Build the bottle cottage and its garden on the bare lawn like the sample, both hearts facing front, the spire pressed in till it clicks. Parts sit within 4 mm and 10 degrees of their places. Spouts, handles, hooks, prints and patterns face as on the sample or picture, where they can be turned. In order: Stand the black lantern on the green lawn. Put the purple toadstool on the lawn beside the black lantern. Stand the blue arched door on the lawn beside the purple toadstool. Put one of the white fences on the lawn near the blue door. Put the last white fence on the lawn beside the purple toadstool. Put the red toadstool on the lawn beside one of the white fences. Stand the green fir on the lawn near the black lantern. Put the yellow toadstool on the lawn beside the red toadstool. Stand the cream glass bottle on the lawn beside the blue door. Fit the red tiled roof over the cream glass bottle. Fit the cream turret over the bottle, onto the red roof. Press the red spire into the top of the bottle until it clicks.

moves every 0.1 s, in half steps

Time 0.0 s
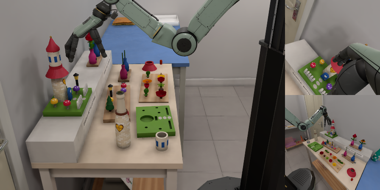C527 R441607549500600500403500474115t519487648i527625649m505626650r484626645e541595548

hold
B495500500
B484500500
B471500500
B466500500
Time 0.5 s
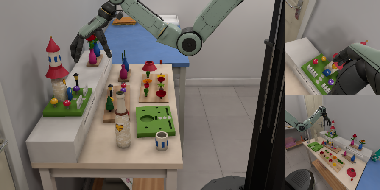C527 R448608551501600500403501474115t519487648i527625649m505626650r484626645e547595550

B470500500
B482500500
hold
hold
hold
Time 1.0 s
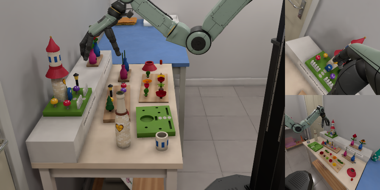C527 R455608553500600500403500474115t519487648i527625649m505626650r484626645e556595552

hold
hold
hold
hold
hold
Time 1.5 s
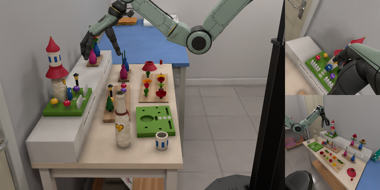C527 R455607553500600500403500474115t519487648i527625649m505626650r484626645e555595552

hold
hold
hold
Ri501500500m501500500r500488501
Ri502500500m502500500r500451492
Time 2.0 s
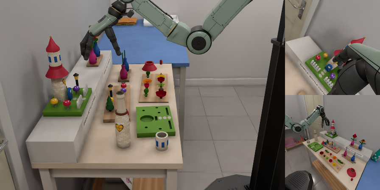C527 R456607553500600500403500474115t519487648i528625649m506626650r484618646e555595552

Ri503500500m502500500r502430465
Rm502500500r503441438
Rr503473446
Rr501495471
Rr500500491
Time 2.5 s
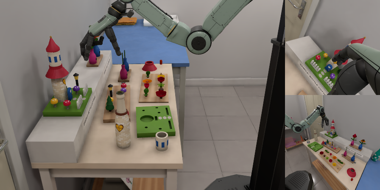C527 R456607553500600500403500474115t519487647i530625649m508626650r486548581e555595552

Ri500499500
R501504504t500504501i500494501m500496500r500500499
R502508511t500507501i500491501m500493500
R503516523t500510501i500489500m500490500
R503526538t500510500i500490500m500490500
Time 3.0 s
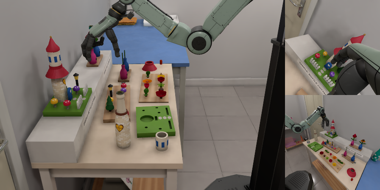C527 R456610557500600500403500474100t520496649i530613650m508617650r486548580e556595553

R505538555t500510500i500490500m500489500
R504546567t500510500i500490500m500489500
R505552575t500510500i500489500m500489500
R506554578t500511500i500489500m500489500
R506556580t500511500i500489500m500489500
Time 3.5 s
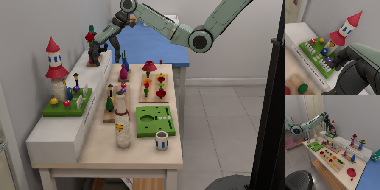C527 R457624576500600500403500474066t520512649i530596650m508599650r486548580e560596561

R504556577t500510500i500489500m500489500
R503556575t500510500i500489500m500489500
R501556572t500509500i500495500m500489500
R501550566t500509500i500496500m500495500
R500542551t500503500m500496500
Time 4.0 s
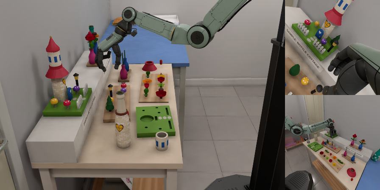C527 R457639596500600499404500474039t520527649i530584650m508585650r486548580e560594569

R500532535t500503500
R501522521t500503499i500497499m500497499
R502512509t500509498i500495499m500495499r500500497
Rt500501500i500499500m500499500r500501500
Ri500502501m500502501r500500501
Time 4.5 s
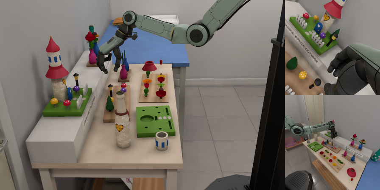C527 R457643600500600500403500474030t520532648i530581650m508581649r486549579e560593572

hold
hold
R499504498
R497510495
R496524493
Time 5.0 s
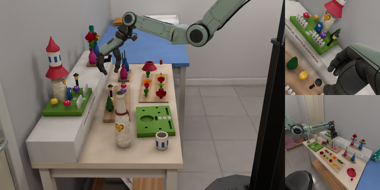C527 R457645600500600500403500474034t520529649i530583650m508583650r487548580e560593571

R493538488
R493552488
R496558491
R499558496
R500554498i500498500m500499500
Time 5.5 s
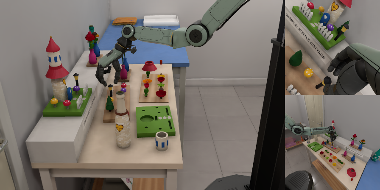C527 R455660597500600500403500474034t520529649i530583650m508583650r487548580e559593571

R500540500t500504500i500495500m500496500
R500526500t500505500i500494500m500494500
R500514500t500505500i500493500m500494500
Rt500504500i500493500m500494500
Rt500504500i500493499m500494499
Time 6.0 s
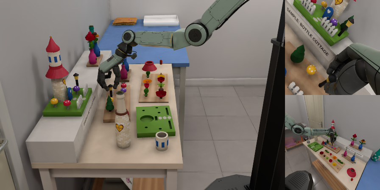C527 R455665597500600500403500474019t520535649i530573650m508575650r487548580e558592571

Rt500504500i500493499m500494499
Rt500504500i500494500m500495500
Rt500499500i500501500m500496500
Rt500502500i500499500m501500500
Rt501510497i499496498m500498498r500500498
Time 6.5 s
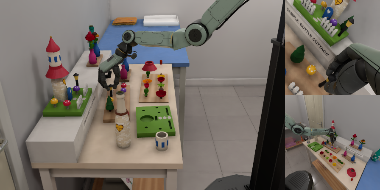C527 R455665597500600500403500474014t520537649i531569650m508571650r487548580e558592571

Rt501516496i499493498m500495498r500500496
Rt501512497m499495498
Rt501512497i499493498m499494498r500500496
Rm499494497r500500497
Rm500494497r500500497
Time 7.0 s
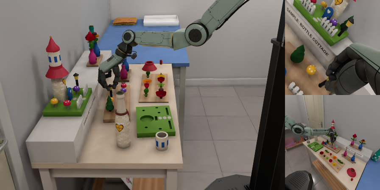C527 R455665597500600500403500474010t520539648i531568650m507570649r487548574e558592571

R500492500t501512496r500501497
R500484500
R502466499500500502500t501513496r500501497
R507446498501500504500
R523444491501500504500t501513496i498492497m500494497r500501497
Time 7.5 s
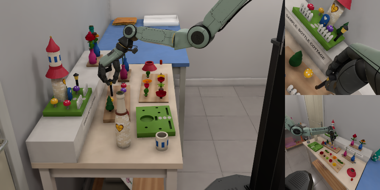C527 R456656597497600501403498474010t520540648i531568650m508570649r486550570e561595570

R540452481501502506500t501515496i498491497m500493497
R551462475501502506500t502517495m499492497r500501498
R563472468501500506500r500502499
R577486461501502506500i498491496m499492496
R591498456501502506500
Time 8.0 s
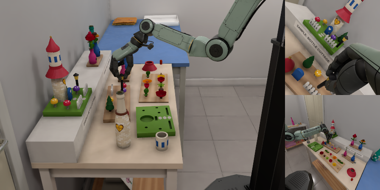C527 R474648589490600502403491476009t520540648i530568650m508569649r486552567e579606561

R596506453501502506500
R598512454501502506500
R598518454499500506500
R595522455499498506500
R595526457501496506500
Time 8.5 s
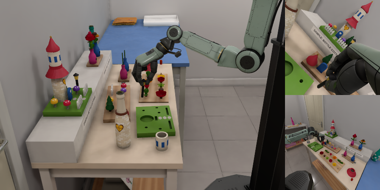C527 R500652577483599503404484476009t520540648i530568649m507569649r486552567e608614546

R587524461501496506500
R572522468
R551518477500498502500
R532514487500498502500
R516508494
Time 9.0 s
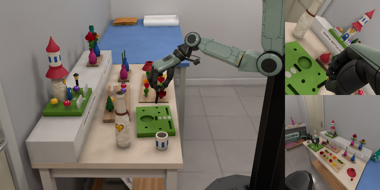C527 R516656570479598503405481474009t520540648i530568649m507569649r486552567e626614534

R505504497
hold
hold
hold
R500508500501500502500
R502516500
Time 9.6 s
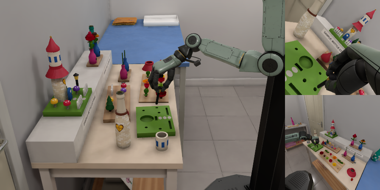C527 R516658570479598503406480474009t520540648i530568649m507569649r486552567e626614533

R502518500501500504500
R502516500
R502514500501500502500
R500512500
R500508500
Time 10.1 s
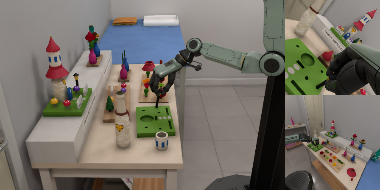C527 R516662570476597504406478474009t520540648i530568649m507569649r486552567e628613532

R500506500
R502504499
hold
R502502499
Rt501516495i499491497
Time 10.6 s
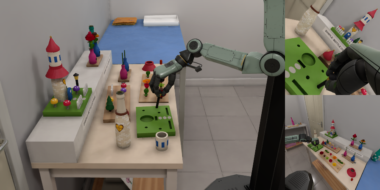C527 R517663570477597504406478474009t520540648i530568649m507569649r486552567e628613532

R496502501498498493500
R487504503497500485500
R482506506496500481500
R481506504496500481500
R483506502497500485500
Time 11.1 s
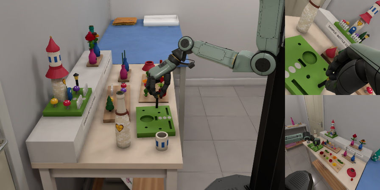C527 R513664571491600501404491474009t519540648i531567649m508570649r486552567e621614538

R489508502498500489500
R496504501499500494500
hold
R500500500
hold
Rt501512497i498494498m500494498
R500502500t500504499i499498499m500498499
Rt500499500i501500500m500501500
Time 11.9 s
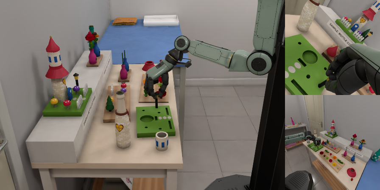C527 R512665571495600501404495474010t519540648i531568650m508570649r486552567e617615540

R500504500i501500500
Ri500501500m500501500
Rt500499500m500501500
Rt500497500i500504500m500503500
Rt500493500i500509500m500508500r500498503
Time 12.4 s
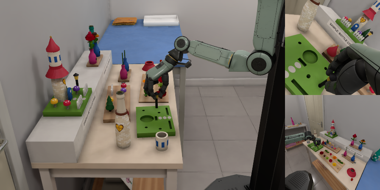C527 R512666571495600501404495474013t519538648i531569650m508572649r486552567e617615540

Rt500491500i500512500m500510500r500497507
Rt500494500r500497508
Rr500499507
R500498500i500502500r500499505
R500488500
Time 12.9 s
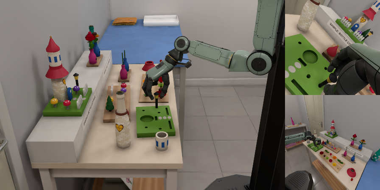C527 R512665571495600501404495474033t519530648i531582650m508582649r487549578e617615540

R500478500r500500502
R492464506
R482456516499500498500
R465470535
R446490553499498498500
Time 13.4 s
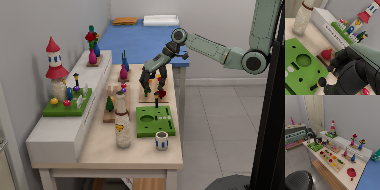C527 R508657575495600500404496474034t519529648i531582650m508582649r487549579e611614544

R433506566
R425514572500498498500t500497500i500503500m500503500
R423516572500500498500i500504500m500504500
R423516570500500498500
R423516570500502498500
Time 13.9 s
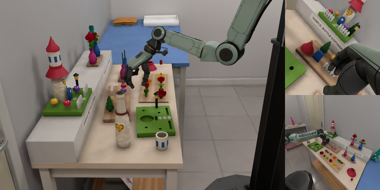C527 R488661594499600499404498472040t519527648i531586650m508586649r487549579e588609560

R424514568
R435514558502502499500
R449514548
R468512529502502500500
R482510516
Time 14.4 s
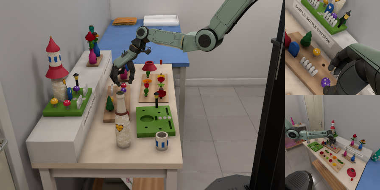C527 R472665608501600499404501474041t519527648i531586650m508586649r487549579e570599573

R492506506
hold
hold
R500508500
R500520500
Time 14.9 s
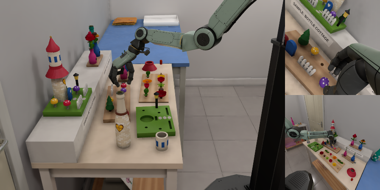C527 R471666609500600500403500474041t519527648i531586650m508586649r487549579e569598573

R500534500
R500542500t501502500i500499500
R500536500t501505500i500496500m500496500
R500522498
R500510498i500496500
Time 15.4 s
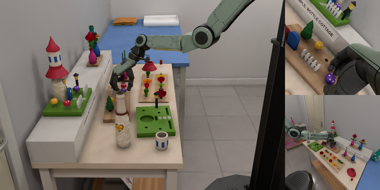C527 R471675609500600500403500474034t520530648i531583650m508583649r487549579e567597574

Rt500503500i500496500m500496500
Ri500496500
Rt500503500i500496500m501496500
Rt500503500i500496500m501496500
Ri500496500m500496500
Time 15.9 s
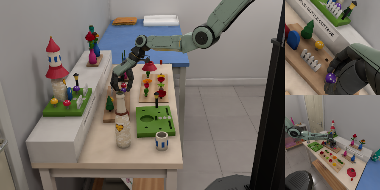C527 R471675609500600500403500474025t520534648i531577650m508578649r487549579e567597574

Rt499498500i500496500m500501500
Rt500505498i499498499m500498499r500500499
R502500500t501514497i499496499m500495498r500500497
R500492500r500500496
R500480500i499496499
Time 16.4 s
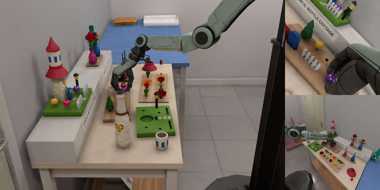C527 R471675609500600500403500474022t520536648i531576650m508577649r487549577e567597574

R500466498502498500500i499493498m499493498r500500497
R503456495501494502500t501512497r500500497
R513448480499486504500m499492498r500500497
R523444462499480504500t501515496i499492498m500492497r500501497
R537452441501474504500t502516496i498491498m500491497r500501497
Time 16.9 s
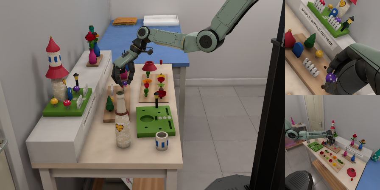C527 R474662604497600500406498465021t520536648i531576650m508576650r487549572e572601571

R545464424501470504500t502518494i498491497r500501497
R551474416499468506500r500501497
R554482414497468505500t502518495
R554488414497468503500r500501498
R556490415497470503500
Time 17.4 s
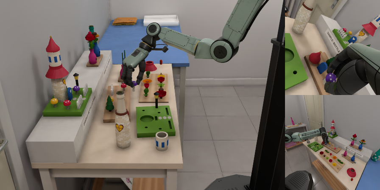C527 R488655582492600499421493439021t520536648i530575650m508576650r486551568e586609560

R562490420497472505500
R571488427497474505500
R580490439497476503500
R584500450495478503500
R572522464495478505500
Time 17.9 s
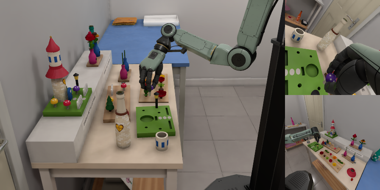C527 R508652564487599495438488423021t520536648i530575650m508576650r486551567e602614549

R556544474495476505500
R533556483495478503500
R514554493498484501500
R504540499498490501500
R500524498498494500500
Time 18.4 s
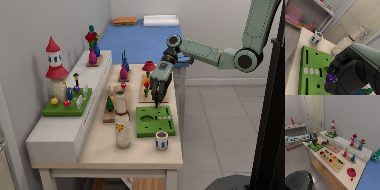C527 R516665560484598489452483414021t520536648i530575650m508576650r486551567e606614547

R500512498500496500500
hold
hold
R500506502
R500514502
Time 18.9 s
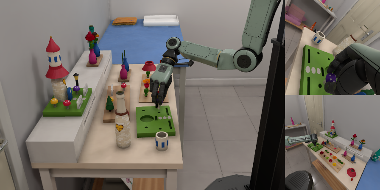C527 R516667560484598489454483413021t520536648i530575650m508576650r486551567e606614547

R500516502500502502500
R501514502
R502512500
R500510500502500500500t501517495m500490496r500501500
R500508500
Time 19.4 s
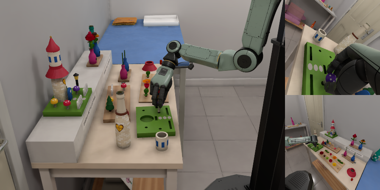C527 R516671560483598489453483413021t520536648i530575650m508576650r486551567e606614547

R500506500
R502504500
hold
R502500500
R502502500
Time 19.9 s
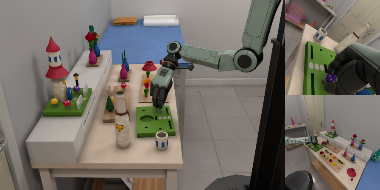C527 R516672561483598490453483413021t520536648i530575650m509576650r486552567e606614547

R498504500503500495500
R493504496509500488500
R489506493512500484500
R489508493512500484500
R491508494509500488500
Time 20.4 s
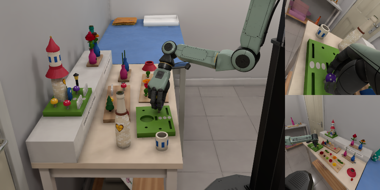C527 R515674560494600498452495412021t520536648i530575650m509576650r486552567e603614548

R495508497506500491500
R496504499503500495500
hold
R500500500
hold
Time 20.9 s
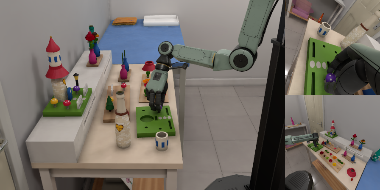C527 R515675559499600501452500412021t520536648i530575650m509576650r486552567e601613548

Rt501513496i500494498m499493497
R500502500t500505499i500498500m500497499
Rt500499500i500501500m500501500
hold
Ri499501500m500501500
Rt500499500i499501500m500501500
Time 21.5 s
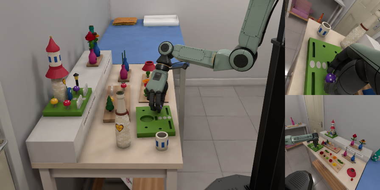C527 R515675559498600501452500412024t520534648i531577650m508578650r486552567e602613548

Rt500497500i500503500m500503500
Rt500493500i500508500m500508500r500498504
Rt500492500i500510500m500509500r500497507
Rt500495500i500506500m500505500r500497508
Rt500499500r500499507
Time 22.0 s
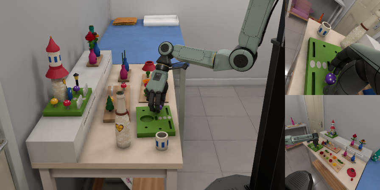C527 R515675559498600501452500412041t519526648i530586650m508586650r487549574e602613548

Ri500499500r500500505
hold
Rr500500502
hold
R500494500
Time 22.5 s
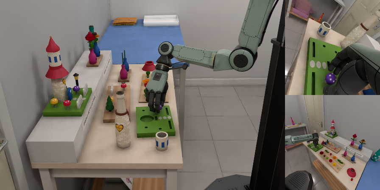C527 R515675559498600501452500412040t519527649i530585650m508586650r487549579e602613548

R500482498
R500464498
R500448500
R500446500
R500452500
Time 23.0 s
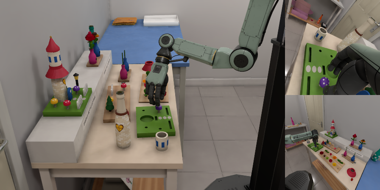C527 R515664559498600501452500412040t519527649i530585650m508586650r487549579e602614548

R500468500
R500486500
hold
hold
R500500500
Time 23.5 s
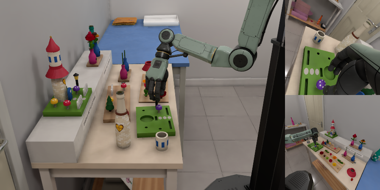C527 R515660559498600501452500412040t519527649i530585650m508586650r487549579e601613549

Rt500499501i500502501m500499500
Rt500492502i499511503m499489494
Rt500478502i495524502m498477477
Rt500468499i493529499m499469456
Rt500470497i493527496m501479450
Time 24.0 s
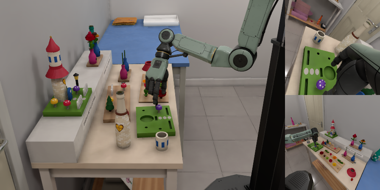C527 R515660559498600501452500412065t519500650i525614651m507556614r487549579e601613549

Rt500481497i494516496m501492467
Rm501498489
Rm500500496
hold
R500496500t500503501i499497501
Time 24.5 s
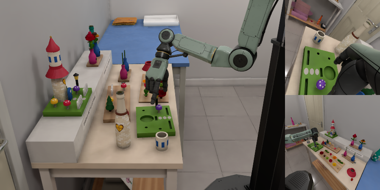C527 R515660559498600501452500412080t519487648i520621650m508552590r487549579e601613549

R498488500502498500500t500506501i499494500
R489480502501492502500t500509501i499491500
R474476506501484502500t500510500i500493499
R454480512503478505500t500510500i500496499
R432492519502474507500t500511500i500495499
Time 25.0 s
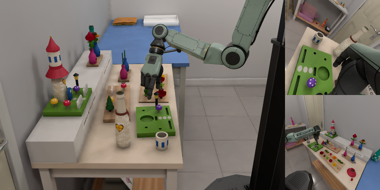C527 R507655561495600502464500407060t520502649i519610650m508552590r487549579e594612552

R419504522502470507500t500511500i500492500
R412512522502470509500t500511500i500490500
R415514521502472509500t500511500i500490500
R423514521502474509500t500510500i500490500
R431514522502476509500t500510500i500489500
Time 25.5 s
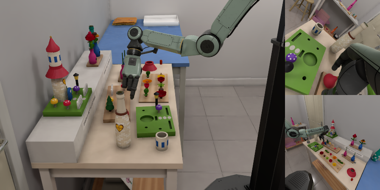C527 R484659567487599501491500400036t519518649i519594650m508552590r487549579e569602562

R439514522502480509500t500509500i500494500
R448514520501484506500t500502500i500494500
R463514516501488504500t500502500i500496500
R477512509501492504500i500496499
Rt500499500i500498500
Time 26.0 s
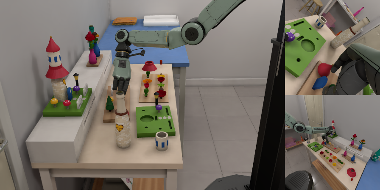C527 R472663571483599499504500400026t519524649i520586650m508552590r487549579e554590568

R498500500t500502500i500499500
R500500500t501506499i501494499m500500499r500500499
Rt500501500i500499500r500499500
Rt500501500m500501500r500500501
R500506500m500500501r500500501
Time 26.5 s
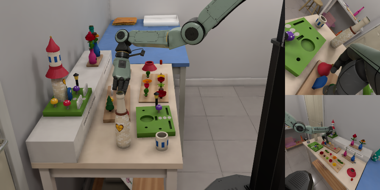C527 R472663571483598500504500400023t520526649i520585650m508552589r487548580e553590568

R500516500m500500501
R500530502
R500544502t500501500i500499500
R500542500t500504500i500495500
R500530500t500505500i500494500
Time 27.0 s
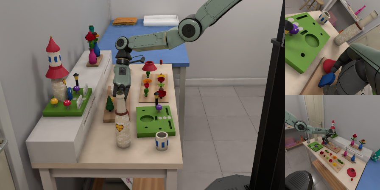C527 R472672571483599499504500400020t520529649i520583650m508552590r487548580e550587569

R500516500t499505500i500494500
Rt500504500i500499500
Rt500505499i501493499m500500499r500500499
Rt501513497i502485496m500500497r500500497
R500502500t502521494i504477493m500500496r500500496
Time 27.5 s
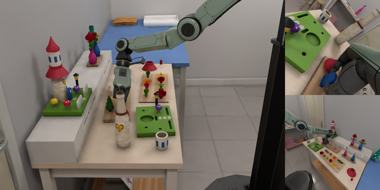C527 R472673571483598500504500400015t519532649i520580650m508552588r487548578e550586570

Rt502521494i504477493m500500496
Rt502523494i503476493m500500496r500500497
Ri503476493m500500496r500500497
Rm500500496r500500497
R500494500t503523493m500500496r500501497
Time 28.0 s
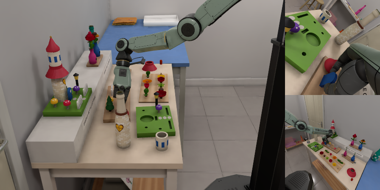C527 R472673571483598500504500400015t519532649i520580650m508552581r487549573e550586570

R500484500m500500496r500501497
R498478500500504500500
R500476500498508500500m500501497r500501497
R500476500499518498500
R500476500499528498500
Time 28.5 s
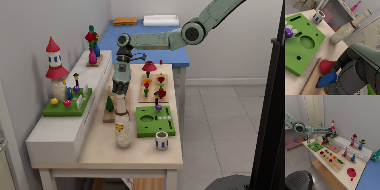C527 R472667571484599501493500400015t520533649i520580650m508553576r486550569e554590568

R503478497497534497500t502522493m500501499r500502498
R505480495497536497500
R508486494497536497500
R512490493495534497500
R514492491494534499500
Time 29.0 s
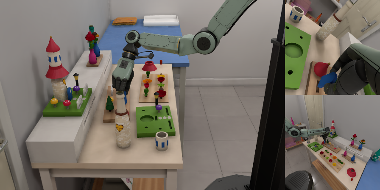C527 R474663570487599502460497408016t520532648i520580650m508554576r486552567e566599564

R515492489496536499500
R517494488496536499500
R517494488496534499500
R517496488496534499500
R517496488496536499500
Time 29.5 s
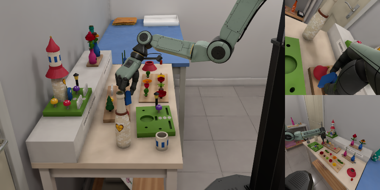C527 R479661566489599502431494428016t520532648i520580650m508554576r486552567e580607557

R519496490496536499500
R519496488494534501500
R517496488496534501500
R517496488496536501500
R519498488496536501500
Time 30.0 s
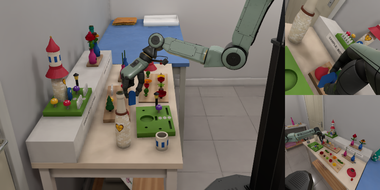C527 R484660563490599501411491456016t520532648i520579650m508554576r486552567e593612550

R519500488496534501500
R518500486496534501500
R519500488496536501500
R519500488498536501500
R520500486497534503500
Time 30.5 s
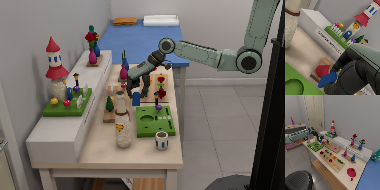C527 R490660560489599500401489489016t520532648i520579650m508554576r486552567e606614544

R520500486497534503500
R519500488497536503500
R519500488497536503500
R519502488495534503500
R520502486497534503500
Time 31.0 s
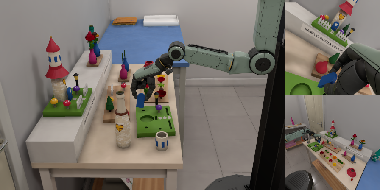C527 R495660557486599501404486523016t520532648i520579650m508554576r486552567e617615541

R518502486497536503500
R520502486497536503500
R519502488497534503500
R519504488499534504500
R517502488499536504500
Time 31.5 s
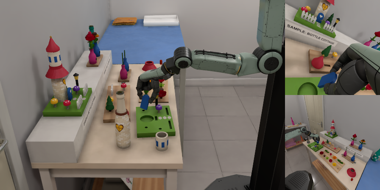C527 R500660553483598504418483554016t520532648i520579650m508554576r486552567e623614542

R518504486499536504500
R518504486499534504500
R518504486499534504500
R518504486499536504500
R520506486499536504500
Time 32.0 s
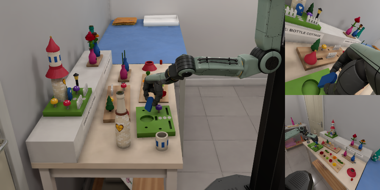C527 R506661550481598510442480579015t520532648i520579650m508554576r486552567e622614543

R518506486499534504500
R518506486499534504500
R517504488501536504500
R518506486501536502500
R518508486501534502500
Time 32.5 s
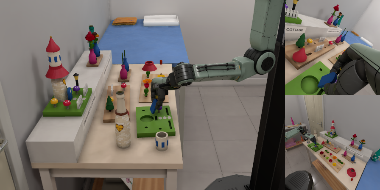C527 R511663546480596517472477593015t520532648i520579650m508554576r486552567e616615542

R518506486501534502500
R518506486501534502500
R513504489500526502500
R508504494500518500500
R505502497500510498500
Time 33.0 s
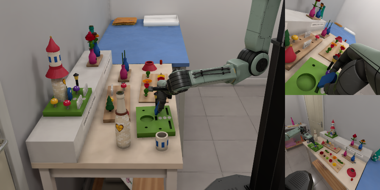C527 R515664544482596523497476597015t520532648i520579650m508554576r486552567e608614538

hold
hold
R498506500
R498514500500498500500
R498518500t503523494
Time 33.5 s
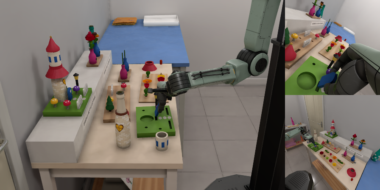C527 R515666544483596523496476597015t520532648i520579650m508554576r486552567e607614538

R500516500
R500512500
R500510500
R500510500
R500508500
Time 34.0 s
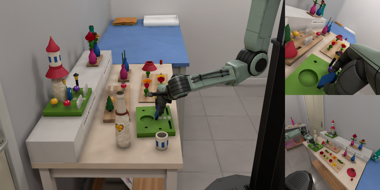C527 R515669544483596523496476597016t520532649i520579650m508554576r486552567e607614538

R502504500
R504502499
R505502497
R503500497500500498500
R492500498499502487500
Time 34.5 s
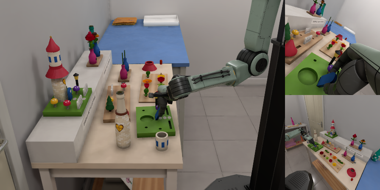C527 R515670543485596523496476597016t520532649i520579650m508554576r486552567e607614538

R482500498498506475500
R477502501495506468500
R476504505491506469500
R482504508486506474500
R487502509482504479500
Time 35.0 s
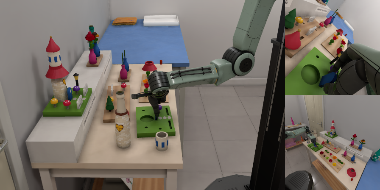C527 R511671544512598516496485599015t520532649i520580650m508554576r486552567e592612533

R493504511482500488500
R498506510485500494500
R498506508486500499500
R498506508488500499500
R501506506492500500500
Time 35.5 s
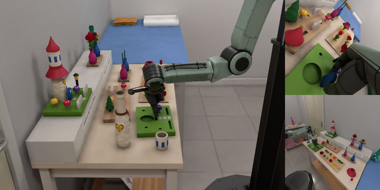C527 R510672546517599503495498600015t520532649i520580650m508554576r486552567e590611535

R501504504494500501500
hold
hold
hold
R500502500t501512497i502488497
Rt500499500i500499500
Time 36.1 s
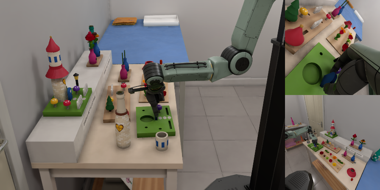C527 R510673547516599501495500600017t520531649i520580650m508554576r486552567e590611536

R500502500i500501500
hold
Rt501500500i500501500
Rt500499500
Rt500495500i499505500m500500501r500500501
Rm500499506r500498505
Rt500497500m500499507r500498506
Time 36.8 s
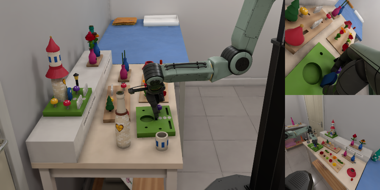C527 R510673547516599501495500600025t520526649i519586651m508553579r487551570e590611536

R500498500t499500500i500500499m500500507r500499506
R500490500m500500504r500499506
R498480501r500499506
R492464508501500504500t500501500i500499500m500500503r500498505
R482456522500500510500
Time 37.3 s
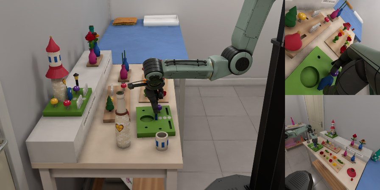C527 R509667548514599501495500600024t519527649i520586650m508553586r487548579e590612536

R463464543499498512500m500500503
R446478561501498515500t500498500i500502500m500500502
R438490571500498516500t500494500i500506500m500500502
R435498575500496516500t500491500i500509500m500500502
R435498575500496516500t500489500i500510500
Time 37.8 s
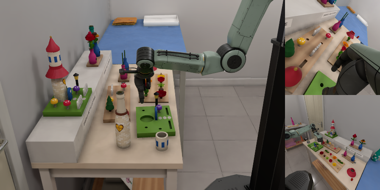C527 R492663566500600500493500600034t519520649i520593650m508553589r487548580e586610539

R436500577500498516500t500489500i500511500
R438500580500500516500t500490500i500509500
R442502581500500518500
R442502581500500518500
R443502583500502516500
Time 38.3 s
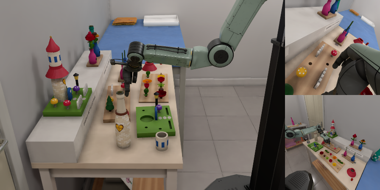C527 R475663588485599498492501600050t519509649i520603650m508553589r487548580e576607546

R446504586502504517500
R449504584502504519500
R449506582500504518500
R452506579500504516500
R461506569501502513500
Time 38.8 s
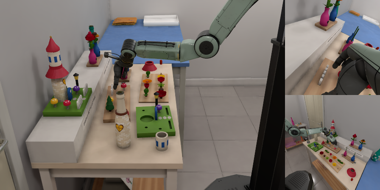C527 R460664610471596499496500600051t519508649i520603650m508553589r487548580e565601556

R469506552502502511500
R479506534500502508500
R489506518501502506500
R496504507
hold
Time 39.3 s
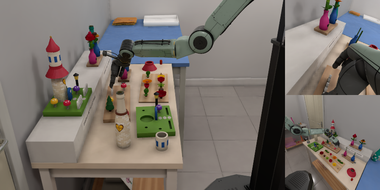C527 R456666617466594499497500600051t519508649i520603650m508553589r487548580e560597560

hold
R499508498
R499518498
R498532500
R500542500t500501500i500498500
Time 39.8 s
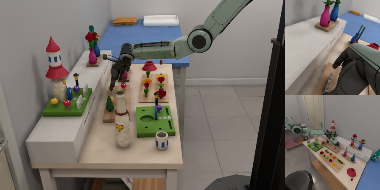C527 R455671617466594499497500600051t519508649i520603650m508553589r487548580e559596560

R500534500t500504500i500495500
R500522498i500495500
R500510498t500504500i500495500
Rt500504500i500495500
R500500500t500504500i500495500
Rt500499500i500501500
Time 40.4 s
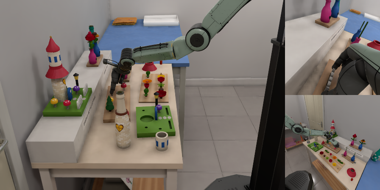C527 R455676617466594499497500600042t519514649i519597650m508553589r487548580e557594561

Rt501507499i501492499m500500499r500501499
Rt501516498i502483498m500499496r500500497
Rt501524497i502476497r500500496
Rt501522497m500500496
R500498500t502524496i503475496m500500496r500500497
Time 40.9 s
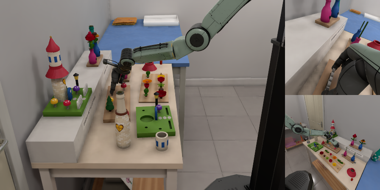C527 R455676617466594499497500600039t519515649i519595650m508552585r487548576e557594561

R500490500m500500496r500500497e502492500
R500474500t502524497m500500496r500500497e502476500
R500458500m500500496r500501497e504466499
R502452499m500500496r500501497e506466499
R502456499e504464499
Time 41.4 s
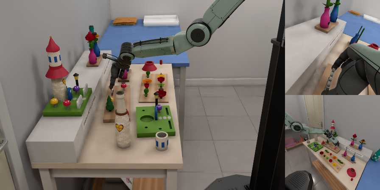C527 R455667617466594499497500600039t519515649i520595650m508552579r487549571e558588561

R500466500m500501498r500501497e500460502
R500482500e495462503
hold
Rm500501499r500502499
hold
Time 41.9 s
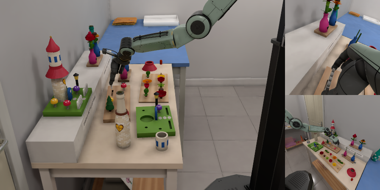C527 R456663617466594499497500600040t519515649i520595650m508554576r487551568e557581561

hold
hold
R506496493
R514494485499498498500
R526490469
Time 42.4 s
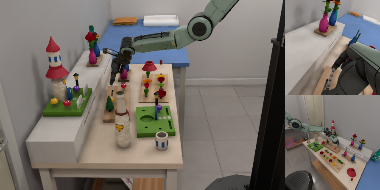C527 R457662615467594499496500600040t519515649i520595650m508554576r486552568e559583560

R538486454497500495500
R552486438496500493500
R559482428496500493500
R566482423496500493500
R566484421494500492500
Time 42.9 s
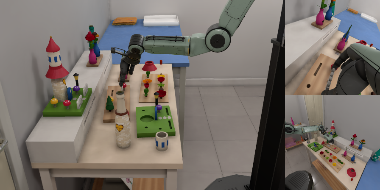C527 R470658600471596496497503600040t519515649i520595650m508554576r486552568e577594550

R565486419494500490500
R563486418494498490500
R563488418494498490500
R563490418494498490500
R561492416494498490500
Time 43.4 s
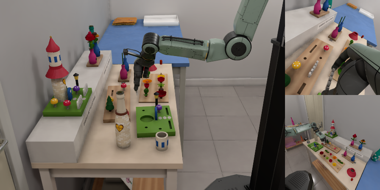C527 R490654576479597491496508600040t519515649i520595650m508554576r486552568e593599543

R561494416494498490500
R561496416494500490500
R561498416494498490500
R561504418492498490500
R561510418493498488500
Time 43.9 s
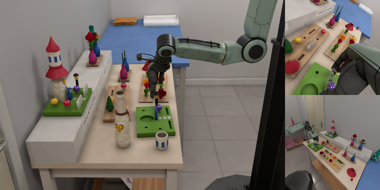C527 R508653553487598487496513599040t519515649i520595650m508554576r486552568e606601540

R558520419493498488500
R553530424493498488500
R543540442493498488500
R525546463492498490500
R512540482
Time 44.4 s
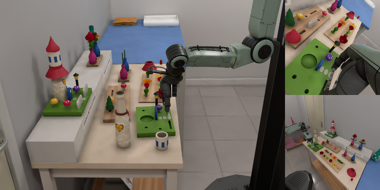C527 R521662536497598482496518598040t519515649i520595650m508554576r486552568e611602540

R503528495497498497500
hold
R500502500
hold
hold
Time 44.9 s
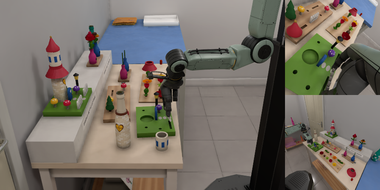C527 R522665535498598480495520598040t519515649i520595650m508554576r486552568e611602540

R500508498500502498500
R503514497501502496500
R503516497503500495500
R501516496503500495500
R500514498
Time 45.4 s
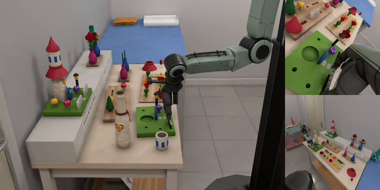C527 R523669534502598482497518598040t519515649i520595650m508554576r486552568e609601540

R500510500
R500508500
R500506500
R498504500
R496502501
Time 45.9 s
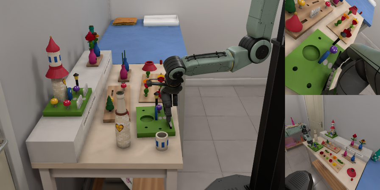C527 R522671534502598482497518598040t519515649i520595650m508554576r486552568e608601540

R496502501
R498502501500500502500
R506502501499504514500
R516502502500506527500
R522502501502506533500
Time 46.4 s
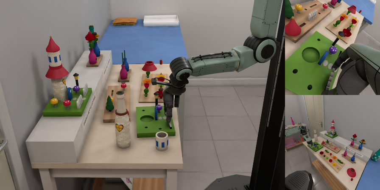C527 R523672534488598482497518598040t519515649i520595650m508554576r486552568e614602541

R523504499506506534500
R517504498509504529500
R512506495511502521500t503524497i502476496
R506508493513502513500
R504510493513500505500
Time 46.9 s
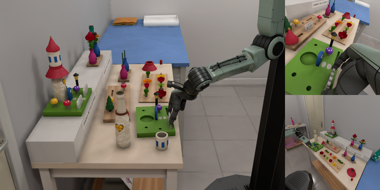C527 R526673534467594492497507600040t520515649i519595650m508554576r486552568e625601547

R502510492512500501500
R499508494510500500500
R501506494508500500500
R501504496
hold
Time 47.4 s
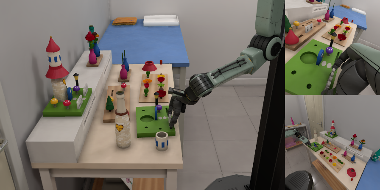C527 R526675533467594500497499600040t520515649i519595650m508554576r486552568e621601546

R500502500500500500500
hold
hold
Rt501519498i502482498
R500502500t500506500i500494500
Rt500499500i500501500
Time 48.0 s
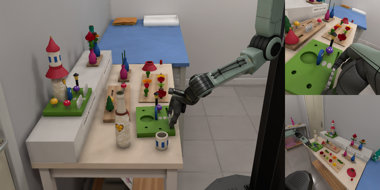C527 R526675533467594500497499600041t520515649i519595650m508554576r486552568e621601545

hold
Rt500499500
Ri500501500
Rt500497500i500502500
Rt500494500i500507500m500499504r500499503
Rt499496500i500506500m500499507r500499506
Rt499499500i500503500m500500507r500499506
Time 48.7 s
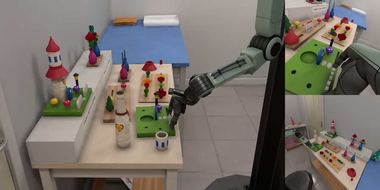C527 R526675533467594500497499600051t520508649i519603650m508553581r487551572e621601545

R500498500m500500507r500499506
R500490500m500499506r500498505
R498478501m500499505r500498505
R487464511500500498500
R475456527i500501500
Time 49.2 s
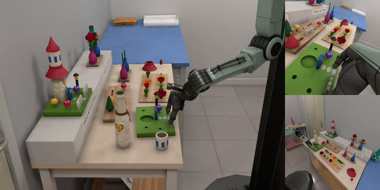C527 R524669534468595500497499600050t519509649i519603650m508552589r487548579e622601546

R454458545501498496500
R438466559501496494500
R432478568501496494500m500500501
R429486571501496496500
R427492571501496496500
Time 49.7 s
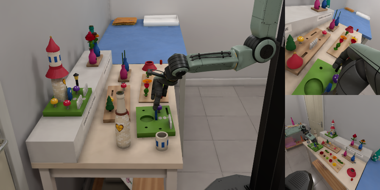C527 R507662551473596498493500600050t519509649i519604650m508552590r487548579e614602541

R427496571501496496500
R427500573503498495500
R429502573503498495500
R429504573501500496500
R433506574501502496500
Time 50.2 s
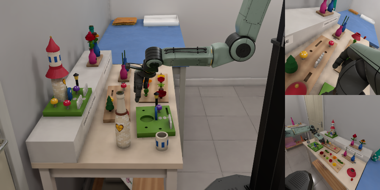C527 R487663572478598498491500600050t519509649i519604650m508552590r487548579e594600541

R436506577501504494500
R439508574501506494500
R448508562501506496500
R460508548502506499500
R474506531502504499500
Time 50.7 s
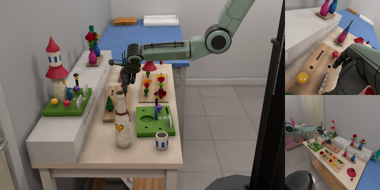C527 R473665589482598499496500600050t519509649i519604650m508552590r487548579e573593547

R486506515
hold
R500500502
hold
hold
R499508498
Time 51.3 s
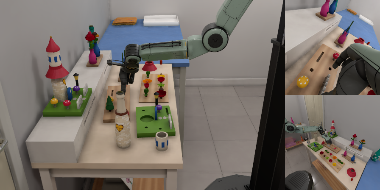C527 R472666590483598500496500600050t519509649i519604650m508552590r487548579e570591548

R499520498
R500532500
R500540500498502500500t500501500i500498500
R500536498t500505500i500495500
R500522500i500495500
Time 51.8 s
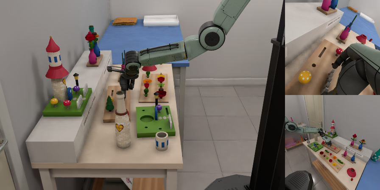C527 R471674590483599499497500600047t519510649i519602650m508552590r487548579e567589548

R500510500t500504500i500495500
Rt500504500i500495500
Rt500504500i500495500
Rt500503500i500497500
Rt501512499i502489499m500500497r500500498
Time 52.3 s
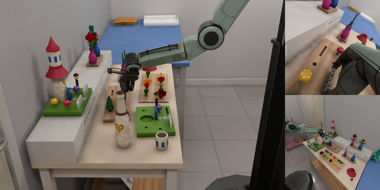C527 R471675590483598499497500600041t519514649i519597650m508552590r487548579e566589548

Rt501520497i502480497m500499496r500500496
Rt501523497i502477497
Rt501525496i502475496m500500496r500500496
R500498500m500500496r500500497
R500490500m500500496r500500497
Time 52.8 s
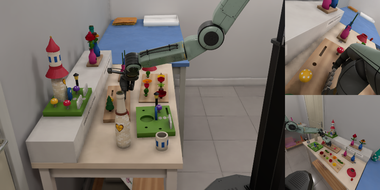C527 R471675590483599499497500600039t519516649i519596650m508552583r487549573e566589548

R500478500m500500496r500501497
R502462499
R507446498499498496500m500500496r500501497
R521438491498496493500
R534434486496496493500m500501497r500501497
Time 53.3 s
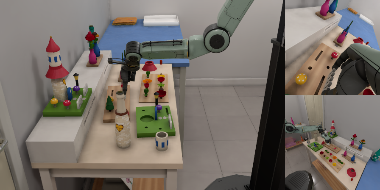C527 R475662588486599498495502600039t519516649i519596650m508552578r487550569e572592548

R551436477496494493500
R563442470496494491500
R575450462496496491500m500501499r500501499
R581456456496500493500
R584464450496502491500
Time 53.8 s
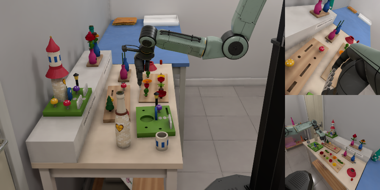C527 R495647578492599494493505600040t519516649i519596650m508554576r487551567e589598544

R586472449495502488500
R586488449493502486500
R583510452492504482500
R572536458491502479500
R553566469489500477500
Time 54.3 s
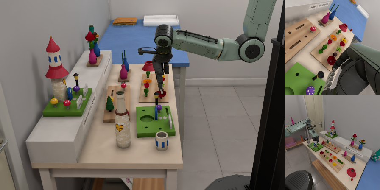C527 R517649566507599488496513599040t519516649i519596650m508554576r487551567e604601542

R531580481489500477500
R513574491490500481500
R502556499495498488500
R500536500498498493500
R502518500
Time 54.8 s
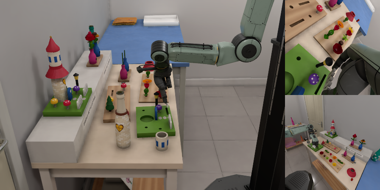C527 R521665564520596482497519598040t519516649i519596650m508554576r487551567e601601542

R500504500498500500500
R500500500
hold
hold
R500506498
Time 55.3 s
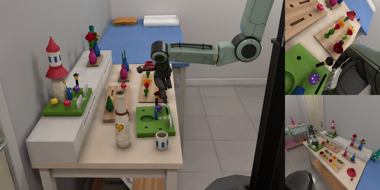C527 R521666564520596482497519598040t519516649i519596650m508554576r487551567e600601542

R500514498501500502500
R500516498
R502516499
R500514498500500502500
R500510500
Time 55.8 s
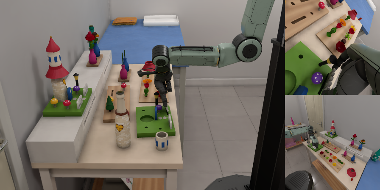C527 R521670563518597482497519598040t519516649i519596650m508554576r487551567e601601542

R500508500
R500508500
R498504500
R496502499
R496500501
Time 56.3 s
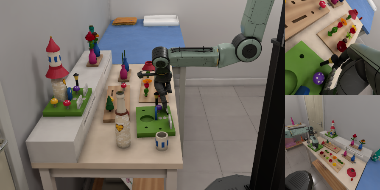C527 R520671563518597482497519598040t519516649i519596650m508554576r487551567e601601542

R498500501501500502500
R506500501501502515500
R514502501500506527500
R522502501503506532500
R522502501505506532500
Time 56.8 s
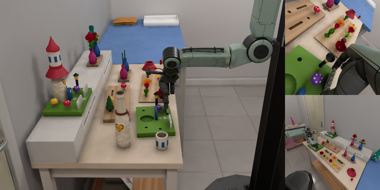C527 R523672564498599483497517599040t519516649i519596650m508554576r487551567e612602542

R517504498508504529500
R512506495513502522500
R508508494515502514500
R504508493513502507500
R501508494512500503500
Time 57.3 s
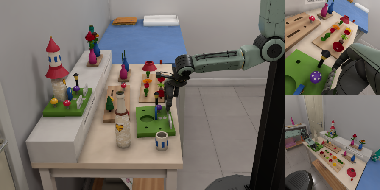C527 R524673563483598494497505600040t519516649i519595650m508554576r487551567e624601542

R501510494512500501500
R499508494508500500500
R499504496504500499500
hold
hold
R500500500
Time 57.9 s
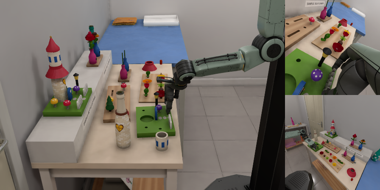C527 R524675562483599500497500600040t519516649i519595650m508554576r487551567e623601543

hold
Rt501519498i503482498
Rt500506500i501494500
R500502500t500499500i499500500
Ri499500500
Rt500499500i500501500
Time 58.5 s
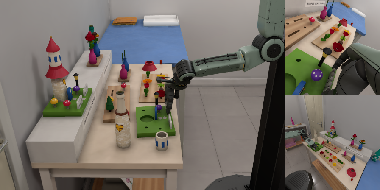C527 R524675562483599500497500600044t519513649i519598650m508554576r487551567e623601543

hold
Rt500498500i500503500
Rt500494500i500506500m500499504r500499504
Rt500495500m500499507r500499506
Rt501498500i501502500m500500507r500499507
R500494500m500500507r500499507
R500486500m500500507r500499506
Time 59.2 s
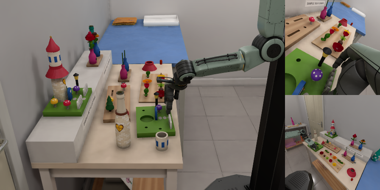C527 R524675562483599500497500600050t519509649i519603650m508553584r487550575e623601543

R500474500r500499504
R500460500r500499502
R500456500m500500501
R500462500r500500501
R500478500
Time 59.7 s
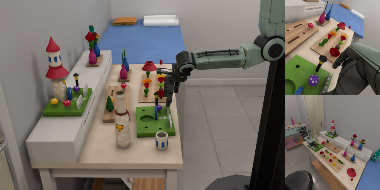C527 R524665562483599500497500600050t520509649i520603650m508553589r487548579e624601543

R500492500
hold
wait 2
Rt500497501i502505501m499500508
Rt500489501i505513501m498508531
Rt500483499i508517500m498539553
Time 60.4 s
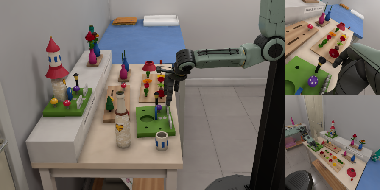C527 R524664562483599500497500600057t520505650i522609651m508553602r487549580e624601543

Rt500483498i507515498m500565549
Rt500488498i506509498m501561526
Rt500494499m503533505
Rm501514500
Rm501506500
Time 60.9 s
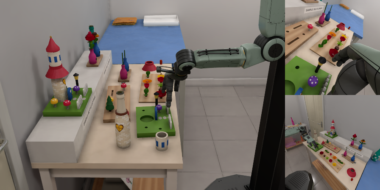C527 R524664562483599500497500600115t520487647i530625649m508622650r487549580e624601543

R500498500t500502501i500494501m500496500
R500488500t500506501i500491501m500490500
R497474503500498500500t500509501i500489501m500489500
R491456512500496500500t500511501i500490500m500490500
R479446526500494498500t500509501i500490500m500490500
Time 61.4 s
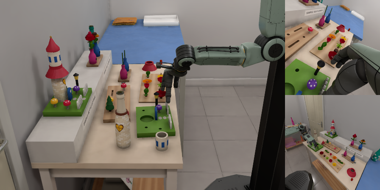C527 R523658563483599499495500600097t520496650i530612650m508612650r487549580e624601543

R457452549501490496500t500506499i500490500m500489500
R440468568501486494500t500505499i500490500m500489500
R432488578502484492500t500507499i500489500m500489500
R429506582501484494500t500509500i500489500m500489500
R429516582501486494500t500510500i500489500m500489500
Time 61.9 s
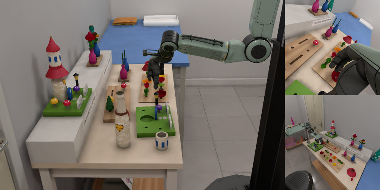C527 R508652581489599497482501598068t520508649i530595650m508595650r487549580e609601542

R431522580503486495500t500510500i500495500m500495500
R432526578503482497500t500510500i500495500m500495500
R429526580503480497500t500510500
R429524580505478497500t500500499
R430524578505474497500t500506499i500495499m500495499r500500498
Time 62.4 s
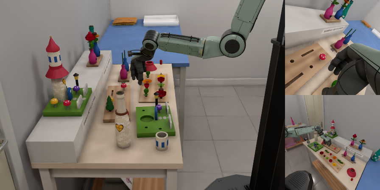C527 R488658603495600498465501594046t520521649i530587650m508586650r487549580e587598551

R430524576503472495500t500502500i501499500m501500500r500499500
R436522571503474497500t500505500m500501500
R447520559504478499500t500502500i500503500m500503500r500500501
R458518545504482499500i500501500m500501500
R473514526502488500500
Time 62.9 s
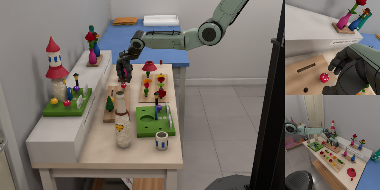C527 R473664620500600499446500584042t520525648i531586650m508587650r487548580e569588563

R487510513502494500500
R495506505
hold
hold
hold
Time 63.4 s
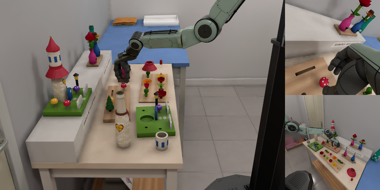C527 R470666623500600500443500582042t520525648i531586650m508587650r487548580e567587565

R500508498
R500518498
R500532500
R500540500t499501500i500498500m500498500
R500534498t499504500i500495500m500495500
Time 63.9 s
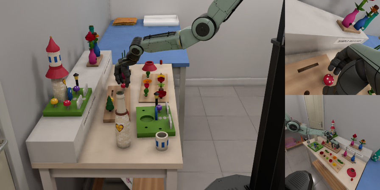C527 R470673623500600500443500582040t520526648i531585650m508586650r487548580e564585566

R500522500i500495500m500495500
R500510500t500504500i500495500m500495500
Rt500503500i500495500m500495500
Rt500503500i500495500m500495500
Rt500503500i500495500m500495500
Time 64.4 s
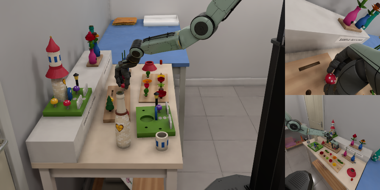C527 R470675623500600500443500582027t519531648i531577650m508577650r487548580e563584566

Rt500504500i500495500m500495500
Rt500504500i500494500m500498500
Ri499498499
Rt501510498i499496498m500495498r500500497
Rt501513496i499495497m499494497r500500496
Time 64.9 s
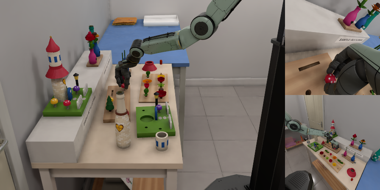C527 R470675623500600500443500582022t519533649i531574650m508575650r487549578e563584566

R500492500i499494498
R500478500t501513496i499492498m500492497r500500497
R501456496500498500500t501513497r500500497
R502440490t501514497r500500497
R507440471502496500500t501515497i498492498r500501497
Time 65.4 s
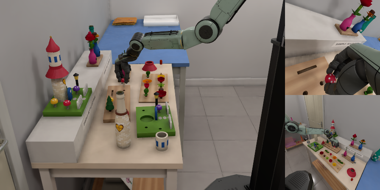C527 R471665621499600501442499581021t519534648i531574650m509574650r487549573e567587564

R514446450502494500500t502519495i498491497m499491497r500501497
R520466425502492500500i498490497r500501497
R524486407504490499500r500501497
R529502398504490499500
R529508396504492501500
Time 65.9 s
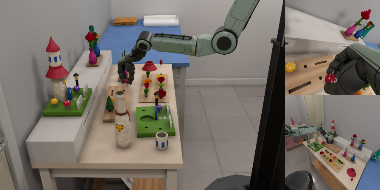C527 R478659598499600504435496576021t520534648i531574650m508574650r487550569e582596552

R531510396504490501500r500502498
R533510399504490499500
R533510399504490501500
R533510397502490500500
R536508400502490500500
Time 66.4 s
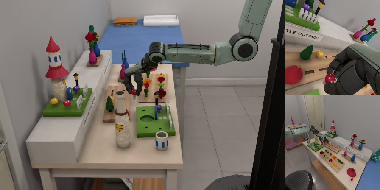C527 R487661570497600509429492570021t520534648i531574650m508574650r487552567e598600543

R538506402504490501500
R540506403504488501500
R542506403502488500500
R550506405502488500500
R555502408502488500500
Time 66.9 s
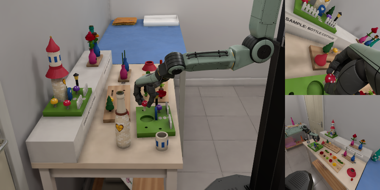C527 R500662544494599513422487561021t520534648i531574650m508574650r487552567e612602541

R556502413502488500500
R557504415502486500500
R553508426502488500500
R541512440502490500500
R526516461500492500500
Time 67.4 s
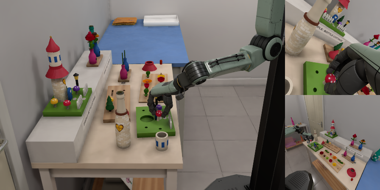C527 R514663525491598515416484552021t520534648i531574650m508574650r487552567e621601545

R513520480
R504512493
R500504498
hold
Rt501519495
R500500500500498500500
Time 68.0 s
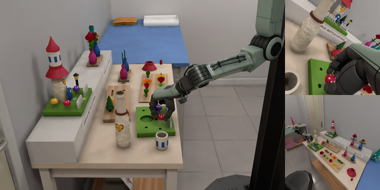C527 R515666523491599515416485551021t519534648i531574650m508574650r487552567e622601546

R500506500500496498500
R500514500500496498500
R500518502500496498500
R498518501499494498500
R498514500499496498500
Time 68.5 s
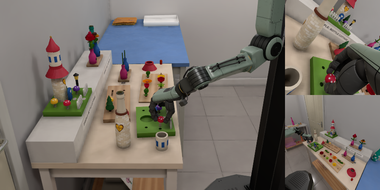C527 R515669523492599514413486548021t519534649i531574650m508574650r487552567e622601545

R500510500
R500508500
R500506500
R500504498
R502502499
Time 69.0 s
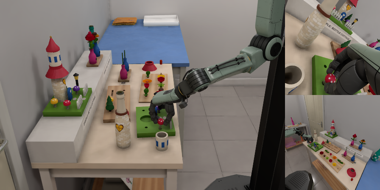C527 R515671523493599514413487547021t519534649i531574650m508574650r487552567e621601545

R502502499
hold
R500502502495500497500
R497504505489500493500
R494506509486500490500
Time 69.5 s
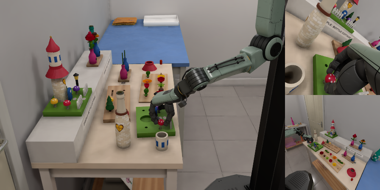C527 R515672524495599510413491548021t519534649i531574650m508574650r487552567e622601545

R493508511484500490500
R494508509486500490500
R494508507489500493500
R497506503493500496500
hold
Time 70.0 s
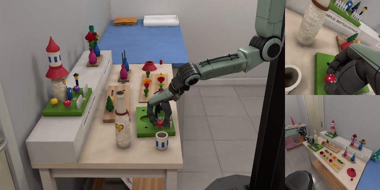C527 R514675525503600498412504548021t519534649i531574650m508574650r487552567e620601544

hold
R501502502t500516496i499492498
Rt500507498i500497499m500497498
R500504500t500499500i500501500m500501500
hold
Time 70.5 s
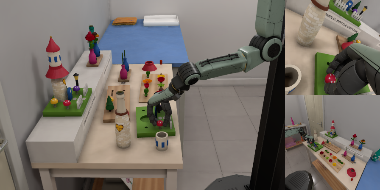C527 R514675525503600498412504548022t519533649i531574650m508575650r487552567e621601544

Rm500501500
Rt500499500i500501500m500501500
Rt500498500i500503500m500503500
Rt500494500i500508500m500508500r500499502
Rt500491500i499512500m500512500r500498506
Rt500495500i500508500m500508500r500499507
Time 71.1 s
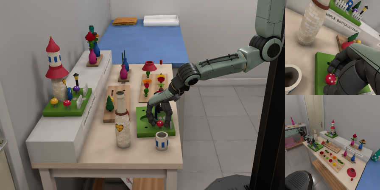C527 R514675525503600498412504548037t519527649i531583650m508583650r487551569e620601543

Rt500499500i500503500m500503500r500499506
R500496500t501502500r500499506
R500488500m500499500r500498505
R497478503t500501500
R482464514500498500500r500499502
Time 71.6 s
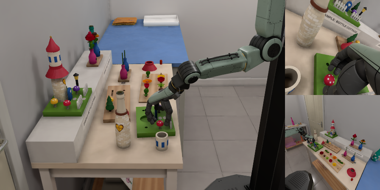C527 R513672525503600498412504548041t520526649i531586650m508586650r487549579e621601544

R467454527502496500500t500498500i500502500m500502500
R447454539502494500500t500495500i500505500m500505500
R430458551500492502500m500505500
R420464559500492502500
R420470561502492500500
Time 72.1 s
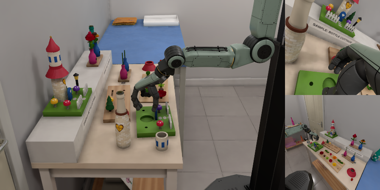C527 R498661537502600498410503542050t519522649i531591650m508591650r487548580e611602541

R419472563502494500500
R419476563501496502500
R419482563
R419488563501502502500
R419492563
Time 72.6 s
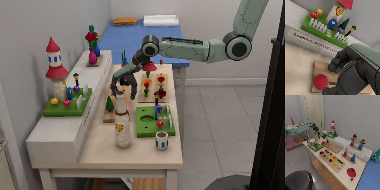C527 R475655554502600499408502540050t519521649i531591650m508591650r487548580e589598543

R421496561501504502500
R432502553503504503500
R447506541
R469508525501502502500
R485510513
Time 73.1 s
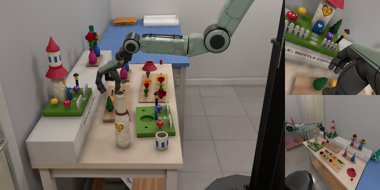C527 R458656567501600500409501542050t519521649i531591650m508591650r487548580e572592547

hold
hold
hold
hold
R500512500
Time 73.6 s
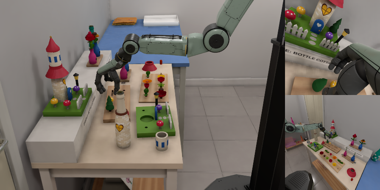C527 R457657568501600500409500542050t519521649i531591650m508591650r487548580e571592548

R500524500500500502500
R499542498
R499560498
R498568500
R500564500t500503500i500498500m500498500
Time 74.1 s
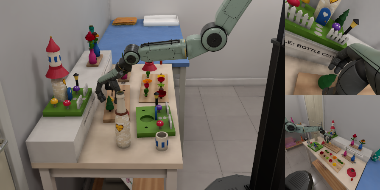C527 R457670568500600500409500542050t519521649i531591650m508591650r487548580e568590548

R502548500t500506500i500495500m500495500
R500528500t500506500i500495500m500495500
R500512500t500505500i500494500m500495500
Rt500504500i500494500m500495500
Rt500503500i500494500m500495500
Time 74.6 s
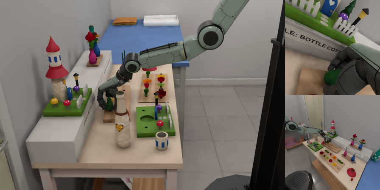C527 R457677568500600500409500542036t519528649i531583650m508584650r487548580e566589548

Rt500499500i500499500m500495500
Rt500501500i500498500m500499500
Rt501509498i499495499m500498499r500500499
Rt501517497i499492498m500495498r500500496
Rt501515497i499493498
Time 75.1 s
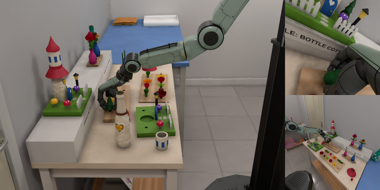C527 R457677568500600500409500542033t519529649i531581650m508582650r487548578e566589548

R500498500t501515497i499492498m500493498r500500496
R500490500i499491498r500500497
R500478500r500500497
R502468500501504502500t501515497r500501497
R508462500503508503500t502516496m500493497r500501497
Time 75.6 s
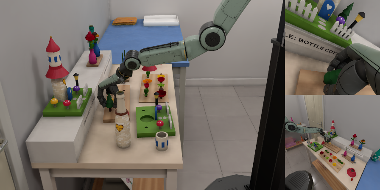C527 R457673568499600500410499543032t519530649i531581650m508581650r487549572e568590548

R532462506505516503500t502517496i499491498m500492497r500501497
R557470510509522506500t502519495i498490497m499491497r500501497
R583484508511524507500
R600496503509524504500r500501498
R605506490509522504500t502519495r500502499
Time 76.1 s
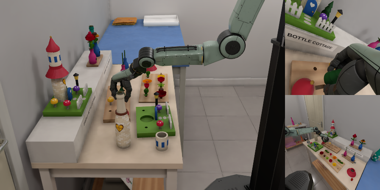C527 R474666570494600508420491559032t520530649i530581650m508581650r487550568e589598544

R600508477511520505500
R585508473510516502500
R566508475508512502500
R546506480506508501500
R528504488504504499500
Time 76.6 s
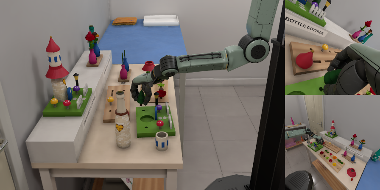C527 R495668564492598517430482569032t520530649i530581650m507581650r487552568e609601541

R512502495
hold
hold
R500508498
R502516499
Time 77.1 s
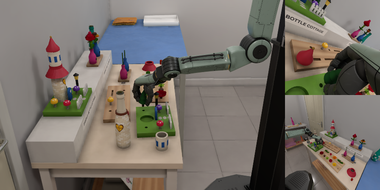C527 R497669564493598518430482569032t520530649i530581650m507581650r487552568e610602541

R500518498498500500500
R500518498
R500514500
R500510500
R500508500t501519495
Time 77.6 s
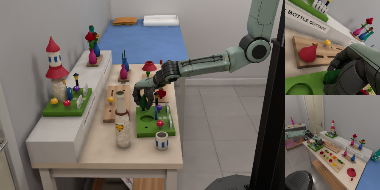C527 R497673564493598517430483569032t520530649i530581650m507581650r487552568e609601541

R500506500
R500504498
hold
R503500497
R502502499
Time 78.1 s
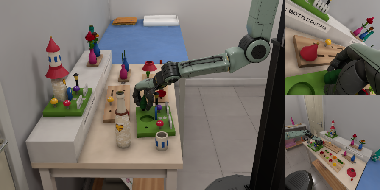C527 R497674563493598517430483569032t519530648i530581650m507581650r487552568e609601541

R500504502493500496500
R499506506487500495500
R498508508483500494500
R496508507481500493500
R496508507483500494500
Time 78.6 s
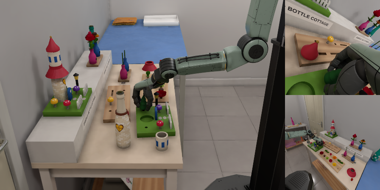C527 R497676564498600506429495570032t519530648i530581650m507581650r487552568e607601542

R499508506487500495500
R499504504
hold
R500502500
hold
Rt501514497i499492498m500493498
Rt500505499i500497499m500498499
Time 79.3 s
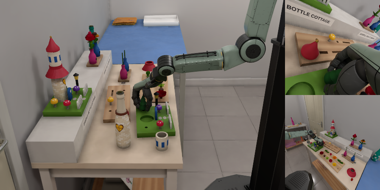C527 R496677565500600500429500570032t519530648i530581650m507581650r487552568e605601542

R500504500t500499500i500501500m500501500
hold
Ri500501500m500501500
Rt500499500i500501500m500501500
Rt500497500i500503500m500503500
Rt500493500i500508500m500508500r500499503
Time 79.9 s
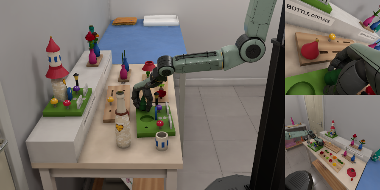C527 R496677565500600500429500571037t519527649i531584650m507584650r487552568e605601542

Ri500507500r500499506
Rt501496500r500499506
R500496500t501499500i500501500m501501500r500499506
R500488500r500498505
R500478500r500498505
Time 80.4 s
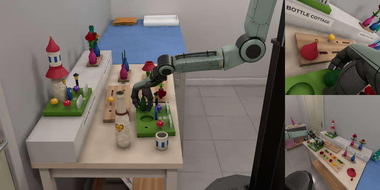C527 R496676565500600500429500571050t520521649i531590650m508591650r487549577e605601542

R500464500
R500450500
R496438501500502500500
R485434503500504500500
R465442508500508500500
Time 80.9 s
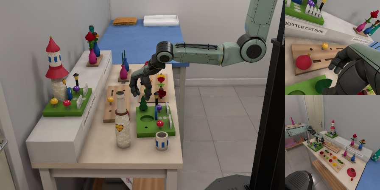C527 R494660565499600500431500572050t520521649i531590650m508591650r487548580e605601542

R447458514500510500500t500502500i500498500m500498500
R436482519500508498500t500501500i500499500m499500500
R430500526t500507500i500497500m500497500r500500499
R423512537500500500500t500502500i500498500m500498500r500500501
R419520544500496502500t500502500m500499500r500500501
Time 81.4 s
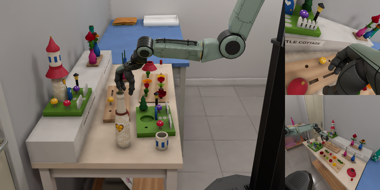C527 R475659573501600500434501575043t520526649i531587650m508588650r487548580e586597544

R421524545500492502500t500508498i500495499m500496499r500500498
R426524544501492502500t500501500i500499500m500499500r500500499
R438522536501494502500t500504500i500498500m500498500r500500499
R452518528t500496501i500502501m500501501r500500501
R471514518500498502500r500500501
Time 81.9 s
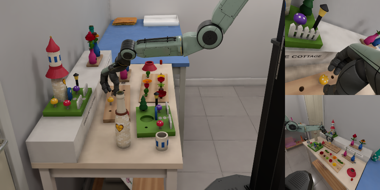C527 R457665582500600500430501571039t520528648i531586650m508586650r487548579e566589550

R486510509i500501500
hold
R500502500
hold
hold
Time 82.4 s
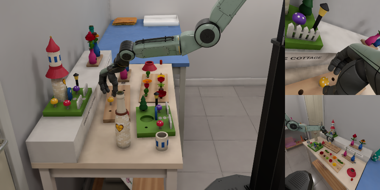C527 R456666583500600500430500571041t520526649i531586650m508587650r487548580e563587551

R500508500
R500518500502498500500
R500530500
R499540498t500502500i500498500m500498500
R499534498t500505500i500495500m500495500
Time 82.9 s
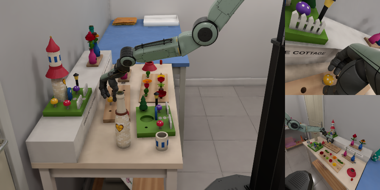C527 R456673583500600500429500570039t520527649i531585650m508585650r487548580e561586551

R500522500m500495500
R500510500t500504500i500495500m500495500
Rt500504500i500495500m500495500
Ri500495500m500495500
Rt500504500i500495500m500495500
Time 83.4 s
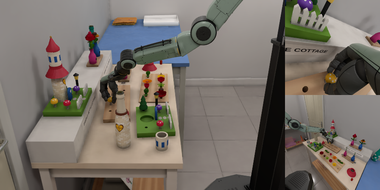C527 R456675583500600500429499570025t520533649i531577650m508577650r487548580e559585551

Rt500499500i500495500m500494500
Rt500503499i500499499m500498499
Rt500511497i499496499m500496498r500500498
Rt501520495i499494498m500495497r500500496
R500498500t502520495i499492498m500492497
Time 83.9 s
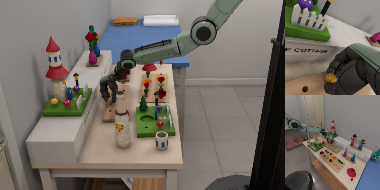C527 R456675583500600500429499570022t520535648i531576650m508576650r487548577e559585551

R500490500i499490497m499490496r500500496
R500480500r500500497
R502462499502500500500i498490497r500500497
R507446496504498501500t501518495r500501497
R520442484504496501500
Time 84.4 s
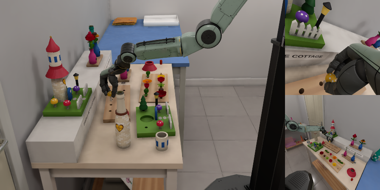C527 R457665582499600502428497570021t520535648i531575650m508575650r487549572e564588550

R533446473504494501500r500501497
R551460459504490501500
R567478442506488501500r500501497
R573494429506490501500
R568502422504494501500
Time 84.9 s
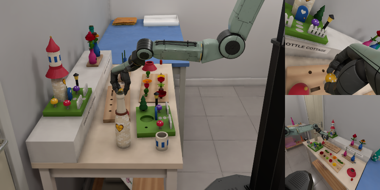C527 R473658568496600507423493563021t520535648i531575650m508575650r487550568e585597544

R561508416504500499500r499501499
R556512413504502499500
R552516412504504501500
R553516410504504501500
R553516410504504501500
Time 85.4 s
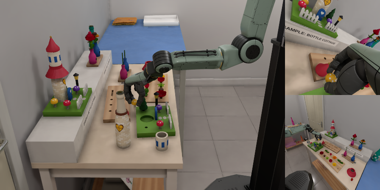C527 R489661544495599512425488565021t520535648i531575650m508575650r486551567e601601539

R550518413504504501500
R543518424504504501500
R536518437504504501500
R525518457
R514516475500500498500
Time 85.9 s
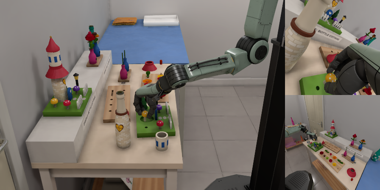C527 R499665528494599516427485567021t520535648i531575650m508575650r486551567e605601537

R507510489
hold
hold
hold
R500508498
R500516498500498502500
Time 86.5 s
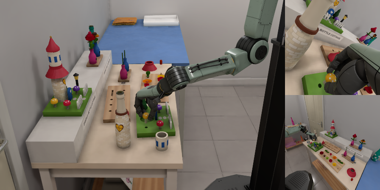C527 R500667527494599516427485567021t520535648i531575650m508575650r486551567e605601537

R500518498500496502500
R502518500500496502500
R502514500
R502510500
R500508500
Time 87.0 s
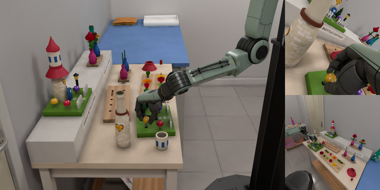C527 R500671527493599515425484565021t520535648i531575650m508575650r486551567e606601537

R500506500
R500504498
hold
R500500498
R500500498
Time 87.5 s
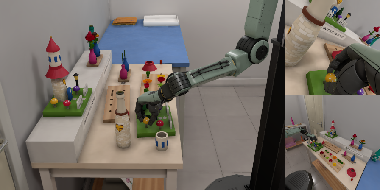C527 R500672526493599515425484565021t520535648i531575650m508575650r486551567e606601537

R500504502495500497500
R498506508487500495500
R495506511481500493500
R495508511481500493500
R496508509485500494500
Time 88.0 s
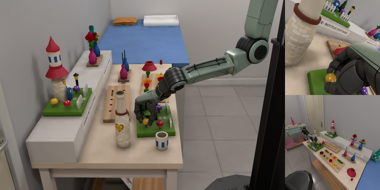C527 R499674528498600503425496566021t520535648i531575650m508575650r486551567e606601538

R498508508489500495500
hold
hold
R500502500
hold
Rt501514497i499492498m500493498
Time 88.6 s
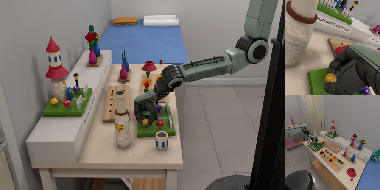C527 R499675528500600498425501566021t520535648i531575650m508575650r486551567e605601538

Rt500505499i500497499m500498499
R500504500t500500499i500501500m500501500
Rt500500499
Rt500499500i500501500m500501500
Ri500501500m500501500
Rt500497500i500503500m500503500
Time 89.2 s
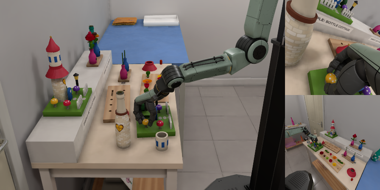C527 R499675528500600498425501566025t519533648i531577650m508577650r486551567e605601538

Rt500494500i500509500m500508500r500499504
Rt500492500m500509500r500499506
Rt500496500m500506500r501499506
Rr501499507
R500492500500502500500r500499506
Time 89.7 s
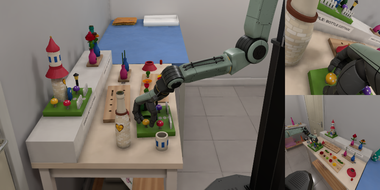C527 R499675528500600498425501566041t519526648i531586650m508586650r487550575e605601538

R500482500r500499505
R500466500500508500500
R499448498500514500500t500499500i500501500m501501500
R494426492500518500500t500498500i500502500m501502500
R489410485500522500500
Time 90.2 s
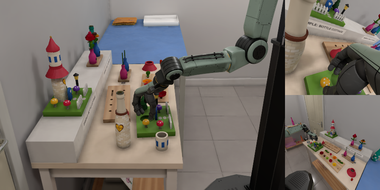C527 R499663528499600498432501573042t519526648i531587650m508587650r487549579e604601538

R479404474500522498500m500501500
R472404462500522498500
R465404457500522498500
R464406454500520498500
R457412455500520502500
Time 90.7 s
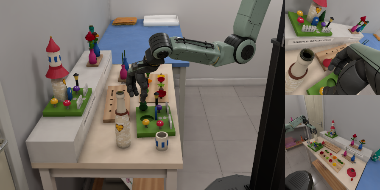C527 R491637518499600498449501586044t519524648i531588650m508588650r487549579e588597529

R449418455498524508500
R446428458496524507500
R451440464497522505500
R462462470500520500500
R472486479501516494500
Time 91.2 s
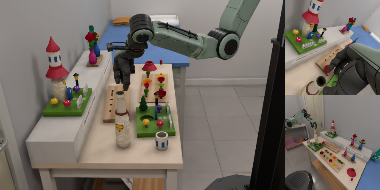C527 R478619507494600498469500595044t519524648i531588650m508588650r487549579e569588518

R482502488502510490500
R493512496502506490500
hold
R501504502
R502500500500500500500
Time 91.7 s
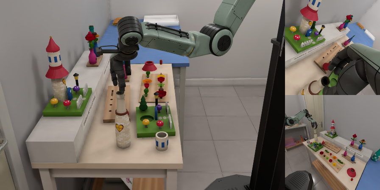C527 R476621506499600500474500597044t519524648i531588650m508588650r487549579e563584515

hold
hold
R498506500
R498512500500498500500
R498524500500494500500
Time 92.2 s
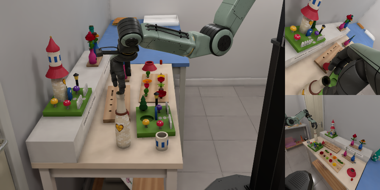C527 R476622505500600500474500596044t519524648i531588650m508588650r487549579e563584515

R498536500500492500500
R500544500500494500500
R498544500500496500500i500499500m500499500
R500536500t500504500i500495500m500496500
R500524500m500495500
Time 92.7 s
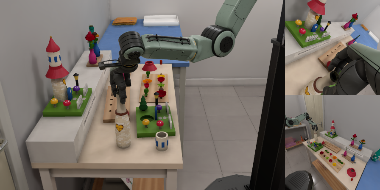C527 R476633505500600500469500595042t519525648i531586650m508587650r487549579e566586516

R500512498t500504500i500495500m500495500
Rt500503500i500495500m500495500
Rt500503500i500495500m500495500
Rt500503500i500495500m500495500
Rt500504500i500495500m500495500
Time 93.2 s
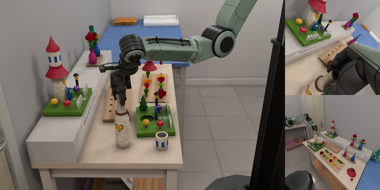C527 R476634505500600500469500595029t520531648i531578650m508579650r487549579e566586516

Ri500494500m500495500
Rt500504500i500494500m500495500
Rt500502499i499498499m500499499
Rt501516496i498494497m499494497r500500498
Rt503529491i498488495m499488494r500500496
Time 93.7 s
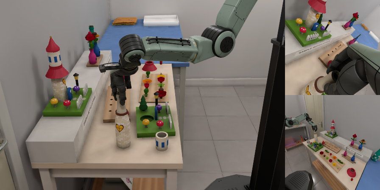C527 R476635505500600500469500595022t519533648i531574650m508575650r487549579e566586516

Rt504534488i498484494m499485493
Ri497483494m499485493r500500497
Rt504532488i497482494m499483493r500500497
R500498500r500500497
R500494500m500484493r500501497
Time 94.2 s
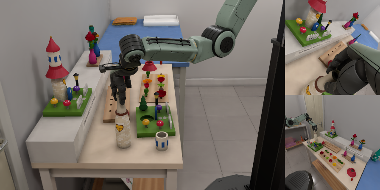C527 R476635505500600500469500595019t520536648i532573650m507573649r487549573e566586516

R500488500500498500500r500501497
R500480500500496500500
R501468502500490500500t504533487r500501497
R501454502500486500500
R501446502500480500500
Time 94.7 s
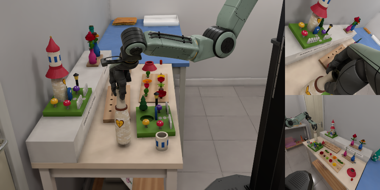C527 R476628505500600500462500593019t520536648i532573650m508573650r487551569e567586517

R501440502500474500500i496482493r500501498
R503438505500470500500
R504440507500468500500
R505446512500466500500
R507450514500464500500
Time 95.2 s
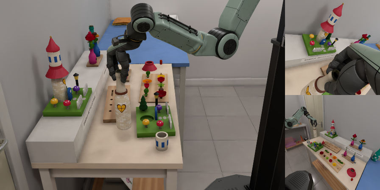C527 R477612507500600500437500578019t520536648i532573650m508574650r487552567e570589520

R508460516500464500500
R510468519500466500500
R511476521500466500500
R511480521500464500500
R513486524500464500500
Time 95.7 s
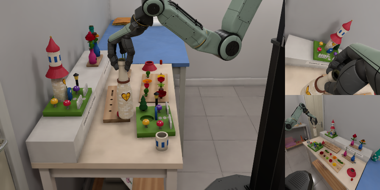C527 R480604512500600500414500551019t520536648i532573650m508574650r487552567e575593526

R514492526500466500500
R516496528500466500500
R515500530500466500500
R517506531500466500500
R517510531500464502500
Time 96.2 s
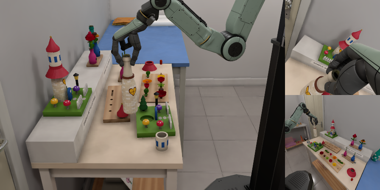C527 R484603520500600500402500520019t520536648i532573650m508574650r487552567e582596534

R519512533500464500500
R521514534500466500500
R521514534500466500500
R521514534500466500500
R521514534498466500500
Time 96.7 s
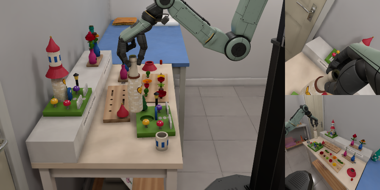C527 R489608530500600500401500485019t520536648i532573650m508574650r487552567e590599541

R523516534498466500500
R525516535500464500500
R525514535500464500500
R525514533500466498500
R525514533500466498500
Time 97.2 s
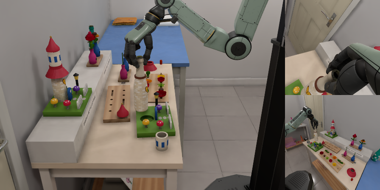C527 R495612539500600500412500453019t520536648i532573650m508574650r487552567e593599545

R522512530500470500500
R519512525500474500500
R516512520500480498500
R511512515500486498500
R506514508500490500500
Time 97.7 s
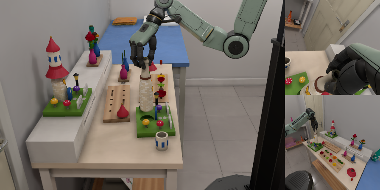C527 R500616546500600500425500434019t520536648i532573650m508574650r487552567e593599548

R503516503
R502516500i496481493
R500516500500500498500
R500516500
R500518500
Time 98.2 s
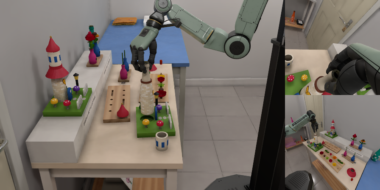C527 R500621546500600500426500432019t520536648i532573650m508574650r487552567e594599548

R500518500
R500516500
R500512500
R502510500
R502508500
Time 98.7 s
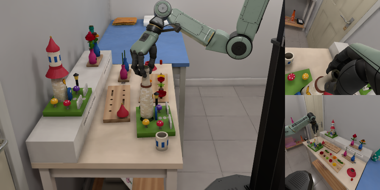C527 R500626546500600500426500433019t520536648i532573650m508574650r487552567e596600547

R500504500
R500500500
hold
hold
hold
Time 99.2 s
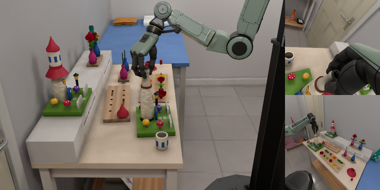C527 R500627546500600500426500433019t520536648i532573650m508574650r487552567e596600547

hold
hold
hold
R500498498
R499500498
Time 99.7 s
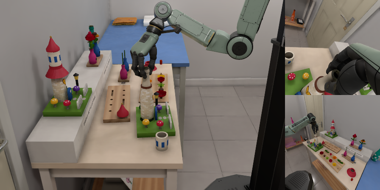C527 R500627546500600500426500433019t520536648i532573650m508574650r487552567e596600547

R499502498
R499502498
R500504498i496480492
R500506498
R500506498
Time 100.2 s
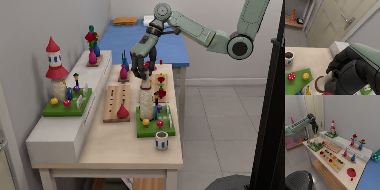C527 R500628545500600500426500433019t519536648i532573650m508574650r487552567e596600547

R500508500
R500510500
R500508500
R500506500
R501506502
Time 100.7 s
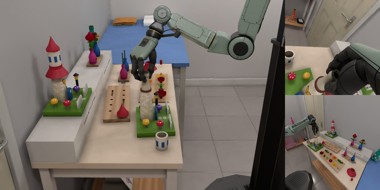C527 R500631545500600500426500433019t519536648i532573650m508573650r487552567e597600547

R501506502
R501502502
R500500502
R500498502
hold
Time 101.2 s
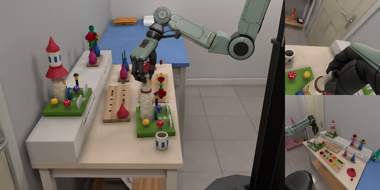C527 R500632546500600500426500433019t519536648i532573650m508573650r487552567e597600547

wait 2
R500500500t502517495i497490497m500492497
R500502500t500499500i500499500m500499500
Ri500501500m500501500
hold
Rt500501500i500501500m500501500
Ri500501500m500501500
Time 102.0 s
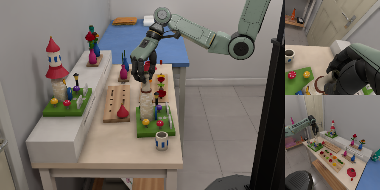C527 R500632546500600500426500433024t519532649i532575650m508575650r487552567e597600547

Rt500497500i500506500m500506500r500500501
Rt500493500i500511500m500511500r500498506
Rt500489500i499512500m500512500r500497508
Rt500493500m500507500r500497508
Rt500498500i499503500r500499506
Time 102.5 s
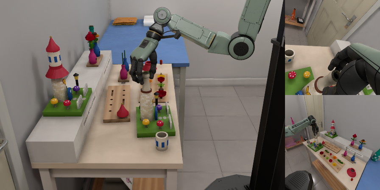C527 R500632546500600500426500433046t519523649i531588650m508588650r487548576e597600547

Rr500500504
Rr500500503
Rt500501500
Rr500500501
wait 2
R500490500
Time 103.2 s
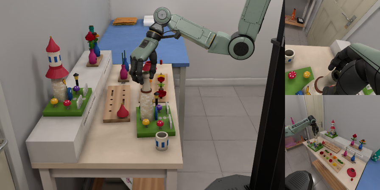C527 R500632546500600500426500433045t519524649i531588650m508588650r487548580e597600547

R501476502
R502458509500502500500
R502442519500508500500
R501438546500516500500
R503444575500524500500t500498500i500501500m500502500
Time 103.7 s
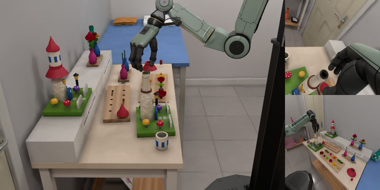C527 R500618554500600500420499440045t519524649i531588650m508588650r487548580e594599549

R504458594500530500500t500495500i500505500m500505500
R507470600500534498500t500492500i500508500m500508500
R506478604500536498500t500491500i500509500m500509500
R505484606502534500500
R505490606502534500500
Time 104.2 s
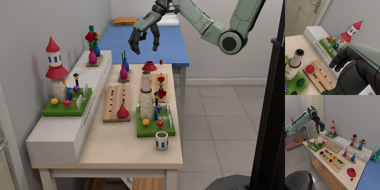C527 R502611582499600499405499468065t519514649i531598650m508599650r487548580e591598556

R505492608502536499500
R505496608502536499500
R505498608502534500500
R505500606502534500500
R505500608502536499500
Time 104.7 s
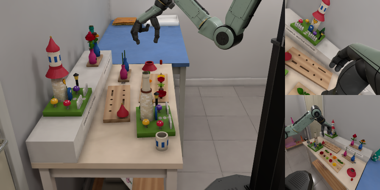C527 R503610612500600499400500502066t519514649i531598650m508599650r487548580e589595565

R505500606502536499500
R505500608502534500500
R505502608502534500500
R505502606502534500500
R505500606502534500500
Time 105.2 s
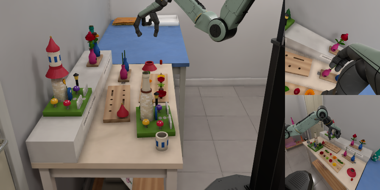C527 R504610643500600499406500534066t519514649i531598650m508599650r487548580e585591577

R505498608502534500500
R503498608502532499500
R503498608502532499500
R503496608504530501500
R503494606504528501500
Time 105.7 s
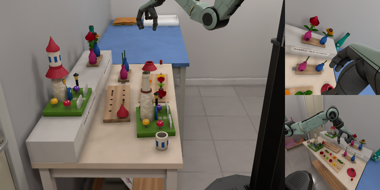C527 R505610673500600499420501561066t519514649i531599650m508599650r487548580e579582591

R505492606502526500500
R505492606502524500500
R503492606504524501500
R502492601504524499500
R502494587502520499500
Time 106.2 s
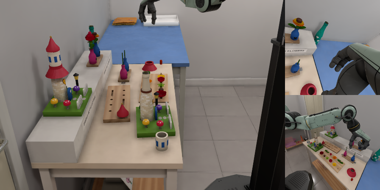C527 R506607702501600499437501577066t519514649i531599650m508599650r487548580e574566608

R502496568502516500500
R499500545504510501500
R498502524504506501500
R498504508
R500502502
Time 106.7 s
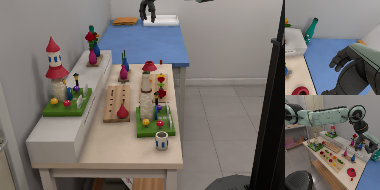C527 R507608711500600500442500582066t519514649i531599650m508599650r487548580e571556615

hold
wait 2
R499504498
R499514498e498514500
R500524498e500526500
R500532500e500534500
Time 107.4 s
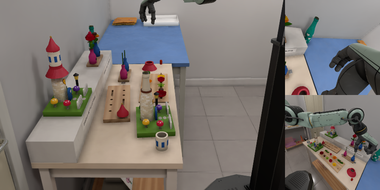C527 R507611711500600500442500582066t519514649i531599650m508599650r487548580e571559615

R500538502e500538500
R500548500e500542500
R500550500e500542500
R500544498e500542500
R500538498e500540500
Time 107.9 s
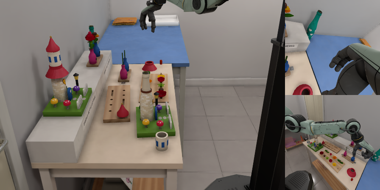C527 R506623711500600500442500582066t519514649i531599650m508599650r487548580e571570615

R500538498e500538500
R500538500e500536500
R500536500e500538500
R500538500e500540500
R500538500e500540500
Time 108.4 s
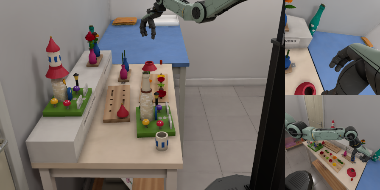C527 R506634711500600500442500582066t519514649i531599650m508599650r487548580e571581615

R500540500e500540500
R500538500e500540500
R500540498e500540500
R500538498e500538500
R500534500e500536500
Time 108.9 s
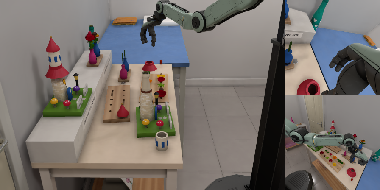C527 R506645711500600500442500582066t519514649i531599650m508599650r487548580e571592615

R500536500e500538500
R500538500e500540500
R500538500e500540500
R500538500e500540500
R500538498e500540500
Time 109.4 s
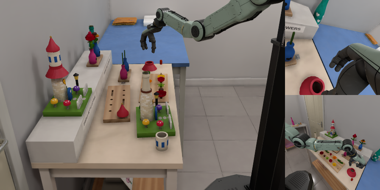C527 R506656711500600500442500582066t519514649i531599650m508599650r487548580e571603615

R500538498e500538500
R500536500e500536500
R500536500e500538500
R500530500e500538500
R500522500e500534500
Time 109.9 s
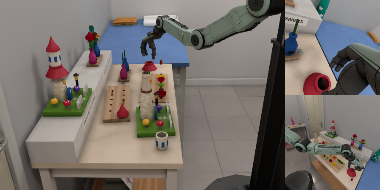C527 R506666711500600500442500582066t519514649i531599650m508599650r487548580e571613615

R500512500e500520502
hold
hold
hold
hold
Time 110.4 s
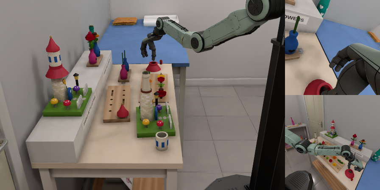C527 R506667711500600500442500582066t519514649i531599650m508599650r487548580e571616615

hold
hold
R505502497500498500500
R512506495500494500500
R521510491500488500500
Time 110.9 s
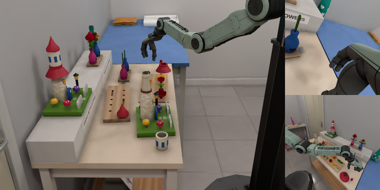C527 R507668710500600500441500580066t519514649i531599650m508599650r487548580e572617614

R528514488500484500500
R529518489498482500500
R528522488498484500500
R518526492500490502500
R507528496t500504500i500499500m500498500
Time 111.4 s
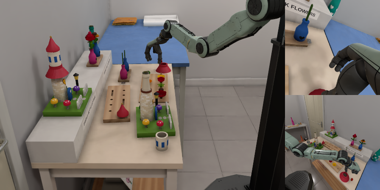C527 R514673708500600500430500571066t519514649i531598650m508599650r487548580e578623613

R500526498t500507500i500495500m500495500
R500532498m500495500
R500534500t501506501i500495500m500495500
Ri500495500m500495500
Rt501505500i500494500m500495500
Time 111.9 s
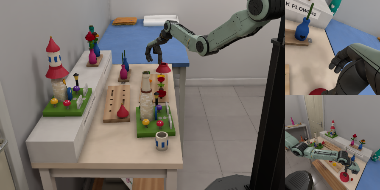C527 R514673708501600499430501571059t519514649i531592650m508592650r487548580e577621614

Rt500501500i500494500m500495500
Ri500494500m500495500
R500532498i500494500m500495500
Rt500501500i500494500m500495500
Ri500494500m500495500
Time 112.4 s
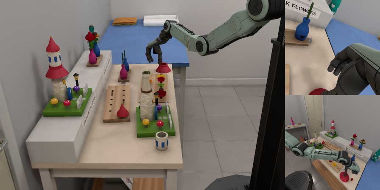C527 R514674708501600499430502571050t519514648i531582650m508584650r487548580e577620614

Ri500494500m500495500
Ri500494500m500495500
Ri500494500m500495500
Ri500494500m500495500
Ri500493500m500495500
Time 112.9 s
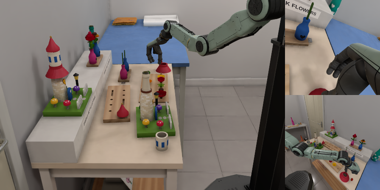C527 R514674708501600499430502571042t519514648i531573650m508576650r487548580e577620614

Ri500493500m500495500
Ri500493500m500495500
Ri500493500m500495500
Rm500495500
Ri500497499m500495500
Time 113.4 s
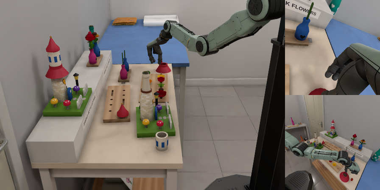C527 R514674708501600499430502571033t519514648i531563651m508568650r487548580e577621614

Rm500494500
Rt500508500i500499499m500499499
Rt501516500i499496499m500497498r500500498
Rt502525498i498492497m500494496r500500496
Rt502533495i497489495m499490495
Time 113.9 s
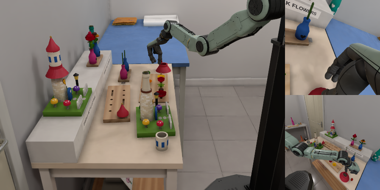C527 R515674707501600498430502571023t519517648i530557649m508562648r487548578e577621614

R498532501503498503500t502532494m499491496r500500496
Rt503521495i499497498m499493498r500500497
Rt501507499i499500500m500498501r500500497
Rt500489503i502508503m501509505r500500499
Rt499495503i502508503r500500506
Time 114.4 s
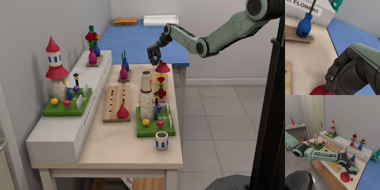C527 R515677707500600500429500570000t520540646i529556648m507555647r487548573e578622613

R500500500t499501502r500500507
Rt500506501i501502501
Rt500507500
Rt500506500
R500492498t500505500e500494500
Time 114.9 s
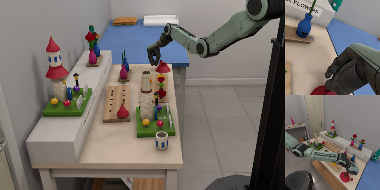C527 R515677707500600500429500571000t519543648i531562650m508562649r487548580e578623613

R500484500t500505500e500484500
R500474500t500504500e500472500
R500462500t500504500e500462500
R500452500t500504499i499498499m500498499e500458500
R500448500t501513495i498493497m500493497r500500497e500460500
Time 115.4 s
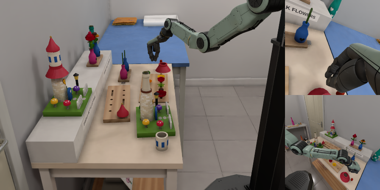C527 R514669708500600500429500571000t520548649i531562650m508562649r487548580e578615613

R500456500t503522491i497489496m499489495r500500496e500462500
R500462498t502519492i498491496m499491495e500462500
R500462498t501510496i499495498m499495498r500500496e500460500
R500464500t501502499i499499499m500499500e500460500
R500462500t500499500i500501500m500501501r500500497e500462500
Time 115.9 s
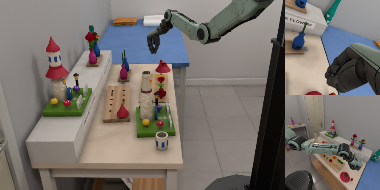C527 R514657708500600500429500571000t519550648i531560649m508560649r487548574e578604613

R500462500m500501500r500501497e500462500
R500464500e500462500
R500466498i500499500r500501500e500462498
R500458498e500460498
R500456500t500502500i499498500m500499500e500458500
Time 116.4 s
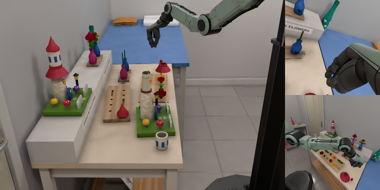C527 R514646707500600500429500571000t519549648i531561650m508561649r487550572e578593613

R500460500r500500501e500460500
R500464500e500462500
R500464500e500462500
R500460500e500462500
R500462498e500462500
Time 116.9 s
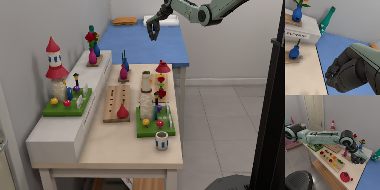C527 R514635708500600500429500571000t519549648i531561650m508561650r487550573e578582613

R500464498e500460500
R500468500e500460500
R500476500e500464500
R500486500e500480500
hold
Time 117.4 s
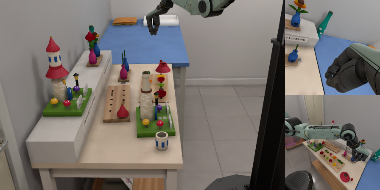C527 R514628707500600500429500571000t519549648i531561650m508561650r487550573e578573613

hold
hold
hold
R500496490
R500494475500502500500
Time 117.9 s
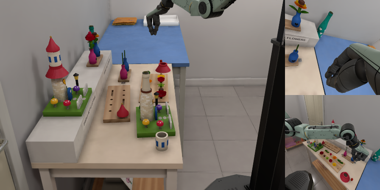C527 R515627706500600500429500571000t519549648i531561650m508561650r487550573e579574612

R496492456
R493490437
R492486420
R493484408
R491484401498502500500
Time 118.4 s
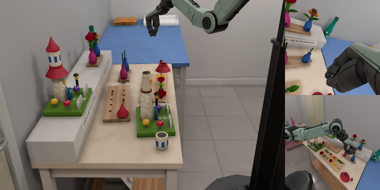C527 R513624686500600501430499571000t519549648i531561650m508561650r487550573e581588598

R490484397
R490484395498498500500
R489484392
R489482392498496500500
R488482394498496500500
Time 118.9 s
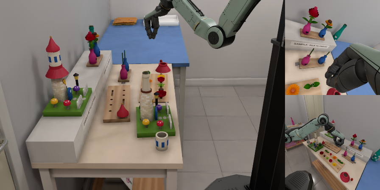C527 R511619656499600501429499571000t519549648i531561650m508561650r487550573e584599580

R488484394498496500500
R488484394498494500500
R488484394498494500500
R489484392498494500500
R488484394
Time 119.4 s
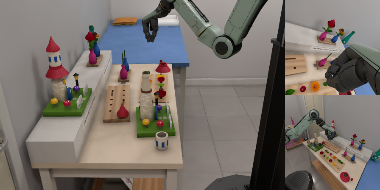C527 R508614627499600501426498567000t519549648i531561650m508561650r487550573e588606565

R486484394498496501500
R487486392496494501500
R488486394496494499500
R488486394498494500500
R487486392498494500500
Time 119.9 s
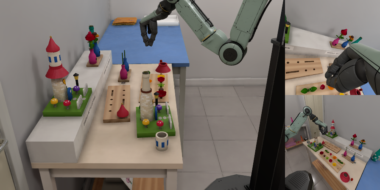C527 R505610597498600500423498564000t519549648i531561650m508561650r487550573e592608553

R487486392498494500500
R486486394
R488488394498496500500
R489490392498494500500
R486490394499494498500
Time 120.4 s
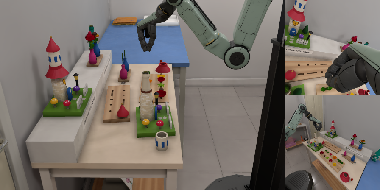C527 R503607568498600500421498561000t519549648i531561650m508561650r487550573e593609545

R486492396499494498500
R489498407499494498500
R492502424497496497500
R493506451497498497500
R495512476499498496500
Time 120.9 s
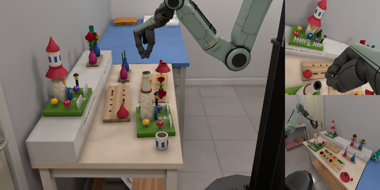C527 R501607547500600500419501558000t519549648i531561650m508561650r487550573e590609539

R498510491
hold
hold
R502502509
R505504522t500496501i501505501m501506501r500500501
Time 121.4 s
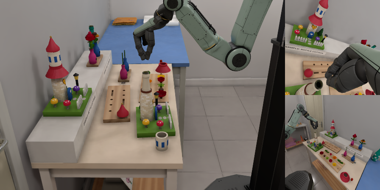C527 R501608548501600499418501558000t519549648i531561650m508561650r487550573e590609539

R508506543t500480502i502520502m501516501r500499504
R512508561500498500500t500468501i501529501m501530502r500499506
R516510580t500471499i500529499m500530500r500499506
R518514595500498502500i499520498m500521499r500500503
R519516601
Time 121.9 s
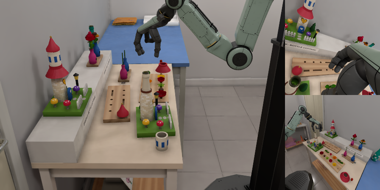C527 R504611569501600499417502556062t519515649i531597650m509597650r487548580e595610544

R519514601t500497500
R519514601502498500500
R521516602
R521516602
R519514601502498500500
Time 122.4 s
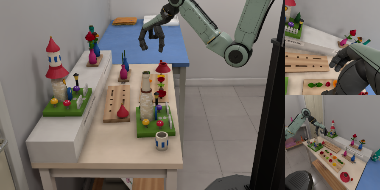C527 R510616597501600498417502555066t519513649i531599650m509598650r487549580e597610551

R519514601
R519516601502498500500
R519516601502498500500
R519514601502498500500
R519514599502496500500
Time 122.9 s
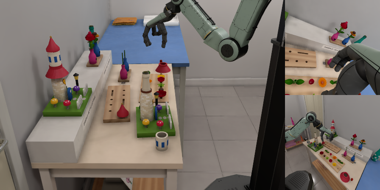C527 R515620626501600499415501553066t519513649i531599650m509598650r487549580e594608562

R519514601
R521514602502498500500
R521516602502498500500
R519516601502498500500
R519514599502496500500
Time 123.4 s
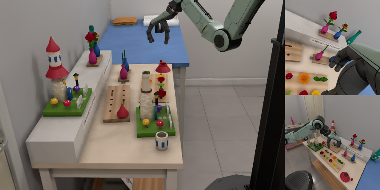C527 R520624655501600499413501550066t519513649i531599650m509598650r487549580e591602577

R519514599
R519516601502498500500
R519516601502496500500
R519514601
R518514597502498500500
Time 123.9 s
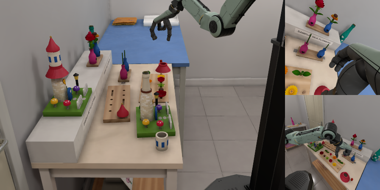C527 R525629683500600499412501547066t519513649i531599650m509598650r487549580e589592596

R517514593502498500500
R513514581502498500500
R510512568502498500500
R507510547
R504506526
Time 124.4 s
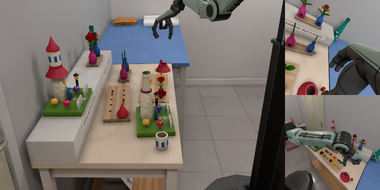C527 R528633702500600498411501545066t519513649i531599650m509598650r487549580e588578613

R500502510
hold
hold
hold
hold
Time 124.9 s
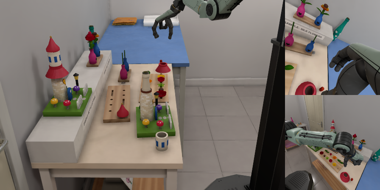C527 R528633703500600499411501545066t519513649i531599650m509598650r487549580e588577614

R500506500
R500518498e502518500
R500530498e502534500
R500542500e500540500
R500550502e500540500
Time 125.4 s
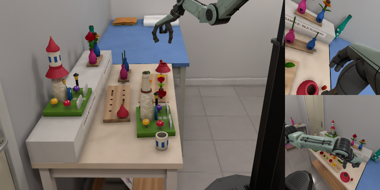C527 R528641703500600499411501545066t519513649i531599650m509598650r487549580e588583614

R500548500e500542500
R500542498e500542500
R500538498e500540500
R500536498e500540500
R500540500e500540500
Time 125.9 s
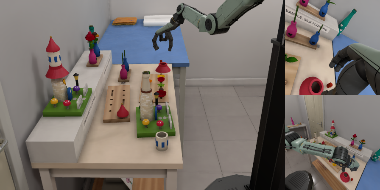C527 R528653703500600499411501545066t519513649i531599650m509598650r487549580e588594614

R500540500e500540500
R500536500e500540500
R500538500e500540500
R500540500e500540500
R500538500e500540500
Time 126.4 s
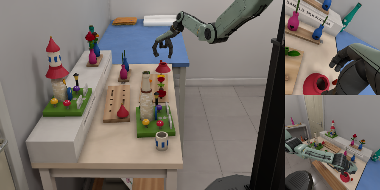C527 R528664703500600499411501545066t519513649i531599650m509598650r487549580e588605614

R500530500e500540500
R500518500e500532500
R500506498
hold
hold
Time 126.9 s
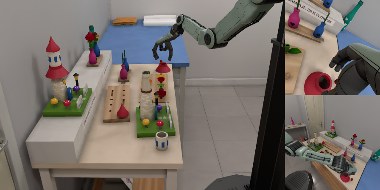C527 R528667703500600499411501545066t519513649i531599650m509598650r487549580e588612613

hold
hold
R500510500
R500520500502498500500
R500534500
R500544500t500503500i500498500m500498500
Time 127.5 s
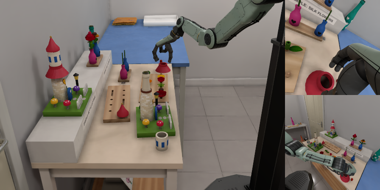C527 R528672703500600500410500545066t519513649i531599650m509598650r487549580e588612613

R500536500t500506500i500495500m500495500
R500522500
R500510500t500505500i500495500m500495500
Rt500504500i500495500m500495500
Rt500504500i500495500m500495500
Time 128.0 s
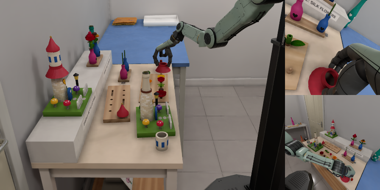C527 R528677703500600500411500545052t519520649i531592650m509591650r487549580e588611614

Rt500504500i500495500m500495500
Rt500499500i500495500m499500500
Rt500505499i499498500m500498499
Rt501515497i499495499m500493498r500500497
Rt502525495i499491498m500489497r500500496
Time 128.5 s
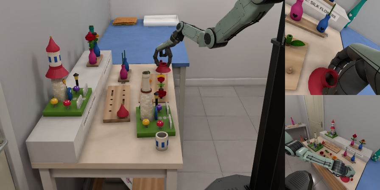C527 R528677703500600500411500545047t519523648i531588650m508589650r487549578e588611614

Rt502526494i499488497m499488496
Rt502526494i499487497m499486496r500500497
Rr500500497
R500492500r500500497e500492500
R500480500r500501497e500480500
R500468500r500501497e500468500
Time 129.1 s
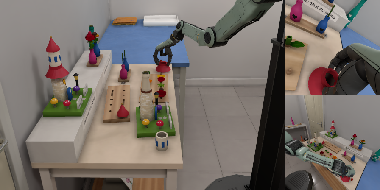C527 R528675703500600500411500545046t519523648i531588650m508588649r487549572e588609614

R500456498e500464498
R500450498r500501497e500462498
R500452500e500460500
R500462500e500460500
R500464500r500501499e500460500
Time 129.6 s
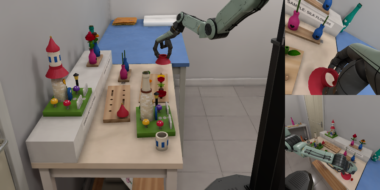C527 R528663703500600500411500545046t519523648i531588650m508588649r487550568e588599614

R500462500e500460500
R500460500e500462500
R500462498e500464500
R500462498e500462498
R500460500e500460500
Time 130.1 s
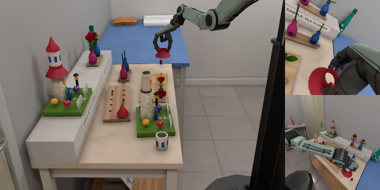C527 R528652703500600500411500545046t519523648i531588650m508588649r487551568e588588614

R500462500e500460500
R500462500e500460500
R500466500e500460500
R500476500e500462500
Re500480500
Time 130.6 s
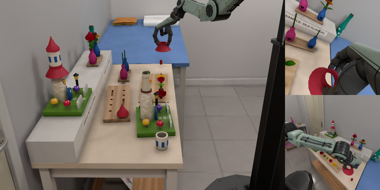C527 R528643703500600500411500545046t519523648i531588650m508588649r487551568e588577614

hold
hold
hold
hold
R498494489
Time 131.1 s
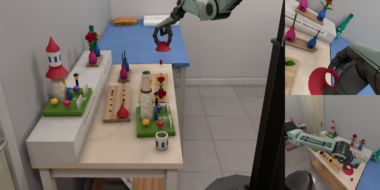C527 R528643703500600500411500545046t519523648i531588650m508588649r487551568e588576614

R495492476
R491488459
R491482442
R488478429500498500500
R484474420
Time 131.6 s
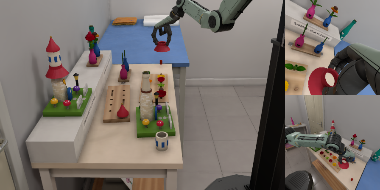C527 R526638688500600501410499544046t519523648i531588650m508588649r487551568e589588602

R484472414
R482472405498498501500
R481472401498496501500
R481470399
R481470399498498500500
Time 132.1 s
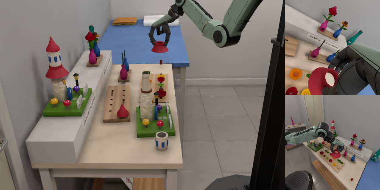C527 R521630661499600501410499543046t519523648i531588650m508588649r487551568e591600583

R481472399
R479472398498498500500
R479472398
R479472398498498500500
R481472399
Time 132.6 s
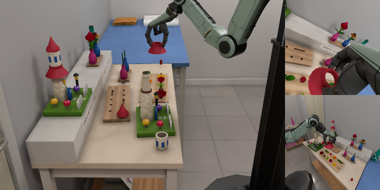C527 R516622633499600501409499542046t519523648i531588650m508588649r487551568e594606568

R480474396498498500500
R480474396
R479476398
R479478398
R480480396
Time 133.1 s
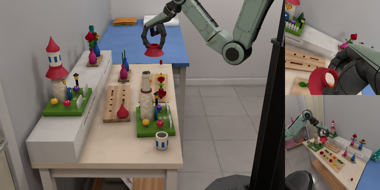C527 R511615604499600501409499541046t519523648i531588650m508588649r487551568e597609556

R480482396498502500500
R478486396
R478488396500502500500
R480488396
R480488396498502501500
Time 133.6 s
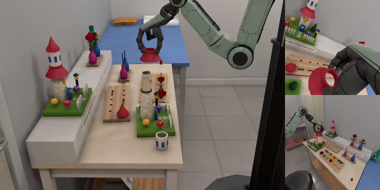C527 R506611575499600502410498543046t519523648i531588650m508588649r487551568e598610547

R480490396498502501500
R480492396498502500500
R481496407
R484500422
R489506442498502500500
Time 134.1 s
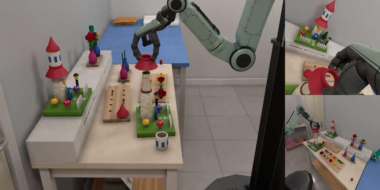C527 R501610550499600501411498545046t519523648i531588650m508588649r487551568e596610541

R494510466
R497510485
hold
hold
hold
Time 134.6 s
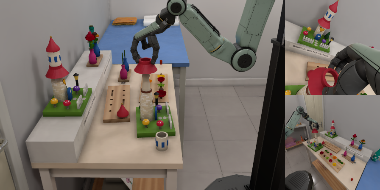C527 R501612546499600501411499546046t519523648i531588650m508588649r487551568e596610540

R500500500
R500506500
R498516500500498500500
R498530500
R500546500
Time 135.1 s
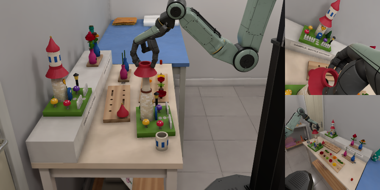C527 R500617546499600501411499545046t519523648i531588650m508588649r487551568e598610541

R500558500
R500562500500500500500
R502562500
R500562500
R500558500
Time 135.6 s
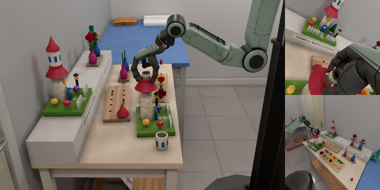C527 R500635546500600501411500545046t519523648i531588650m508588649r487551568e608612541

R500546500
R502534500
R500522500
R500512500
R500504500
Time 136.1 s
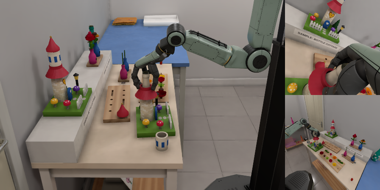C527 R500642546499600501411499545046t519523648i531588650m508588649r487551568e611612541

hold
hold
R502500500
Rt501519496i499490498m500490497
R502502500t500507499i499497499m500497499
Rt500499500i500501500m500501500
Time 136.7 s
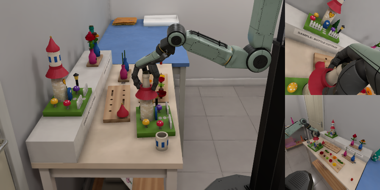C527 R501642547499600501411499545047t519522648i531588650m508589649r487551568e612612541

hold
Ri500501500
Rt500499500m500501500
Rt500498500i500503500m500503500
Rt500494500i500507500m500507500r500499503
Rt500492500i500508500m500508500r500499506
Rt500495500r500499506
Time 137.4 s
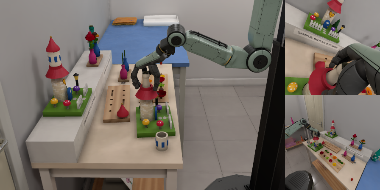C527 R501642547499600501411499545064t519514648i531597650m508597650r487550572e612612541

Rr500499507
Rr500499506
R500494500r500499504
R500484500r500499502
R500466498500498500500
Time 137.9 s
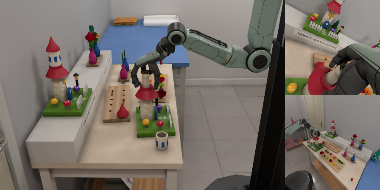C527 R501640547499600501411499545066t519513648i531598650m508599650r487548579e611612541

R500450498500496500500t500501500i500499500r500500501
R498434493500494498500t501502500
R497422485500490498500t501508500i499496500m500497500r500500499
R496436472500490500500t500502500i500498500m500498500r500499500
R496462458498492500500t500505500i500497500m500497500r500500499
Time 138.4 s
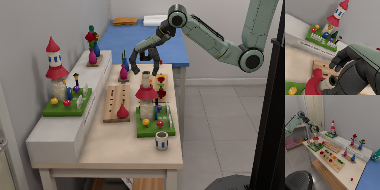C527 R500622542499600501408499538059t520518648i531595650m508597650r487548579e604611541

R495498445499494498500t500498500i500501500m500499500r500500501
R493530435500494498500
R492552430
R494562431500496500500
R506568433498496501500
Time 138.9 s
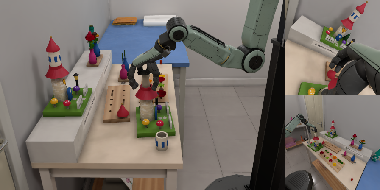C527 R499634523500600501406500534060t520517648i531596650m508596650r487548580e604611539

R521570437498496501500
R533572440498494500500
R538572443498494500500
R540572444498494501500
R538570445500494502500
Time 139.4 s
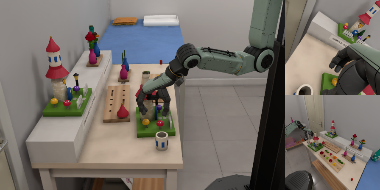C527 R508652509500600501404500530060t520517648i531596650m508596650r487548580e613612541

R534562455500494500500
R527552463498496500500
R519538474498498500500
R510524486498498500500
R504512493
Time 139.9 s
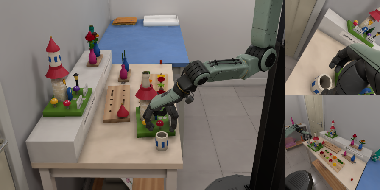C527 R514665499500600500403500526060t520517648i531596650m508596650r487548580e617612543

hold
hold
R500508502
R500518502
R500532502500498500500
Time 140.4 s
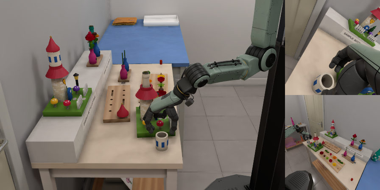C527 R514668499500600500403500526060t520517648i531596650m508596650r487548580e617612543

R500540500t500502500i500498500m500499500
R500534500t500505500i500495500m500495500
R500522500
R500510500t500504500i500495500m500495500
Rt500504500i500496500m500495500
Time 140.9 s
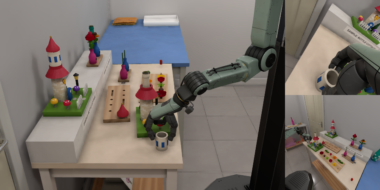C527 R514675499500600500403500525049t520522648i531590650m508590650r487548580e617612543

R500500500i500496500m500495500
Rt500503500i500496500m500495500
Rt500499500i500496500m500495500
Ri500499500m500495500
Rt500509499i500497500m500497499r500500499
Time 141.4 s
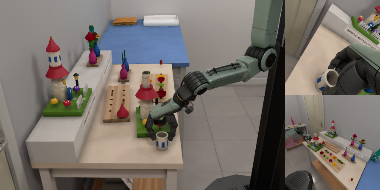C527 R514675499500600500403500525044t520522649i531586650m508584650r487548580e617612543

Rt501520497i499493499m500495498r500500496
Rt502528494i499490498m500491497
Rt502525494i499489497m500490496r500500496
R500498500t502526494i499486497m500487496r500500497
R500490500t502525494r500500497
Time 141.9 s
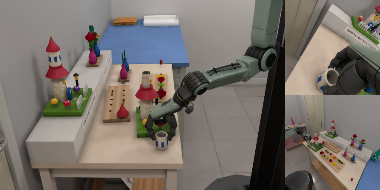C527 R514674499500600500403500525040t520526649i531586650m508584650r487548574e617612543

R500478500m499487496r500500497
R500462500500496500500r500501497
R500442502500492500500
R499422504500490500500r500501497
R498408508500488500500
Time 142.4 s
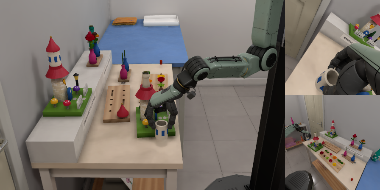C527 R514659500500600500402500519039t520526649i531585650m508584650r487550570e618612543

R495402513500486500500
R493400519500486498500r500501498
R491404529500486498500
R488406534500486500500
R485408544500486500500
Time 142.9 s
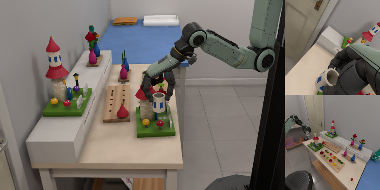C527 R512632507500600499400500505039t520526649i531585650m508584650r487551567e615612541

R483414552500484500500
R479422561502484500500
R477430571502486499500
R475438576500488498500
R474448582500488500500
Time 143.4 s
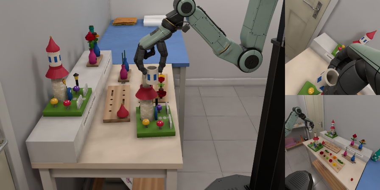C527 R506612526500600499400500491039t520526649i531585650m508584650r487551567e602611540

R476458585500490500500
R477466585502492500500
R482484576502494500500
R488502559500494498500
R494514534
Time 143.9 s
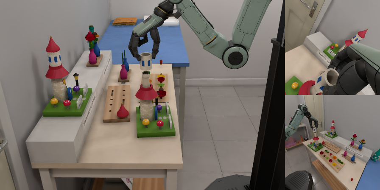C527 R501607546500600499401500483039t520526649i531585650m508584650r487551567e591609545

R497516514502498500500
R500510502
hold
hold
hold
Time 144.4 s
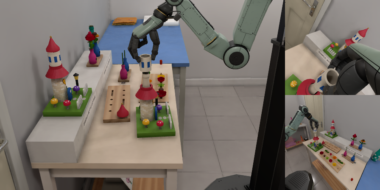C527 R500609547500600500401500483039t520526649i531585650m508584650r487551567e592609546

R500508500
R500518500498500500500
R502526500
R502530500
R500540500t503526493i498486497r500501500
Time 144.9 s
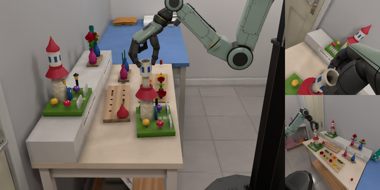C527 R500616547500600499401500483039t520526649i531585650m508584650r487551567e596610545

R500552500
R500550500
R500540500
R500526500
R500518500
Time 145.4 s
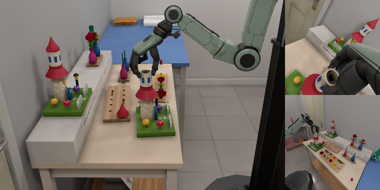C527 R500627547501600499401500483039t520526649i531585650m508584650r487551567e603611544

hold
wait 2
R500500500t502519496i498489498m500491498
Rt500507499i499496499m500497499
R500502500t500499500i501500500m500500499
Ri501501500m500501500
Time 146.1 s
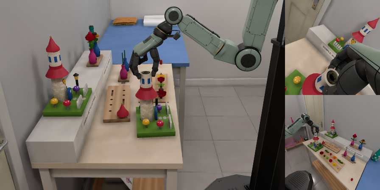C527 R500628547500600499401500483042t520525649i531586650m508584650r487551567e603611544

Ri500501500m500501500
Rt500500499i500501500m500501500
Rt500498500i500503500m500503500
Rt500494500i500507500m500508500r500499503
Rt500491500i499509500m500510500r500497507
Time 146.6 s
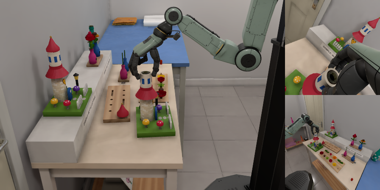C527 R500628547500600499401500483052t520520649i531592650m508591650r487551569e604611544

Rt499494500i499506500r500497508
Ri500502500r500499507
Rr500500505
hold
Rr500500502
hold
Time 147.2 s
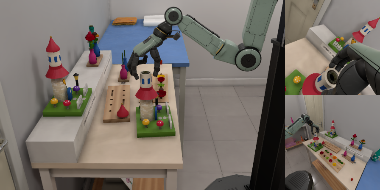C527 R500628547500600499401500483062t519516649i531596650m508596650r487549579e604611544

hold
R500490500500498500500
R500476500500496500500
R498458501500492500500
R491446504500488500500t500499500i500502500m500502500
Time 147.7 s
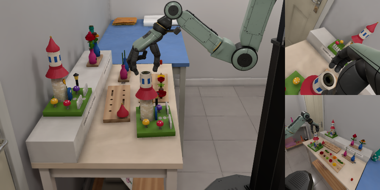C527 R500621547500600499402500478062t519516649i531596650m508597650r487549579e600611544

R473452508500482500500t500498500i500503500
R455468514500478500500
R435500521500478500500
R424530525500478500500
R426552527500476500500
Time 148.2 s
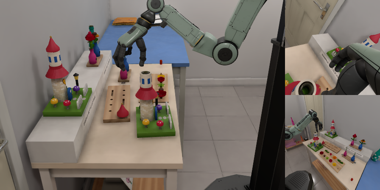C527 R486619551500600500408500460066t519514649i531599650m508598650r487549579e583606550

R434568527500476502500
R450586521500476502500
R466598514500476502500
R479602509501476502500
R488602505501476502500
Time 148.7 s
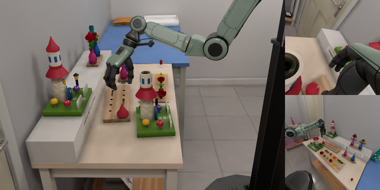C527 R473645556501600500422500438066t519514649i531599650m508598650r487549579e574603554

R496588501500480502500
R500570500500484502500
R500548500501490502500
R500528500501494502500
R502514499
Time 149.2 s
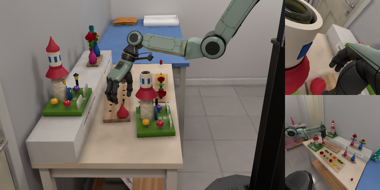C527 R472660556500600500430500429066t519514649i531599650m508598650r487549579e572601555

hold
R500500500
hold
R500502500
R500510500
R500522500
R500540500
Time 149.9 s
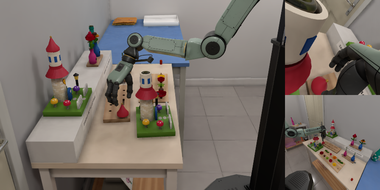C527 R473662556500600500430500429066t519514649i531599650m508598650r487549579e572601555

R498556501
R498564501
R500562500500502500500t500502500i500498500m500498500
R502546500t500506500i500495500m500495500
R500526500
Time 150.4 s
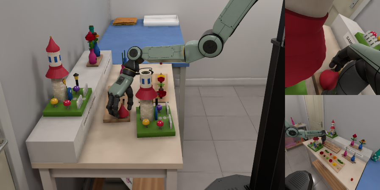C527 R472678557501600499429500430062t519516649i531597650m508596650r487549579e569600556

R500510500t500505500i500495500m500495500
Rt500504500i500495500m500495500
Ri500494500m500495500
Rt500503500i500494500m500495500
Rt501507499i499497499m500497499
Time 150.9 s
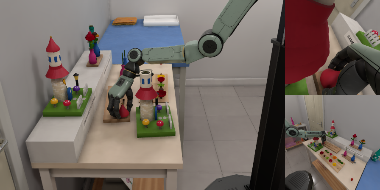C527 R472679557500600500429500430050t519520649i531589650m508589650r487549579e569600556

Rt502524495i499490498m500491497r500500497
Rt503539489i498483496m500484494
R500500500t504542487i498479495m500481494r500500496
Rt504542486i497477494m499479493r500500497
R500490500t504541487r500500497
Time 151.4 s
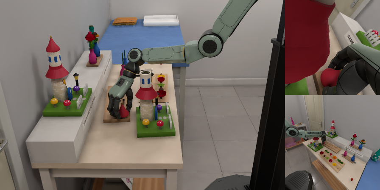C527 R472679557500600500429500430046t520524648i531589650m507589649r487549575e569600556

R500478500r500500497
R500460500r500501497
R500442500500498502500
R502420499i498477495r500501497
R504406499497500503500
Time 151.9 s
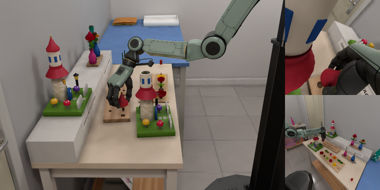C527 R472663557498600499430498429046t520523648i531589650m507588649r487550570e572602555

R506400499497500503500r500501497
R510400500497500503500
R513398499497500503500
R517398498497500503500
R526400496497498503500
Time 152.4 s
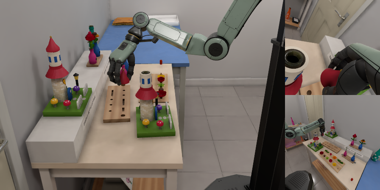C527 R476635556493600497430493429046t520523648i531589650m507588649r487551568e575603555

R534406494497498503500
R547416491497500503500
R561428488497500503500
R564448482497498503500t503542486r500501499
R564466474497498503500
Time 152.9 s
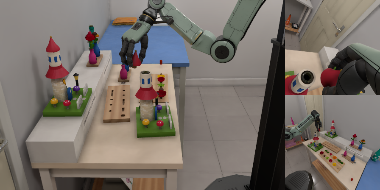C527 R491615553488599495431488429046t519523648i531589650m507588649r487551567e582606554

R561482469497500503500
R555494470
R536504480498500501500
R517510490
R507510498
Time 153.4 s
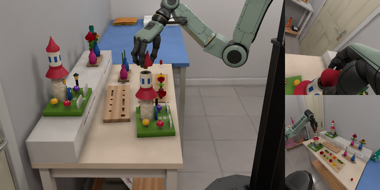C527 R501615547486599494431486429046t519523648i531589650m507588649r487552567e593609550

hold
hold
hold
R500506498499500498500
R501512496499500496500
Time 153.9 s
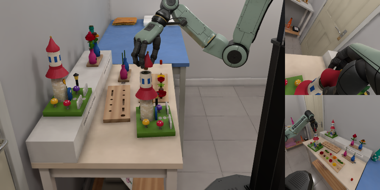C527 R501616547487599493430486430046t519523648i531589650m507588649r487552567e594609550

R500514498
R500512500
R500508500
R500504500
R500502500
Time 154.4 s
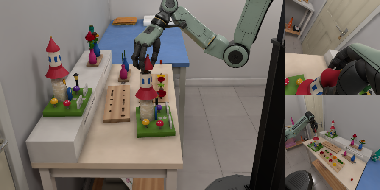C527 R501618547488599493430487429046t519523648i531589650m507588649r487552567e595610549

R502502500
hold
R502500500
R500502500501500494500
R497506497503500488500
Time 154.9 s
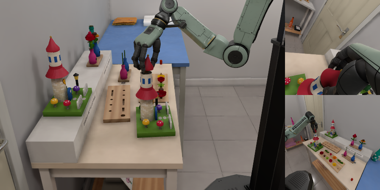C527 R502619547491599494430489429046t519523648i531589650m507588649r487552567e594609549

R493508496505500487500
R492510498506500485500
R492508498505500487500
R495508497502500490500
R498506500501500494500
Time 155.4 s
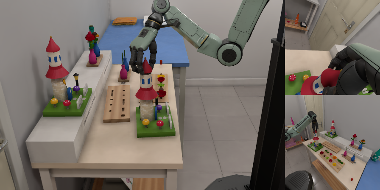C527 R500622547502600498429500429046t519523648i531589650m507588649r487552567e588608550

R500506500
hold
hold
hold
R502504500
R502510500
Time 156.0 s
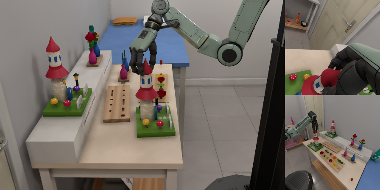C527 R500623547502600498429501429046t519523648i531589650m507588649r487552567e588608550

R500512500
R500516500
R500520500
R500522500
R500524500
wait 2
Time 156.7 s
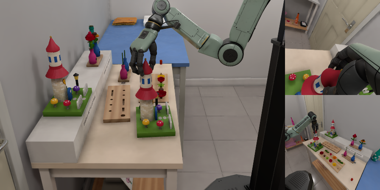C527 R500623547501600498429500429046t519524648i531589650m507588649r487552567e588608550

hold
R500518500
R500512498
R500504500
R500498500
R500494500
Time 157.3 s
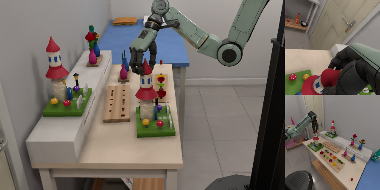C527 R500623547503600498429501429046t519523648i531589650m507588649r487552567e588608550

R502492499
R502494500
R500498500
hold
hold
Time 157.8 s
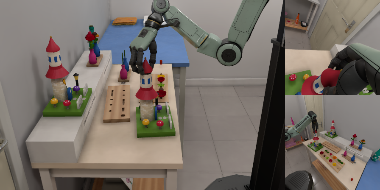C527 R500622547503600498429501429046t519524648i531589650m507588649r487552567e587608550

R500490500
R500480500
R500474500500500502500
R502472500499500504500
R506480501495500511500
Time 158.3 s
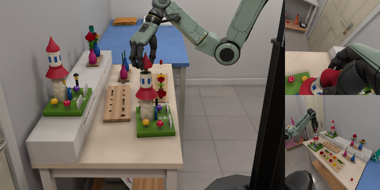C527 R501616547500600498429498429046t519524648i531589650m507588649r487552567e586607551

R508490502493500519500
R508496502494500517500
R506500501495500513500
hold
R500502500
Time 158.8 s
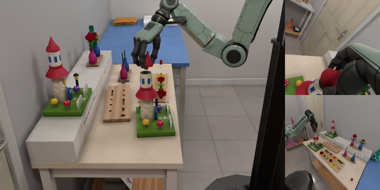C527 R502615547488599493430487430046t519524648i531589650m507588649r487552567e593609550

hold
hold
R500506500
R500514502
R500516500
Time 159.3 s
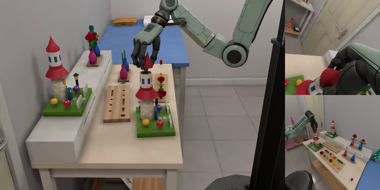C527 R501617547488599493430487430046t519524648i531589650m507588649r487552567e593609550

R500512500
R500508500500500502500
R500506500
R502504500
hold
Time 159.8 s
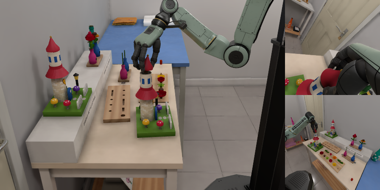C527 R502619547488599493430486430046t519524648i531589650m507588649r487552567e595610549

R502500500
R502500500500500498500
R498504500501500494500
R494506499503500488500
R493508496506500485500
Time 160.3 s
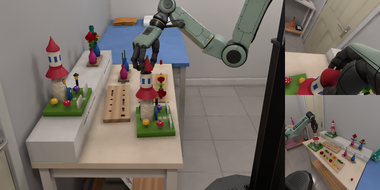C527 R501620547494600495430492429046t519524648i531589650m507588649r487552567e593609550

R493510496506500485500
R494508499503500488500
R496506499502500490500
R498504500
R500506500
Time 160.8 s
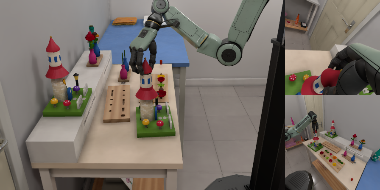C527 R500622547503600497429500429046t519523648i531589650m507588649r487552567e587608550

hold
R500502500
hold
hold
R500506500
R500510500
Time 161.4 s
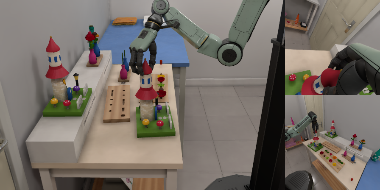C527 R500623547502600497429500429046t519524648i531589650m507588649r487552567e588608550

R502514499
R500520498
R500524500500500498500
R500528500
hold
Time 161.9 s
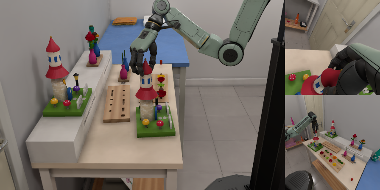C527 R500623547501600498429499429046t519524648i531589650m507588649r487552567e588608550

R500530500
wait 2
R500520500
R500512500
R500504500
R500498500
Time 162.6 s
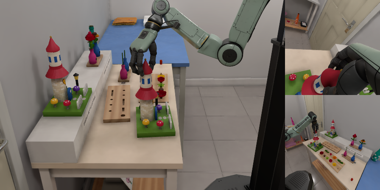C527 R500623547502600498429500429046t519523648i531589650m507588649r487552567e588608550

R500496500
R500494498
hold
R500494500
hold
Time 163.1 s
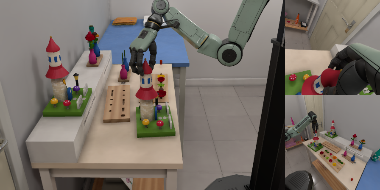C527 R500623547503600498429500429046t519523648i531589650m507588649r487552567e588608550

hold
R502500500
R502502500t504532491i498483496m500485495
Rt501511498i499494499m500495499
R500500500t500499500i500501500m500500501
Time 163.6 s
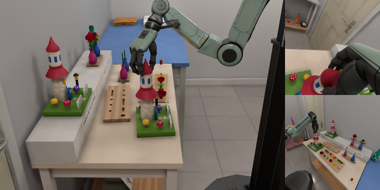C527 R500623547502600498429500429048t519522648i531589650m507589649r487552567e588608550

Rm500501500
Ri500501500
Rt500501500i500501500m500501500
Rt500498500i500503500m500503500
Rt500494500i500507500m500507500r500499504
Rt501491500i500508500m501510500r500498506
Rt501495500i500505500m501506500r500499507
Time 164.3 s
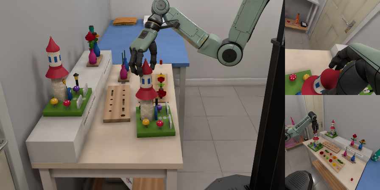C527 R500623547502600498429500429063t519515648i531597650m507597650r487550570e588608550

Ri499501500m501502500r500499507
Rt500501500m501499500r500499506
hold
Rr500499502
R500498500r500499501
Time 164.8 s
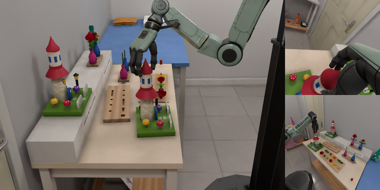C527 R500623547503600498429500429065t519514648i530598650m508598650r487549579e588608550

R500492500
R500482500r500500501
R500464500
R500448500500500502500t500498500i500502500m500502500
R502438499502500511500t500495500i500505500m500505500
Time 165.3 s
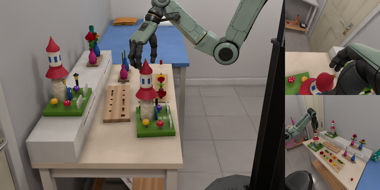C527 R500613547500600498429499429067t519513648i530599650m508599650r487548580e585607551

R504434499502500519500t500492500i500508500m500508500
R504430499501500521500t500490500i500510500m500510500
R504432501500500516500t500489500i500511500m500511500
R504438501500500518500t500489500i500511500m500511500
R502446500501500521500t500489500i500510500m500511500
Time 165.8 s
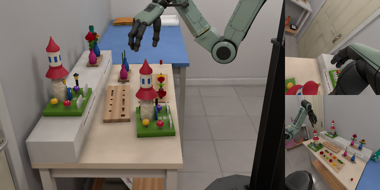C527 R501595547481598499431486429100t519497649i530616650m509615650r487548580e583606553

R502462499501500515500t500489499i500507500m500511500
R502476499t500492499i500506499m500508500
R500490500i500505499
hold
hold
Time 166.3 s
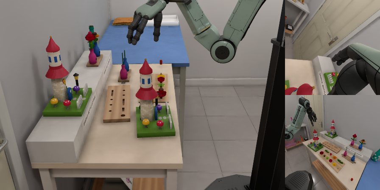C527 R501591547477597499431483429115t519487647i531626649m509625650r487548580e582606554

R500500500
hold
hold
hold
hold
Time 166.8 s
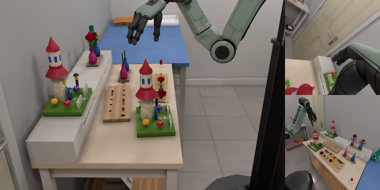C527 R501590547477597499431483429115t519487647i531626649m509625650r487548580e582606554

hold
hold
hold
hold
hold
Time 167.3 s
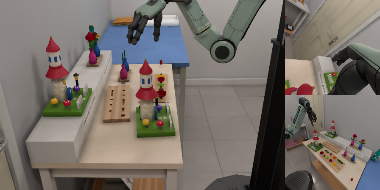C527 R501590547477597499431483429115t519487647i531626649m509625650r487548580e582606554

done
